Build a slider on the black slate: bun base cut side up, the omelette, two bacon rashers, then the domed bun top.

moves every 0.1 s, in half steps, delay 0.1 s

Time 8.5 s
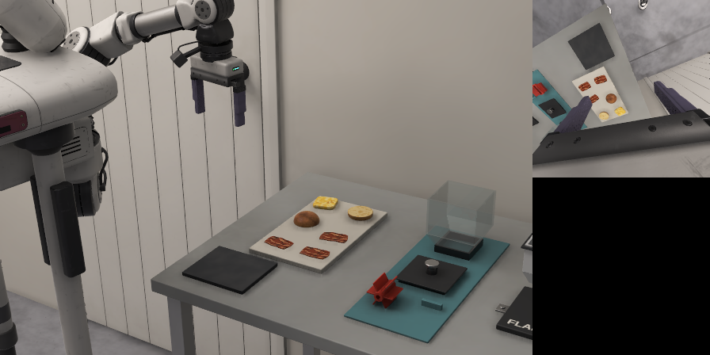C524 R476657676500600500429500571110e402631717

hold
B501502500
B505507500
B510515500
B515523500
B520530500
B524535500
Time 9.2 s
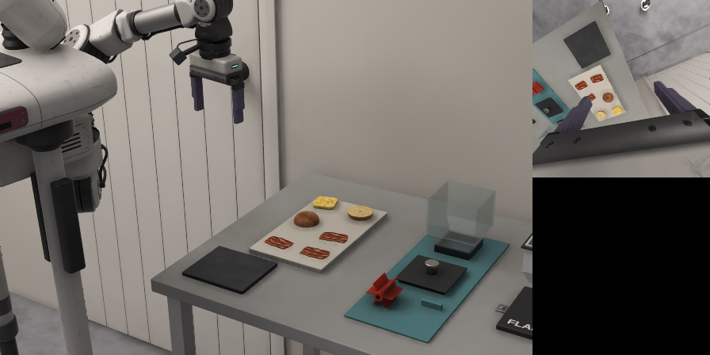C524 R474657682500600500429500571110e401631723

B526539500
B527541500
B528542500
B528542500
B527540500
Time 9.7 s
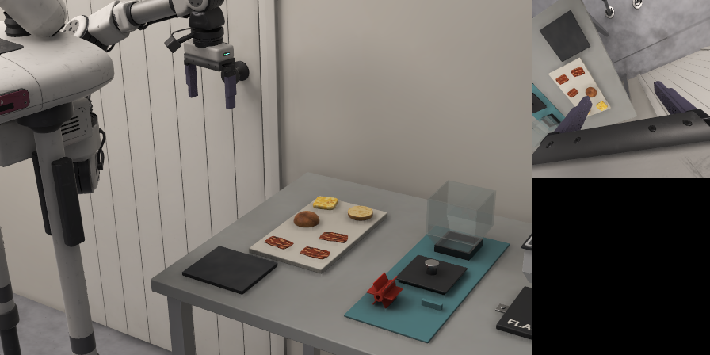C524 R470657705500600500429500571110e396631745

B525537501
B521532501
B517526500
B512518500
B508511500
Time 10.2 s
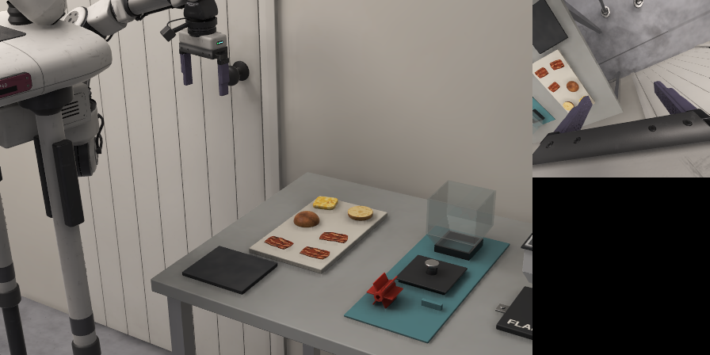C524 R465657727500600500429500571110e391631768

hold
hold
hold
R519512491500500500462
R539526484
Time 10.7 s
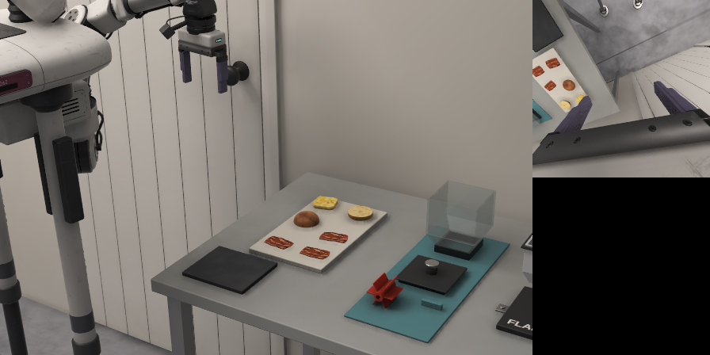C524 R465657729500600500429500571110e392631770

R566542474
R580550467e590522504
R589556461e602530502
R591558462
R591556462
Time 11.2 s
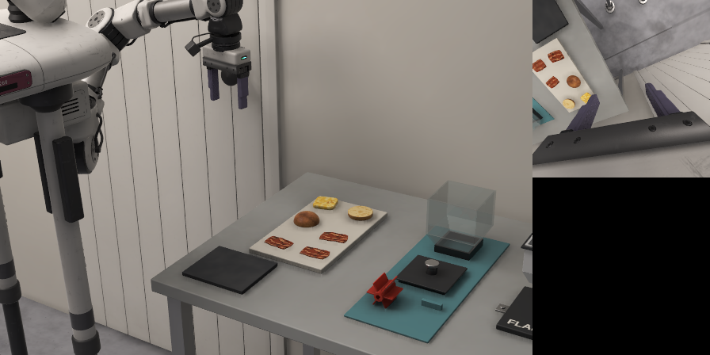C524 R480668723500600500429500571075e408634770

R589556461
R591558462e597544482
R591558462e597552480
R591558462
R590556464
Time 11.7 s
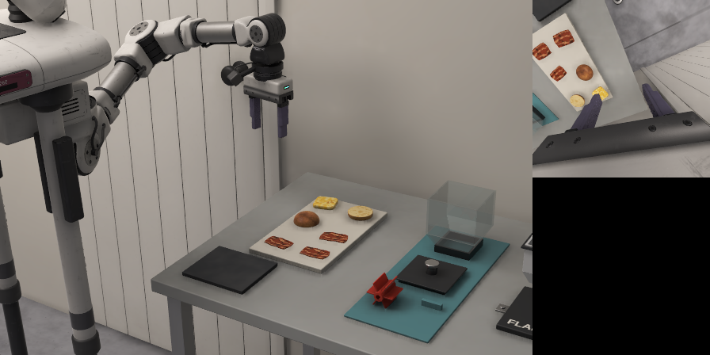C524 R505684713499600500430499571072e436643764

R591558462
R591558462
R591558462
R590556464
R590558464
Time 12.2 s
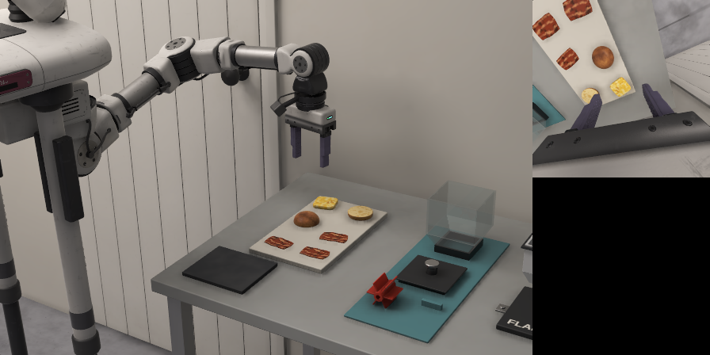C524 R526697704500600501430499571072e452649754

R588556463e562526434
R582552465e554522433
R572544470
R551532479
R533520488
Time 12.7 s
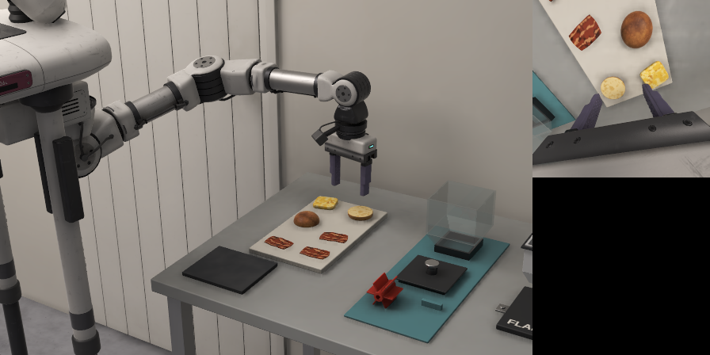C524 R546710695500600501430499571072e468656738

R516508495
R508502499498498500500
hold
R502500500500500500500
hold
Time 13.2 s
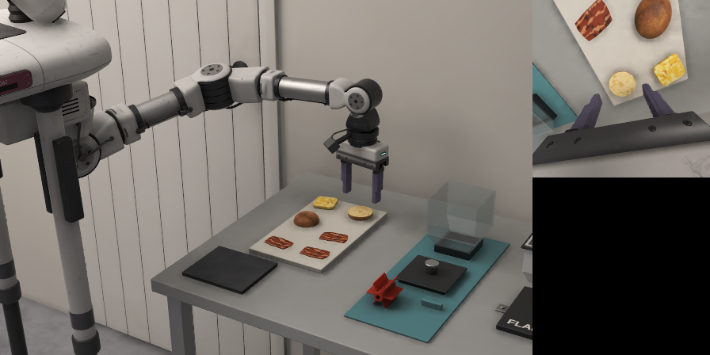C524 R551713694500600500429500571072e471658734

hold
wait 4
R498500502
hold
hold
hold
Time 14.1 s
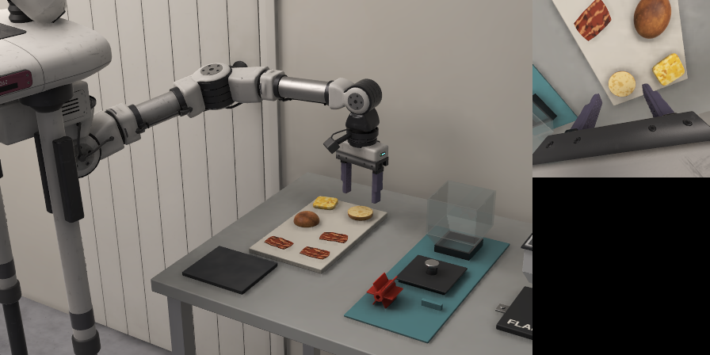C524 R551713694500600500429500571072e471658734

R500520502
R498540504
R498556504
R498556502
R500544500
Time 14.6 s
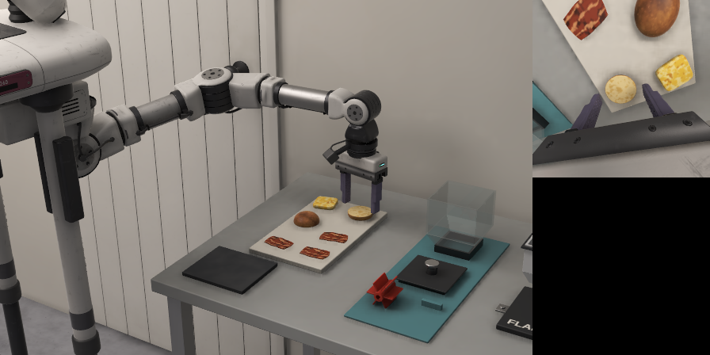C524 R551721695500600500429500571072e471661735

R500528500
R500512500
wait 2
R500504500
R500502500498500500479
hold
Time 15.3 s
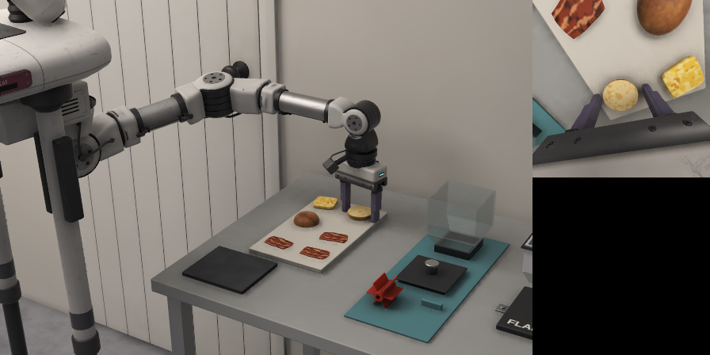C524 R551725695500600500429500571072e471664736

R500500500
R500500498500500500500
R500500498500500500497
hold
hold
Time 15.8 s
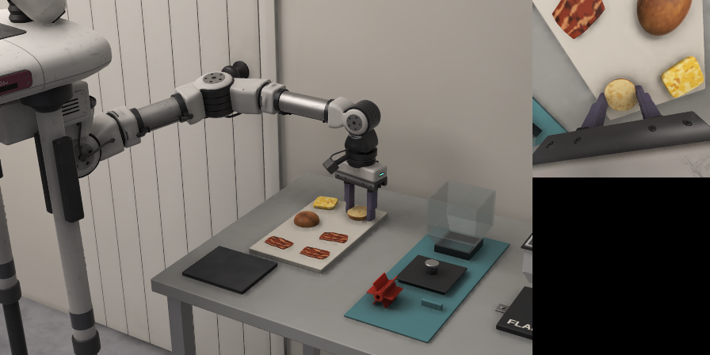C524 R551725695500600500429500571049e471664736

hold
R500498500
R500480500
R500462500
R500444500
R500442500
R500452500
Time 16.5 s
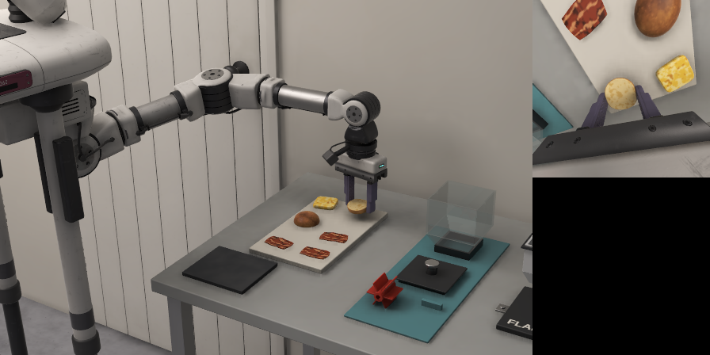C524 R551717695500600500429500571049e470660735

R500470500
R500486500
R500494500
hold
hold
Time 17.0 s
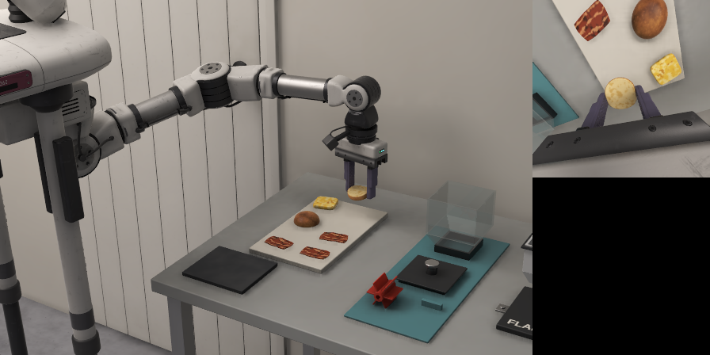C524 R551711695500600500429500571049e470658735

hold
R485488489
R465474476500498500500
R444458460500496500500
R431452452500494500500
R419452445500494502500
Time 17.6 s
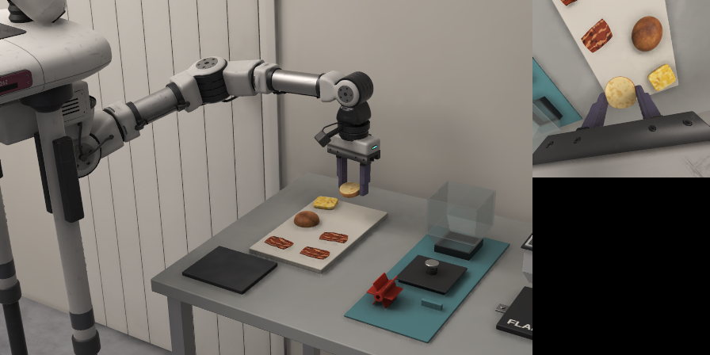C524 R543705689500600500428500569049e466652738

R413460442500492502500
R412468440500492502500
R410476438500492500500
R410486438500492502500e490486507
R408496438500490502500e498504506
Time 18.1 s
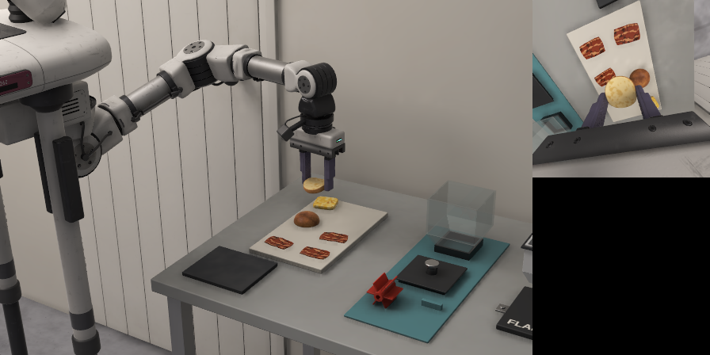C524 R521697674501600500424500565049e461645741

R410510440500490502500e502508502
R410520440500492500500
R412528438500492500500
R414536439500492502500e517518487
R418544441500492502500e527536484
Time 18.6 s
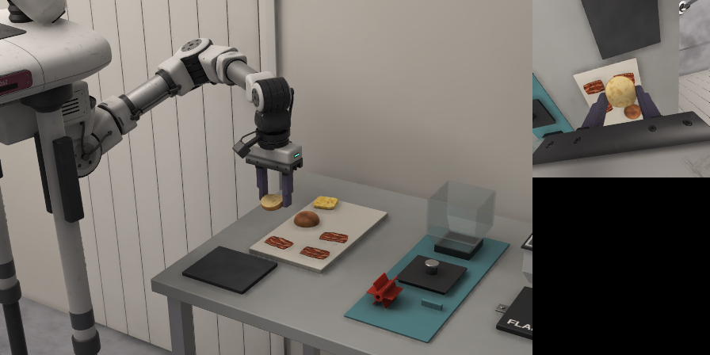C524 R501700660501600500419500559049e462645741

R421548443500494502500e530534476
R429546449500496500500
R439542456500496500500
R458532469
R473522480
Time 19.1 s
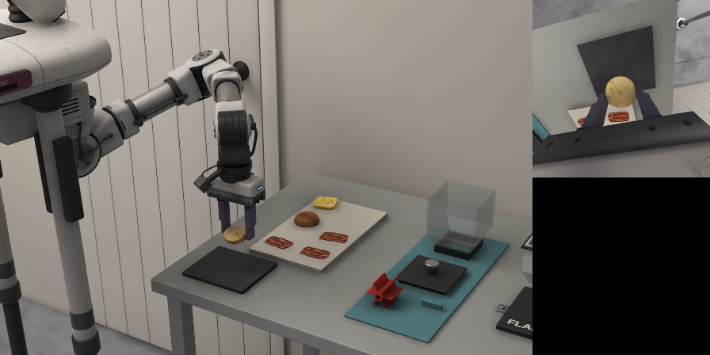C524 R482711646500600501416500555049e468650735

R489512491
R494504496
R498500498
hold
hold
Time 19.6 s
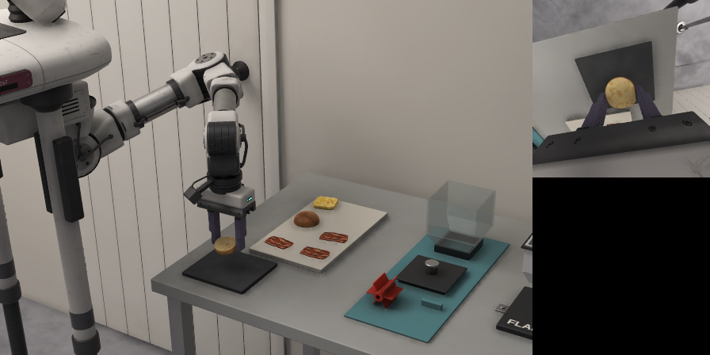C524 R478714643500600500416500554049e469651732

hold
R500518498
R502536494
R502548494
R502548496
R500538498
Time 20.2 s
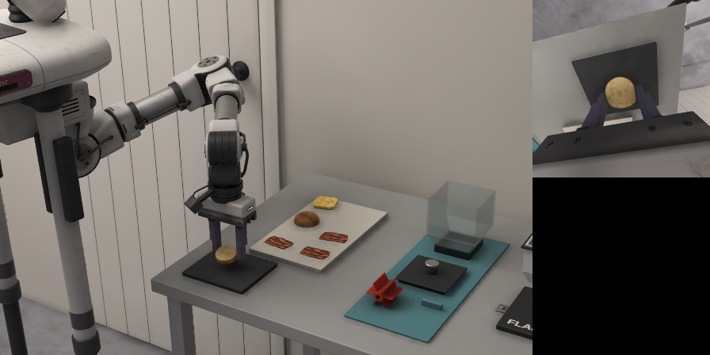C524 R479721642500600500416500554049e471655731

R500526498
hold
hold
R500500500
hold
hold
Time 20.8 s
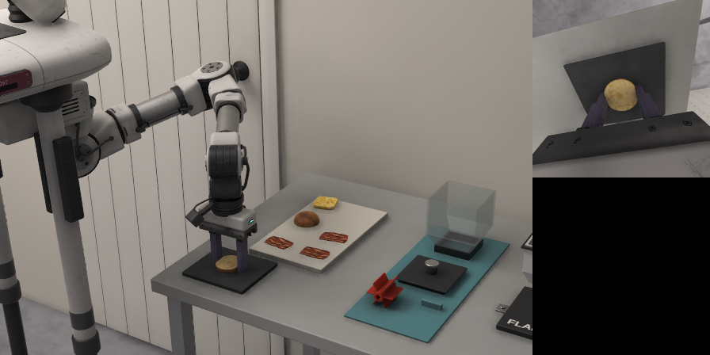C524 R479726642500600500416500554049e472656731

R500500500500500500525
hold
hold
hold
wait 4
R506478506
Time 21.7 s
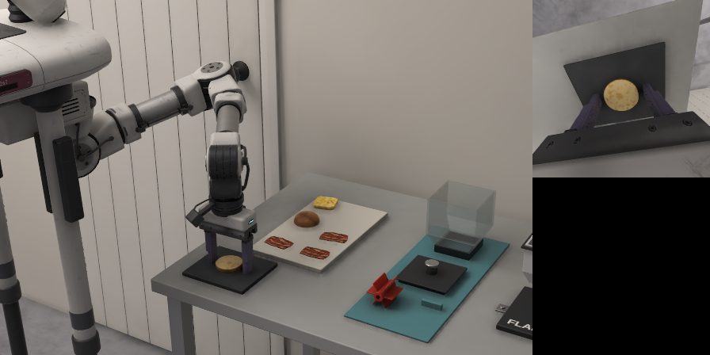C524 R479726642500600500416500554074e472656731

R513454515
R532434536500498500500
R547430555500496500494
R560434570500494500500
R566444574500492500500
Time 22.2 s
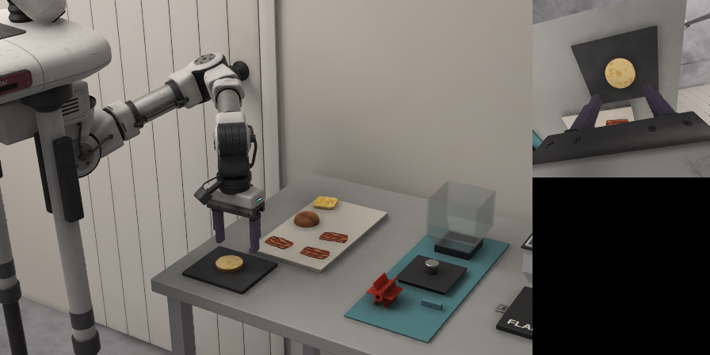C524 R486713650500600500415500553074e465651739

R569454578500492500500
R571458581500492500500
R571462585500490500500
R571468585500490500500
R573476587500490500500
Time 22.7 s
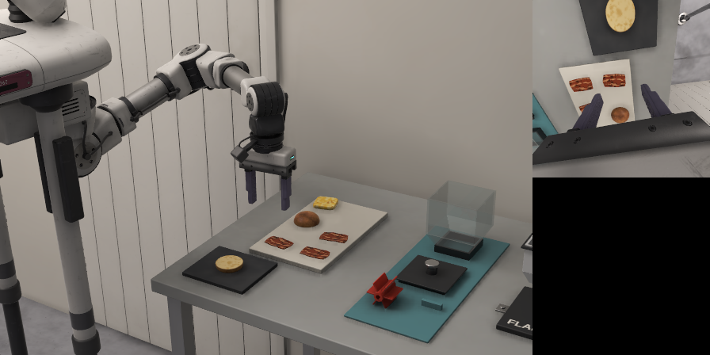C524 R501702668500600500412500547068e459650748

R573486587502490500500
R571504589502490500500
R567520588500490498500
R565536588500490498500
R561546584500492498500
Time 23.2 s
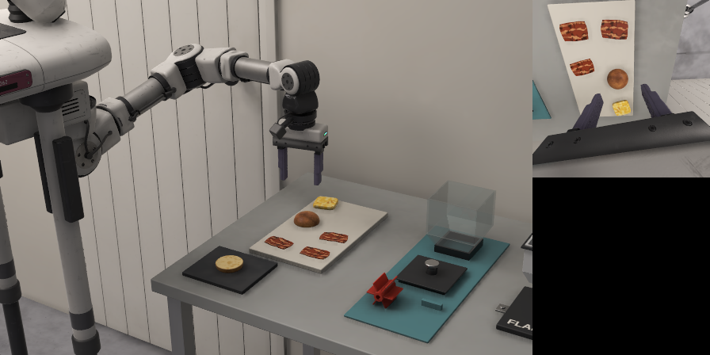C524 R519700691500600500408500539068e455652753

R554552573502494500500
R544550563
R531538544500498500500
R520524527
R509512513
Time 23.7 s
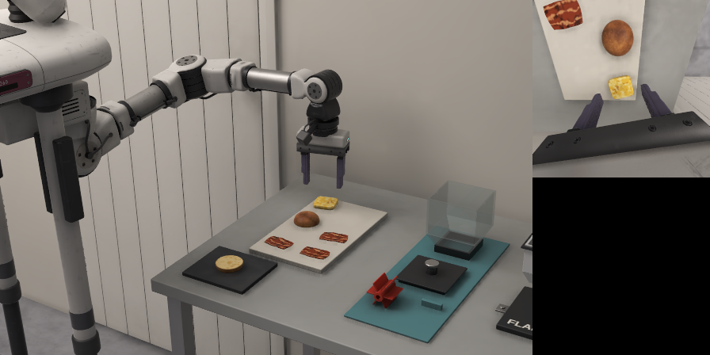C524 R531712708499600500406499535068e455659755

R504506504
R502502502
hold
hold
hold
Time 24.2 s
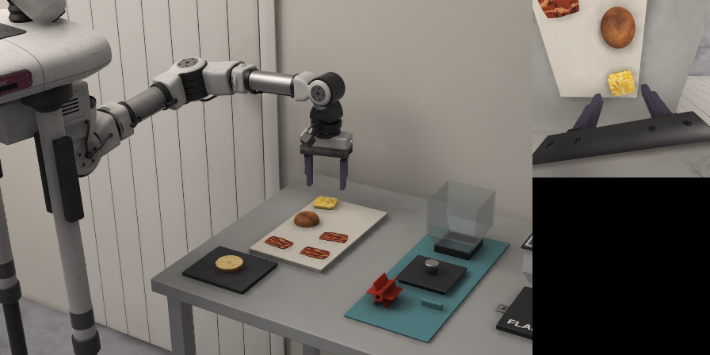C524 R532714710500600500406500535068e455660756

hold
R498518498
R498536498
R498550498
R500548500
R500538500
R500524500
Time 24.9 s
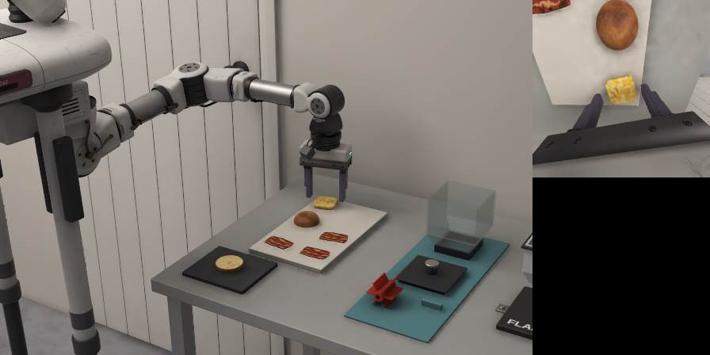C524 R532723710499600500406500535068e455665756

R500512500
hold
R500502500
hold
hold
R500502500500500500477
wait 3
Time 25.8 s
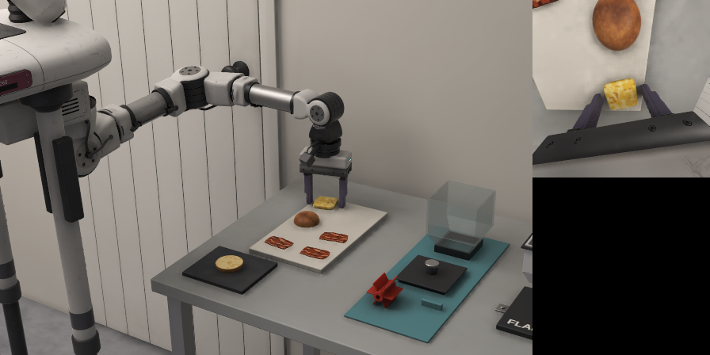C524 R532725710500600500406500535068e455666757

hold
hold
R500492500
R500472500500500500497
R500452500
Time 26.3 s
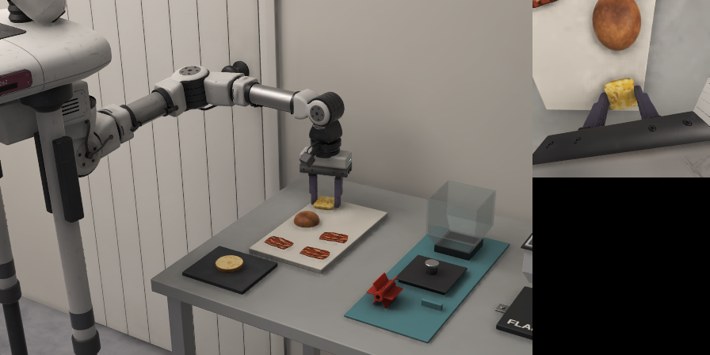C524 R532725710500600500406500535045e455666757

R500440500
R500446500
R500460500
R500478500
R500490498500500500503
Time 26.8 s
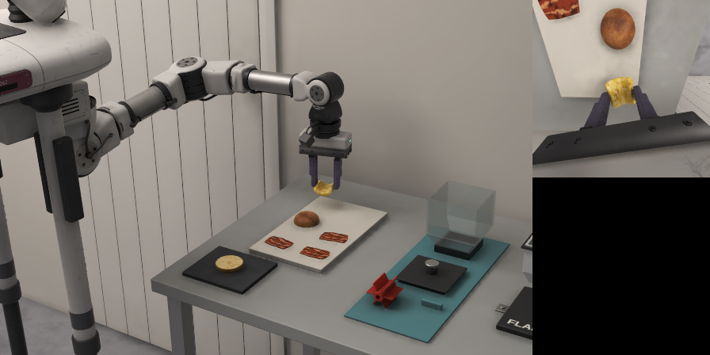C524 R532713710500600500406500535042e455660756

hold
R500498500
hold
R500500500500500500497
hold
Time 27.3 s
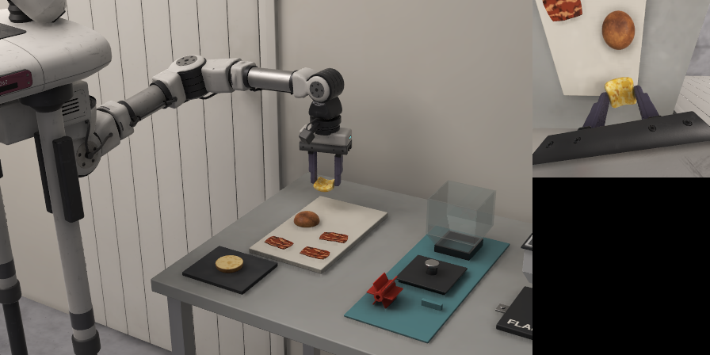C524 R532711710500600500406500535046e455659755

hold
R500500500500500500509
hold
hold
R485486485500496500500
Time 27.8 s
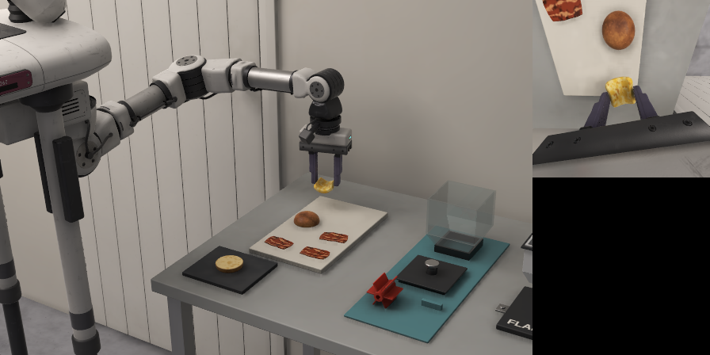C524 R532711710500600500406500535045e455659755

R470470464500492500500
R452454441500486500500
R440448426500480500500
R433452416500476500500
R429460411500474502500
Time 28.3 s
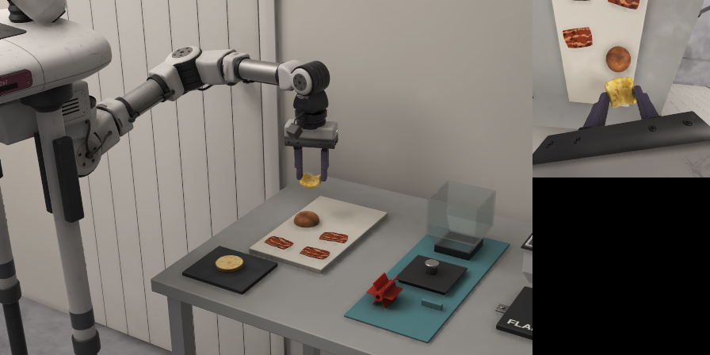C524 R520701695501600500402501522045e453652754

R428470407500474502500
R428478407500472500500
R426490407500470500500
R426502407500470502500e524496471
R426516407500472502500e534516470
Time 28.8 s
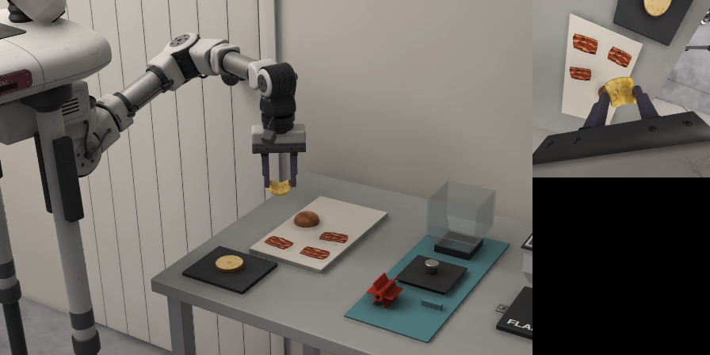C524 R502697672500600501400500497045e456644748

R428526409498472502500e536514462
R429536411500474500500
R431542414500476500500e539512452
R437548422500482500500e545534453
R446546435498486500500e539532456
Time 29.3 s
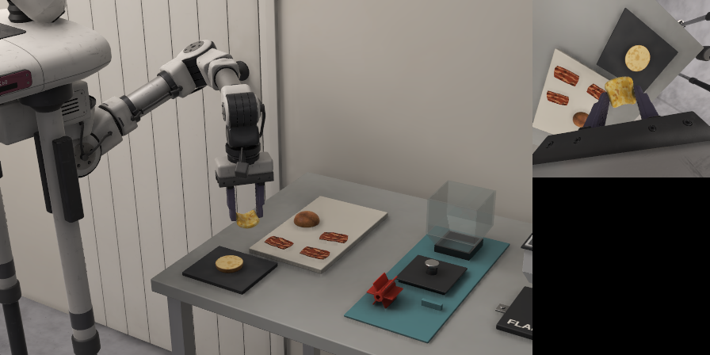C524 R486705651500600501403500478045e463646739

R463536454498492500500
R476522470
R489512485
R494506494
hold
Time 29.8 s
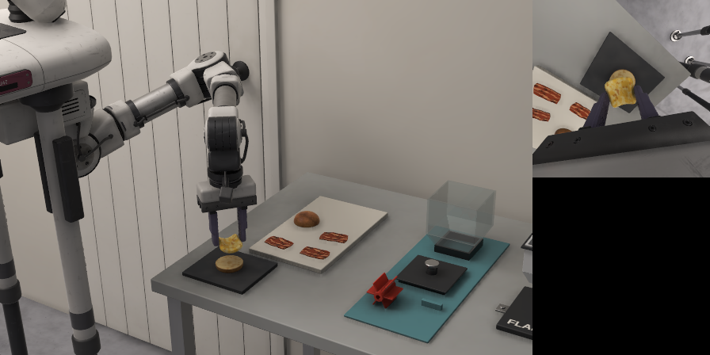C524 R479711642500600500404500473045e469650732

hold
hold
R500516498
R500532498
R500544498
R500544498
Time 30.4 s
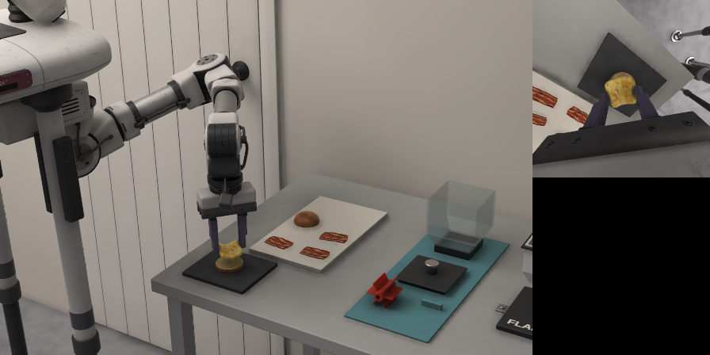C524 R479716642500600500404500473045e470652731

R498536498
R498524500
hold
hold
R502500500
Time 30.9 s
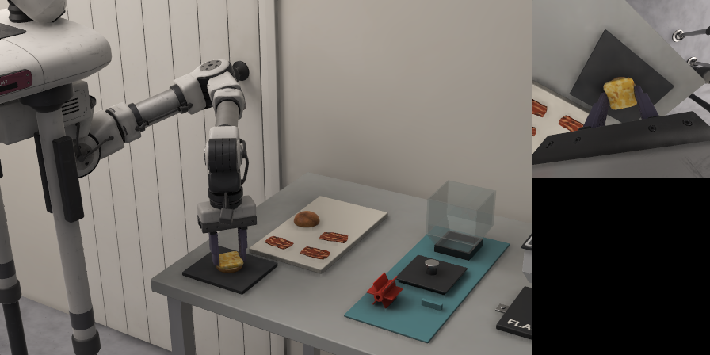C524 R479722642500600500404500473045e471655731

hold
hold
hold
R500500500500498500525
hold
hold
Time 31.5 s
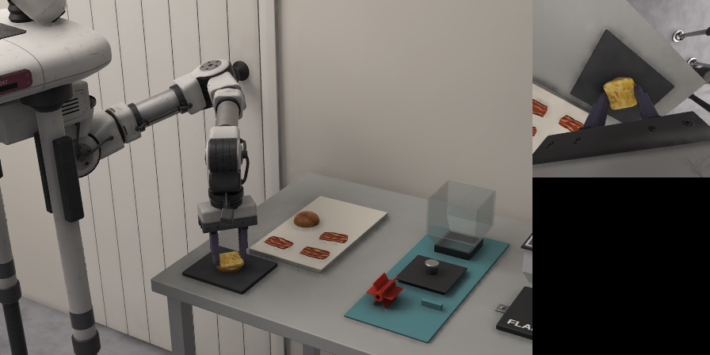C524 R479722642500600500404500473046e471655731

hold
hold
hold
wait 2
R502478502
R508458506500498500480
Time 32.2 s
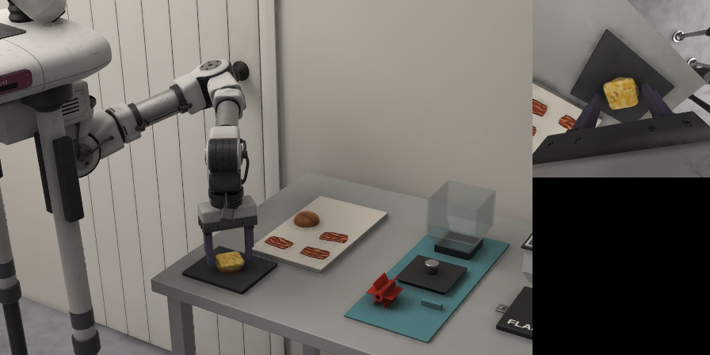C524 R479721642500600500404500473070e471655731

R521442517500486500500
R536444528500474500500
R546458535500466500500
R548474537502464500500
R548486539502464502500
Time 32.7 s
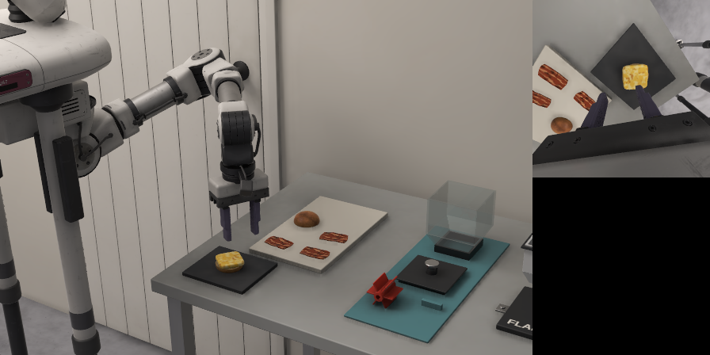C524 R487709649500600500412500453050e466649736

R548492539500464500500
R546500541500466500500
R545508543500466500500
R545516545500468500500
R543524545500470500500
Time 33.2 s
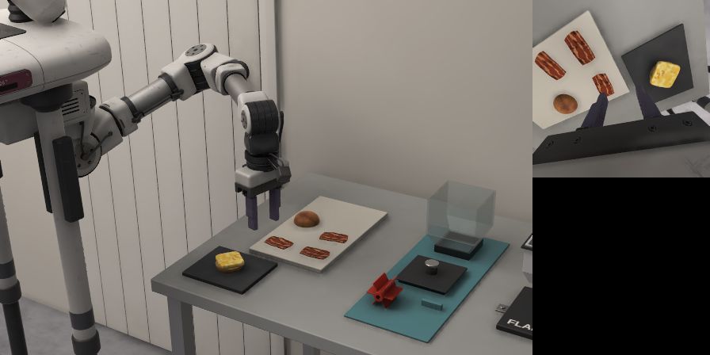C524 R498709658499600500428500431050e463648740

R534522536500480500500
R523516523
R511508513
hold
hold
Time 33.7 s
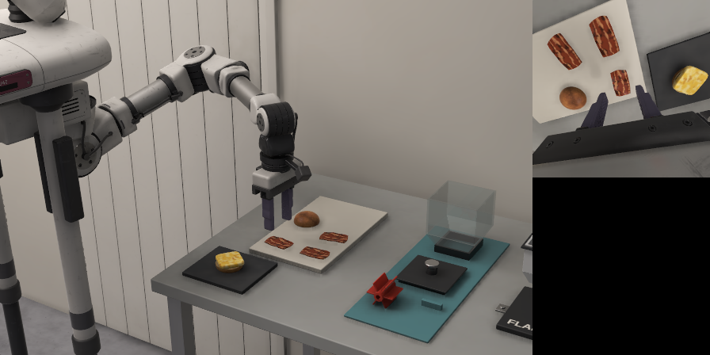C524 R504714665499600500437499423050e462650744

R500500500
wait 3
R500518498500502500500
R500538496500504500500
R500550496500504500500
R500548496
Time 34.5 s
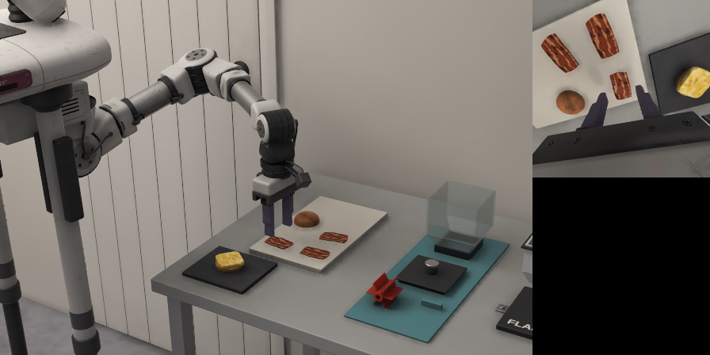C524 R504718665499600500435500424050e462652744

R500536498
R500524500
R500512500
hold
hold
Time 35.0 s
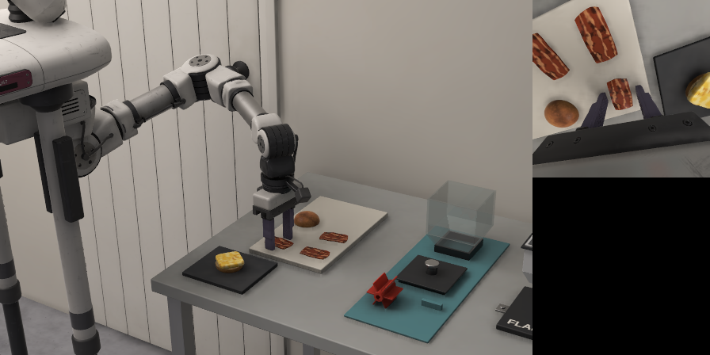C524 R504725664500600500435500424050e464656744

R500502500500500500467
hold
hold
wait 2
R500502500
R500502500500500500497
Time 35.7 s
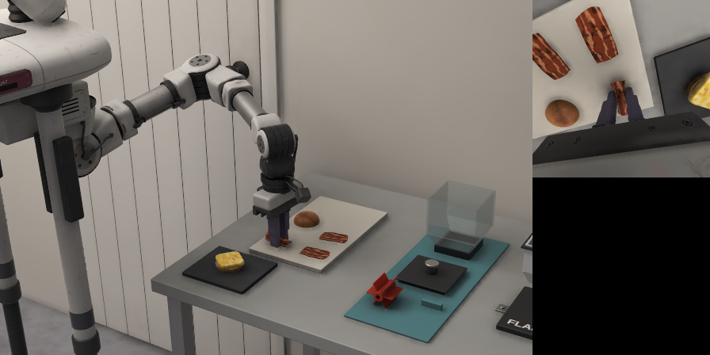C524 R504725664500600500435500424017e464656744

R500502500500500500491
R498492500
R500472502500500500510
R500452500
R500440498
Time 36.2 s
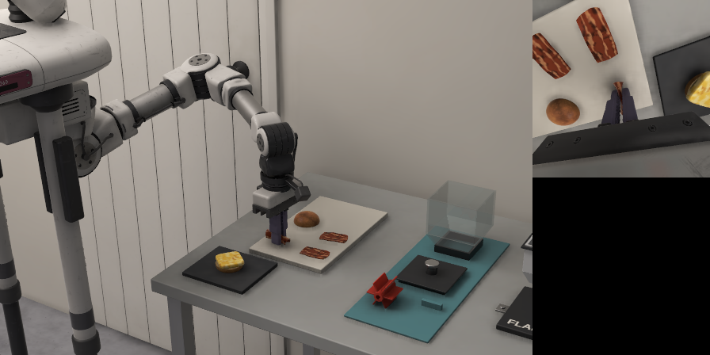C524 R504722665500600500435500424006e463653744

R500446500
R500460500
R500476500
hold
hold
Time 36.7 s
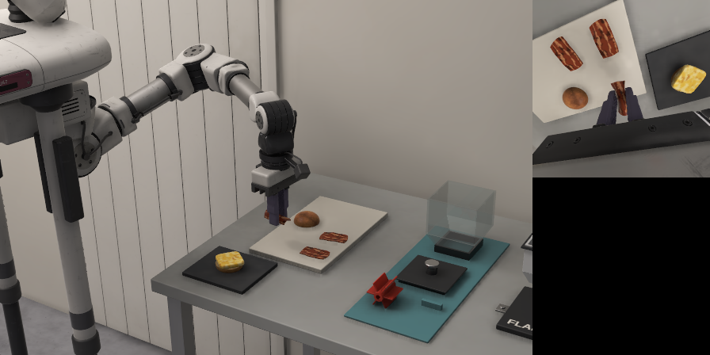C524 R504711664500600500435500424017e462649743

R500500500
hold
hold
R485500487
R468498472500496500500
R449496455500494500500e509494483
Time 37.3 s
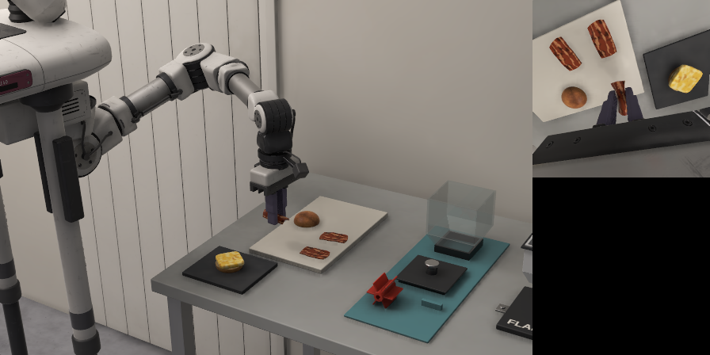C524 R502711663500600500435500424017e462649743

R435494444500492500500
R428494437500490502500e522506471
R426494437500490502500e528516468
R435496444500492500500e524510467
R445496452500494500500e516494467
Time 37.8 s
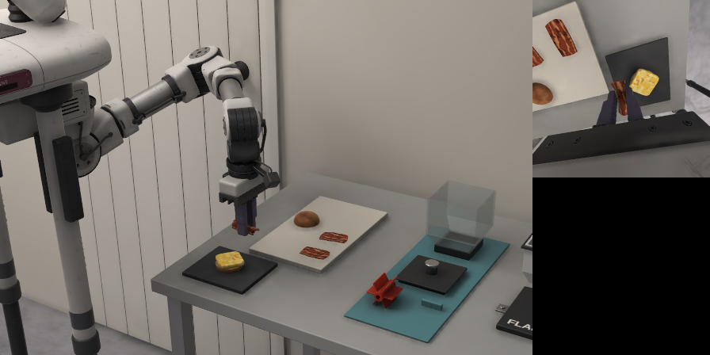C524 R485710647500600500441500419017e467649735

R462496468e510492475
R475498478
R489500489
R494500494
hold
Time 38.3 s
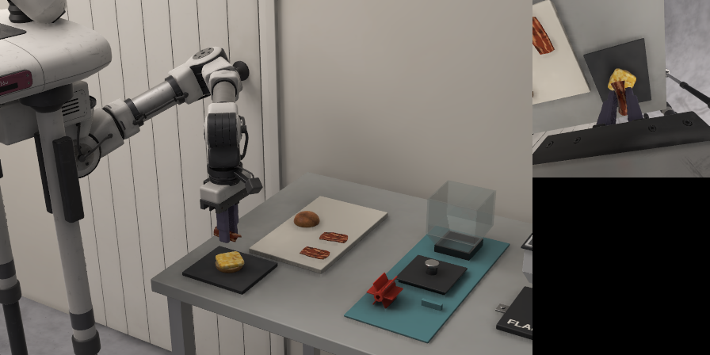C524 R479709642500600500443500418017e469648731

hold
hold
R500516500
R500532498
R500544498
R502544498
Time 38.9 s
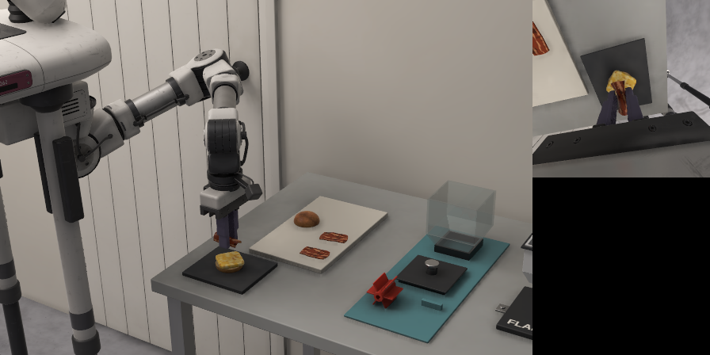C524 R479714641500600500443500418017e470650731

R502536500
R500524500
R500512500
hold
hold
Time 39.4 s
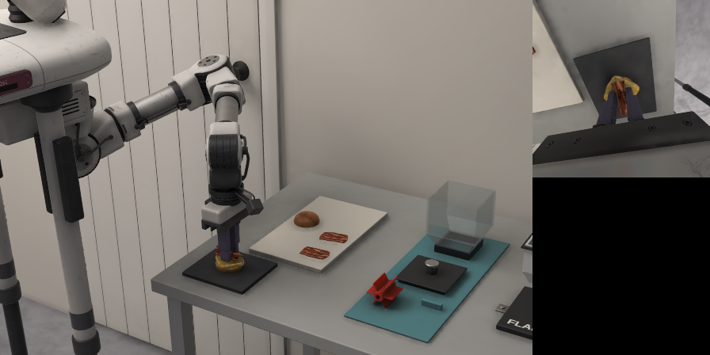C524 R479720641500600500443500418017e471652730

hold
R500500500500498500535
hold
hold
hold
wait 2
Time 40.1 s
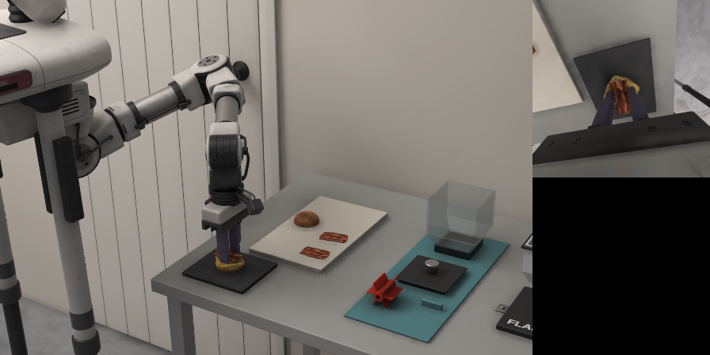C524 R479720641500600500443500418041e471652730

hold
hold
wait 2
R504474500
R514448503500500500497
R542428507500498500500
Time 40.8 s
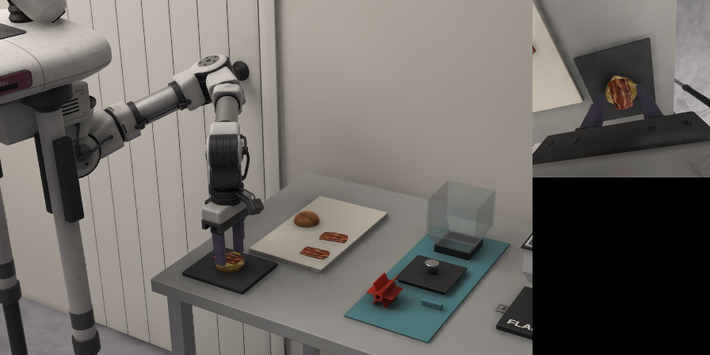C524 R479719641500600500443500418052e470652730

R569430512500496500500
R595450518500494500500
R609474523500494500500
R613502527500494500500
R610522531500494500500
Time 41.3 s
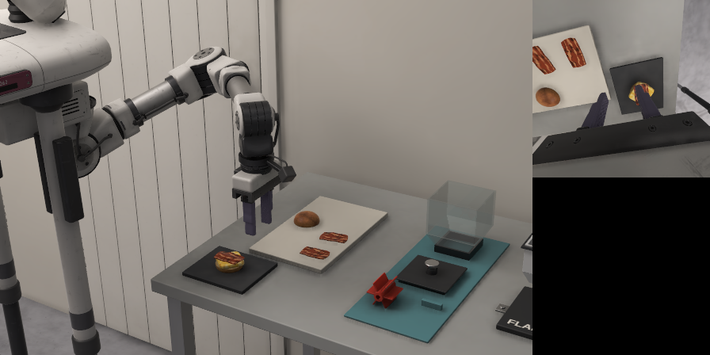C524 R500705646499600500447500415049e470649730

R600536528500494498500
R587540523500496498500
R561534518
R537524510500498498500
R518512505
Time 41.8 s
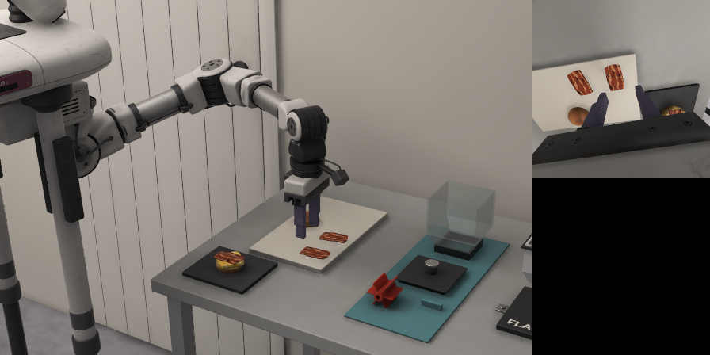C524 R520712652499600500450500414049e472654728

R508506502
hold
R502502500
hold
hold
hold
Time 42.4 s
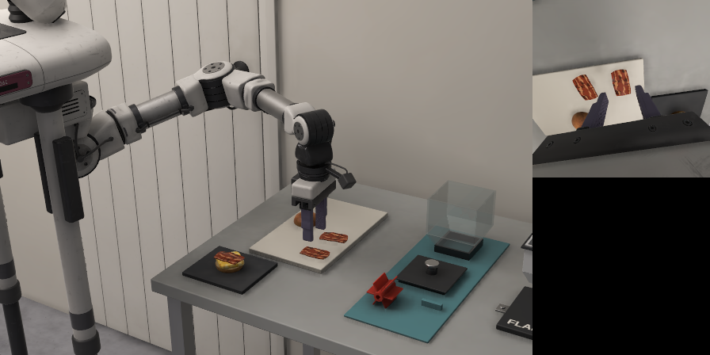C524 R523714653500600500450500413049e473655727

R500518498500502500500
R502536496500504500500
R502550496
R502546496
R500536498
R500524500
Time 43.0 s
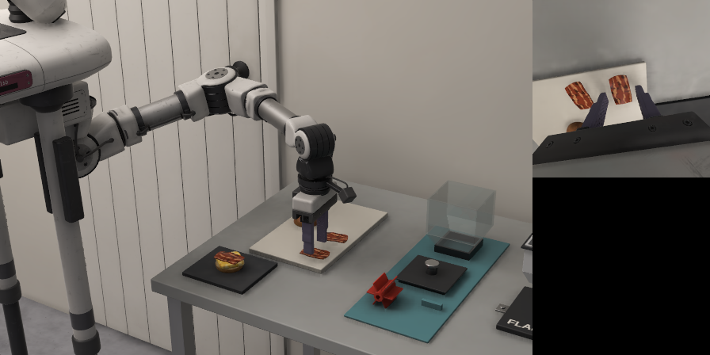C524 R523722652500600500449500414049e474659727

R500512500
hold
R500502500
hold
hold
R500502500500500500468
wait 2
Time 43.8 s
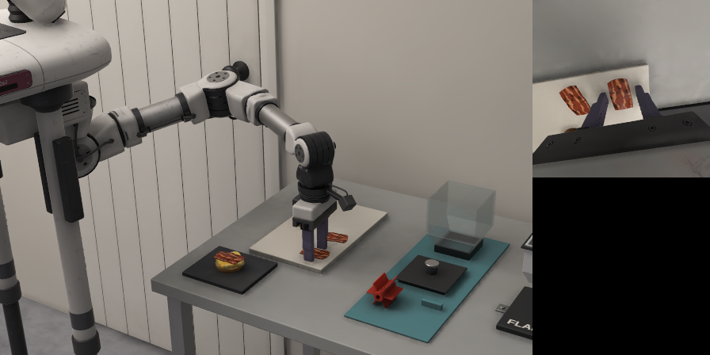C524 R523725652500600500449501414049e474661727

hold
hold
hold
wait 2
R500492500
R498472500
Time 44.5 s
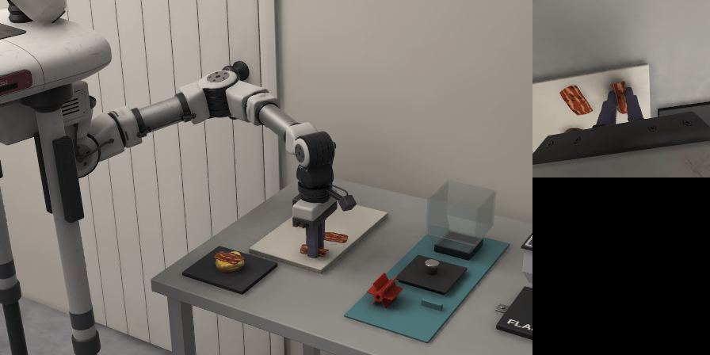C524 R523725652500600500449500414017e474661727

R500452500
R500440500
R500446500
R500460500
R500478500
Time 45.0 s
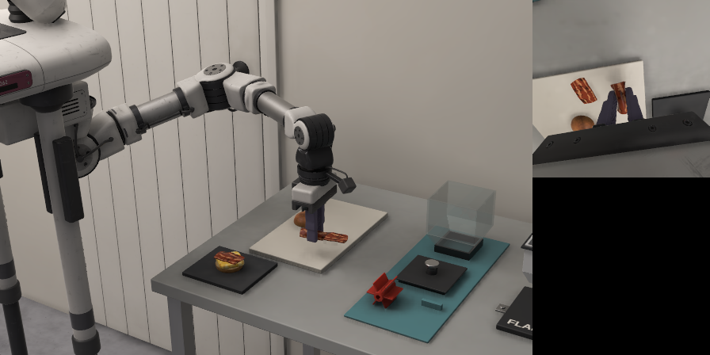C524 R523713652500600500449500414017e473655727

R500490500
hold
hold
hold
R482486495
R463468490
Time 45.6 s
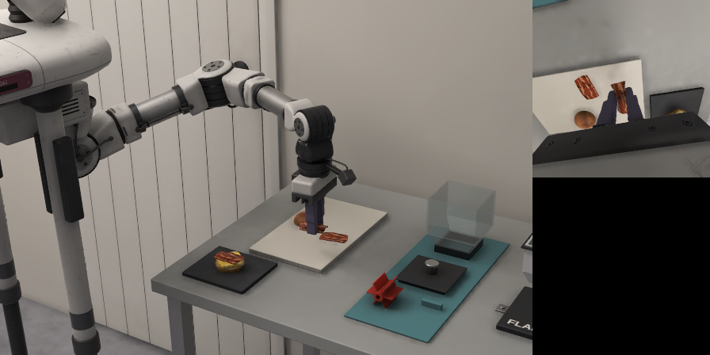C524 R523711652500600500449500414017e473654726

R437452482e487476511
R419448479
R405454476
R399468476
R395494475
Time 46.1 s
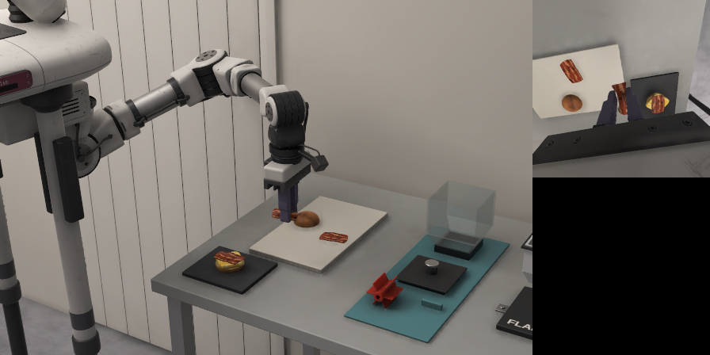C524 R507701647501600500449501414017e470648729

R397518478
R409536484
R425542487
R446534491
R468524494
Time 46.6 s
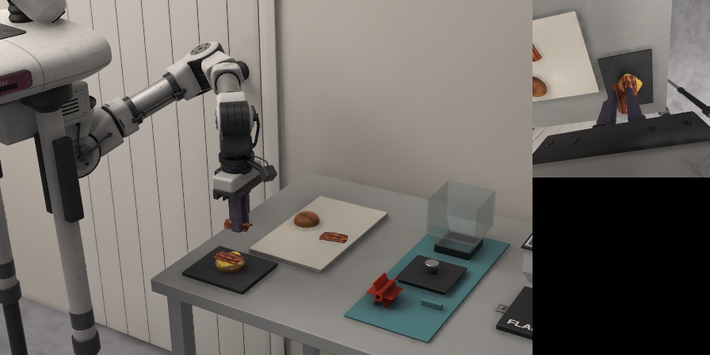C524 R484705642501600500449501414017e468645731

R484512497
R494506500
hold
hold
R500500500
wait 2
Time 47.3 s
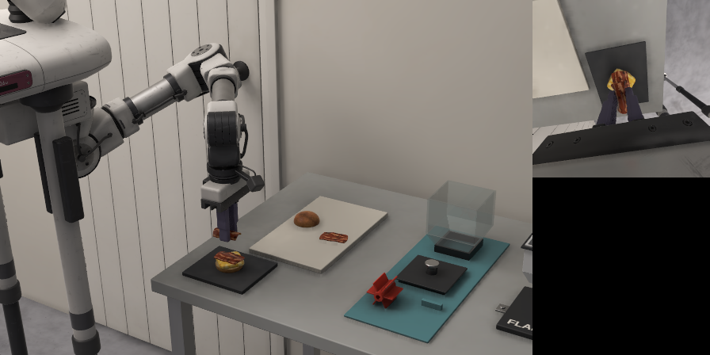C524 R479708641500600500449500414017e468646731

R500516500
R500534500
R500546500
R500544500
R500534500
R500524500
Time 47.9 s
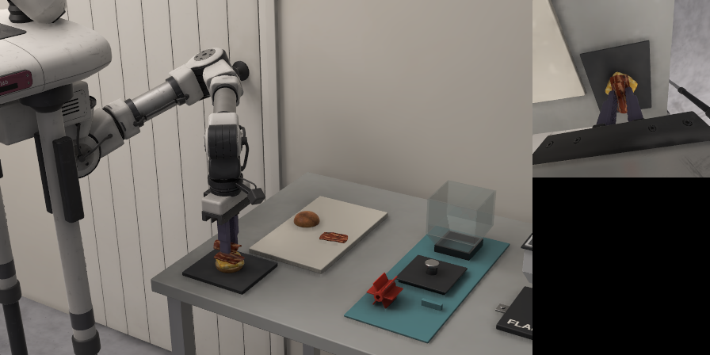C524 R479716641500600500449500414017e469649730

hold
R500504500
hold
hold
R500500500500500500535
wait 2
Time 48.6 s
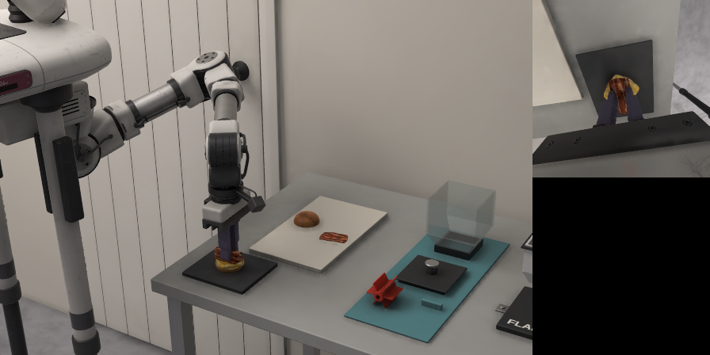C524 R479719641500600500449500414017e470650730

hold
hold
hold
hold
hold
R504478504
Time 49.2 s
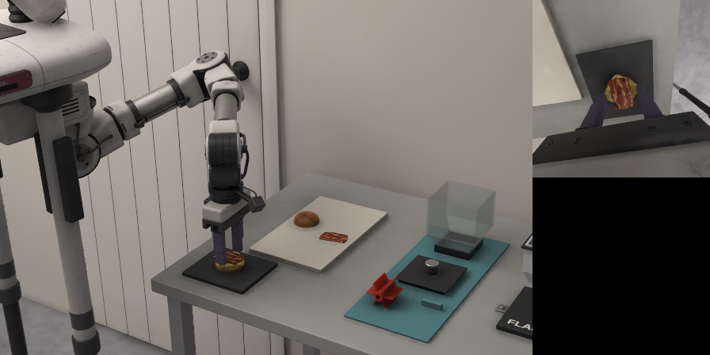C524 R479719641500600500449500414052e470650730

R511454513
R528436532
R545434551500500500521e473490542
R560444568
R567458576
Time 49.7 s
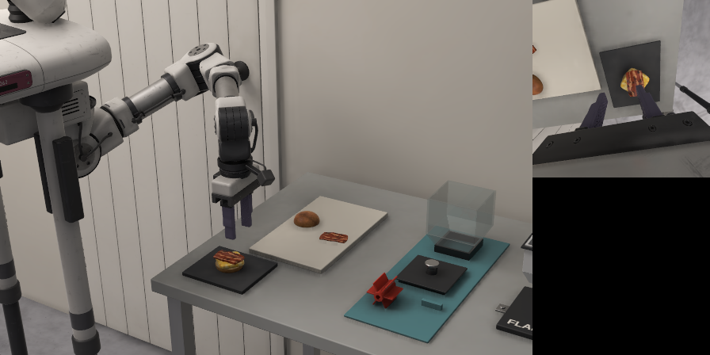C524 R485707649500600500449500414052e466647735

R571472581
R573480583
R573496583500500500500
R573512583
R571530579
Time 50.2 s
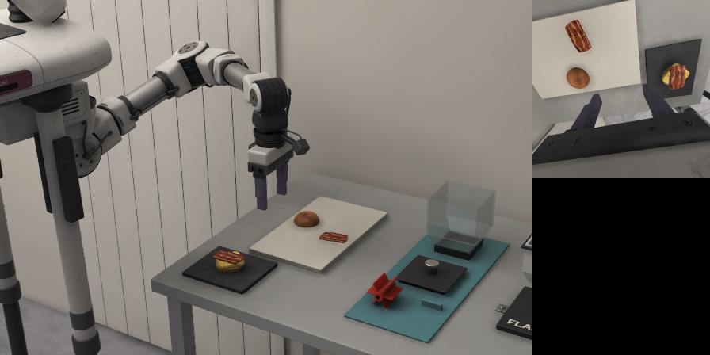C524 R505702672500600500449499414073e458650748

R567542574
R560546566
R551542557
R536532540
R522522525
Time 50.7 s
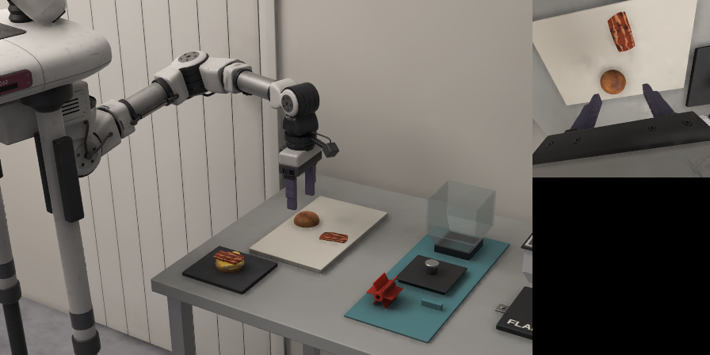C524 R518711687500600500449500414073e457656752

R511510513
R506504506
hold
hold
hold
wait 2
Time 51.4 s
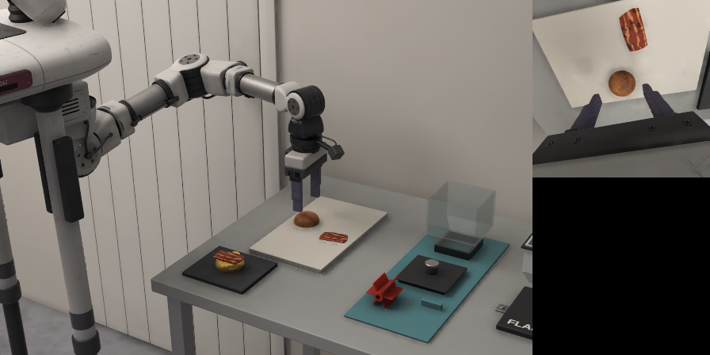C524 R520714689500600500449500414073e457657753

R498518498
R498534496
R498546496
R500544496
R500536498
R500524500
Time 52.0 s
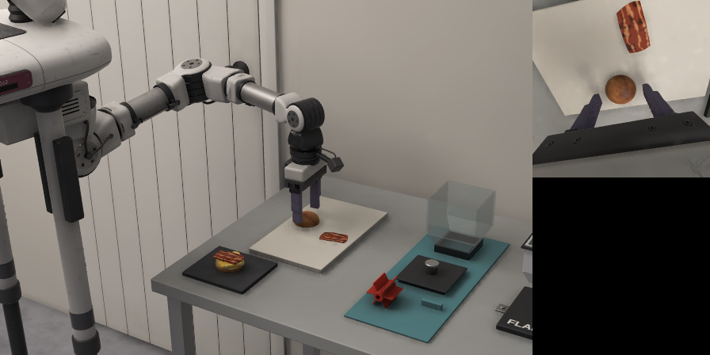C524 R520721688500600500449500414073e458661753

hold
hold
hold
R502502500500500500479
hold
hold
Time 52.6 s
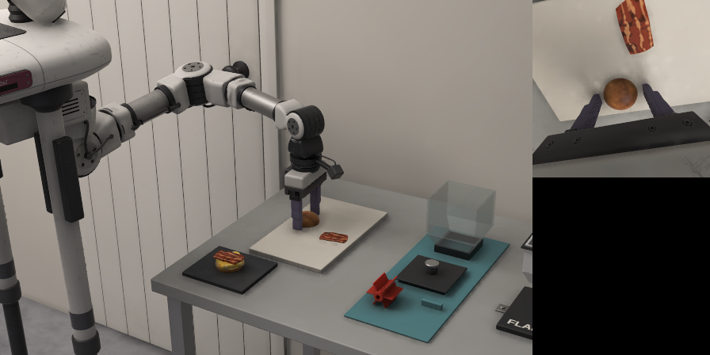C524 R520725688500600500449500414073e458663753

hold
hold
hold
hold
R500498500
R498482500
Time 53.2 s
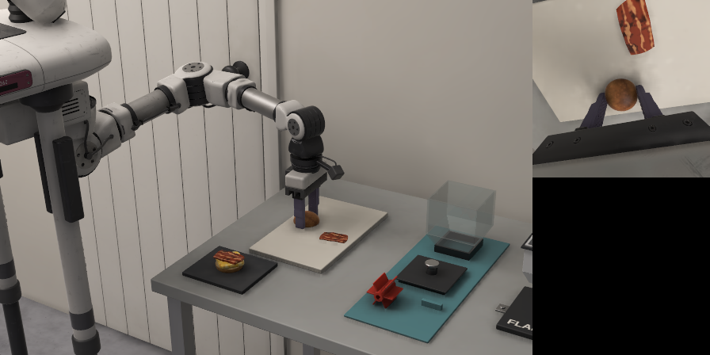C524 R520725688500600500449500414052e458663753

R498462500
R500444500
R500440500
R500452500
R500468500
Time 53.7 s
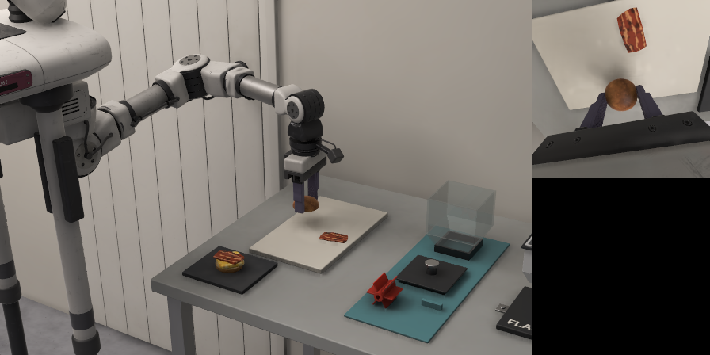C524 R520714688500600500449500414052e457658753

R500484500
hold
hold
hold
R487488483
R470472464
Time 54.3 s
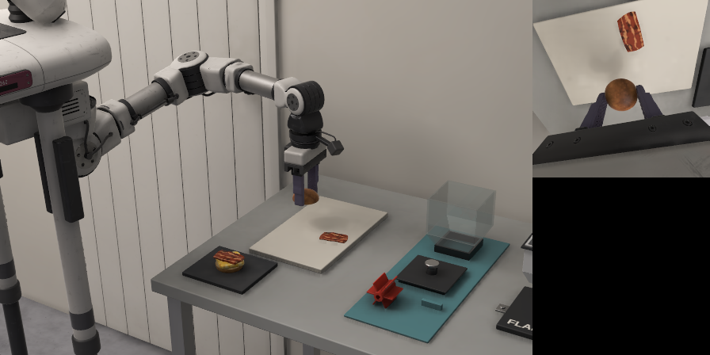C524 R520711688500600500449500414052e457656752

R450458441e505478486
R436452428e507474480
R431452418
R427458415
R425472413
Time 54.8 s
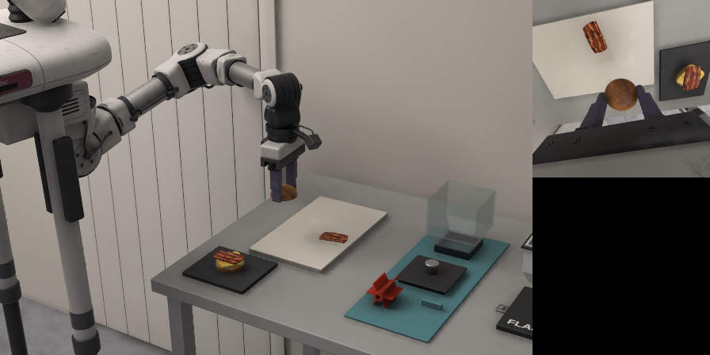C524 R504699669500600500449500414052e459648747

R423490413
R423512415
R425530417e531502456
R430540428e541534456
R440542438e539538460
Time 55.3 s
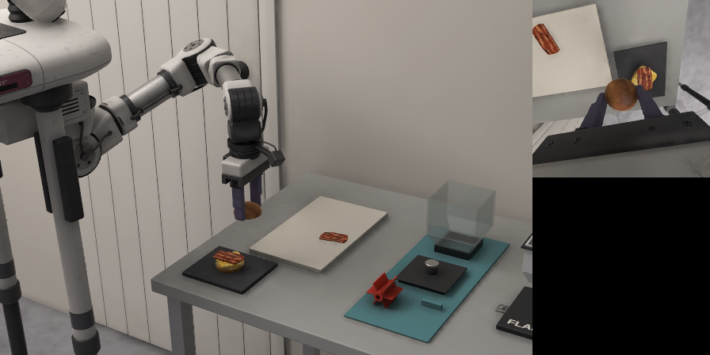C524 R486702648500600500449500414052e466647736

R457534457e526526472
R474520472e515510479
R487510487
R494506494
hold
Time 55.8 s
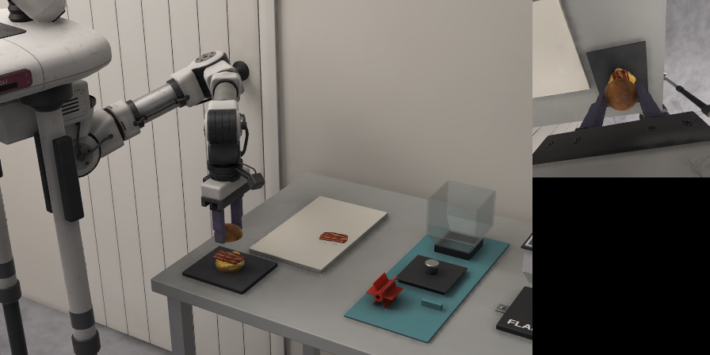C524 R479708642500600500449500414052e470650731

hold
hold
R500516500
R500532500
R500544498
R500544498
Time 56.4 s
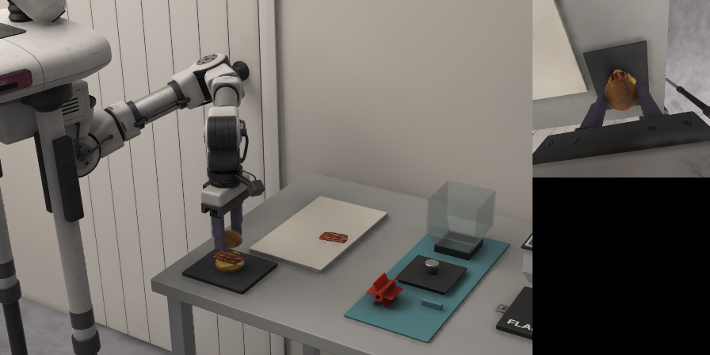C524 R479713641500600500449500414052e471653731

R500536500
R500524500
hold
R500504500
hold
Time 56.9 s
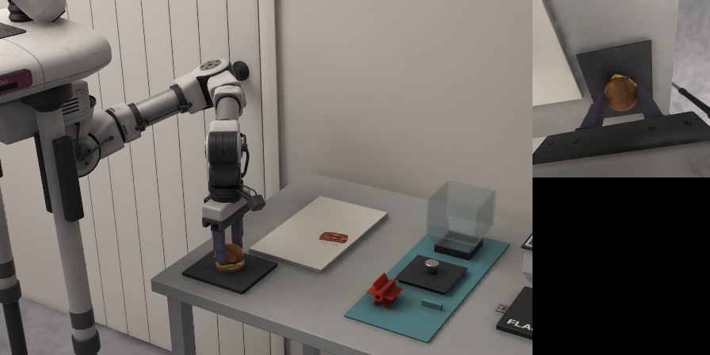C524 R479719641500600500449500414052e471655731

hold
hold
R500500500500500500522
hold
hold
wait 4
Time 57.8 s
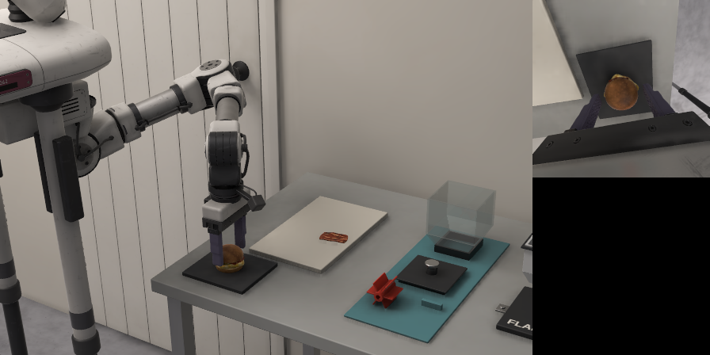C524 R479719641500600500449500414074e471655731

hold
R500476500
R498450502500500500536
R492422505
R483408511
R467404520
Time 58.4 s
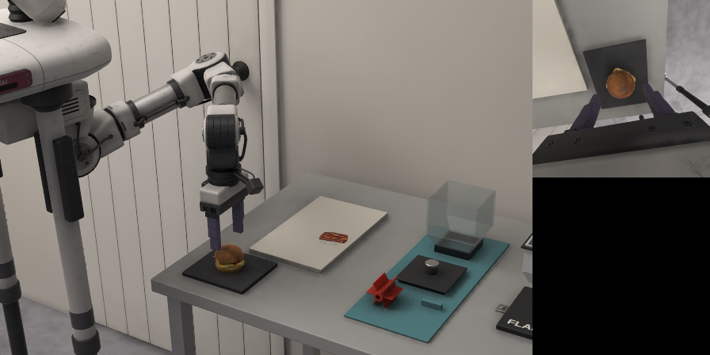C524 R477705642500600500449500414076e469648732

R452412529
R446426533e470472528
R448442531
R460462524
R473476516
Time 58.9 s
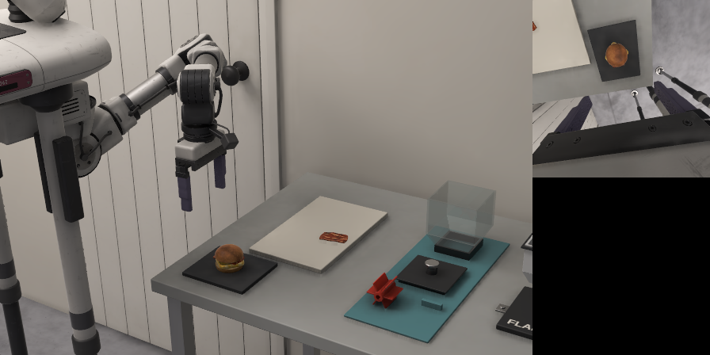C524 R466688649500600500449500414110e462642737

R487488509
R496494504
hold
hold
hold
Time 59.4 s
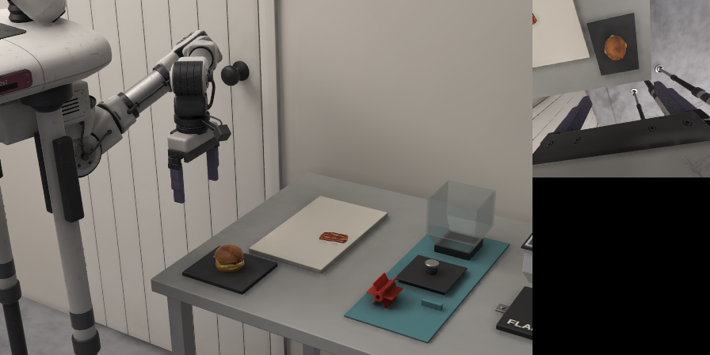C524 R464686650500600500449500414110e460640739

hold
hold
hold
hold
hold
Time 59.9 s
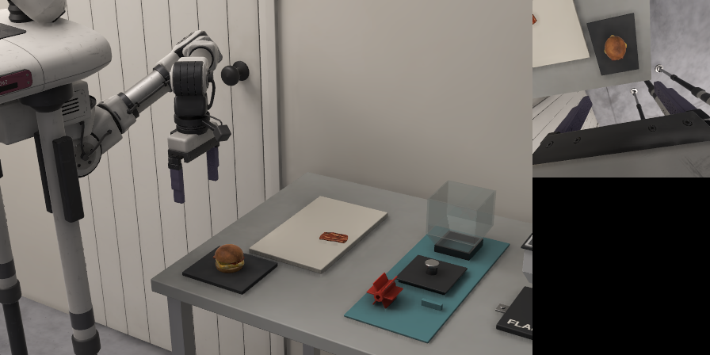C524 R464686650500600500449500414110e460640739

hold
hold
hold
hold
hold
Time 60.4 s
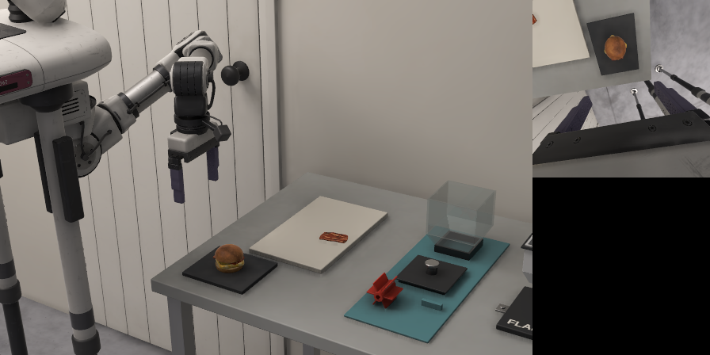C524 R464686650500600500449500414110e460640739

done
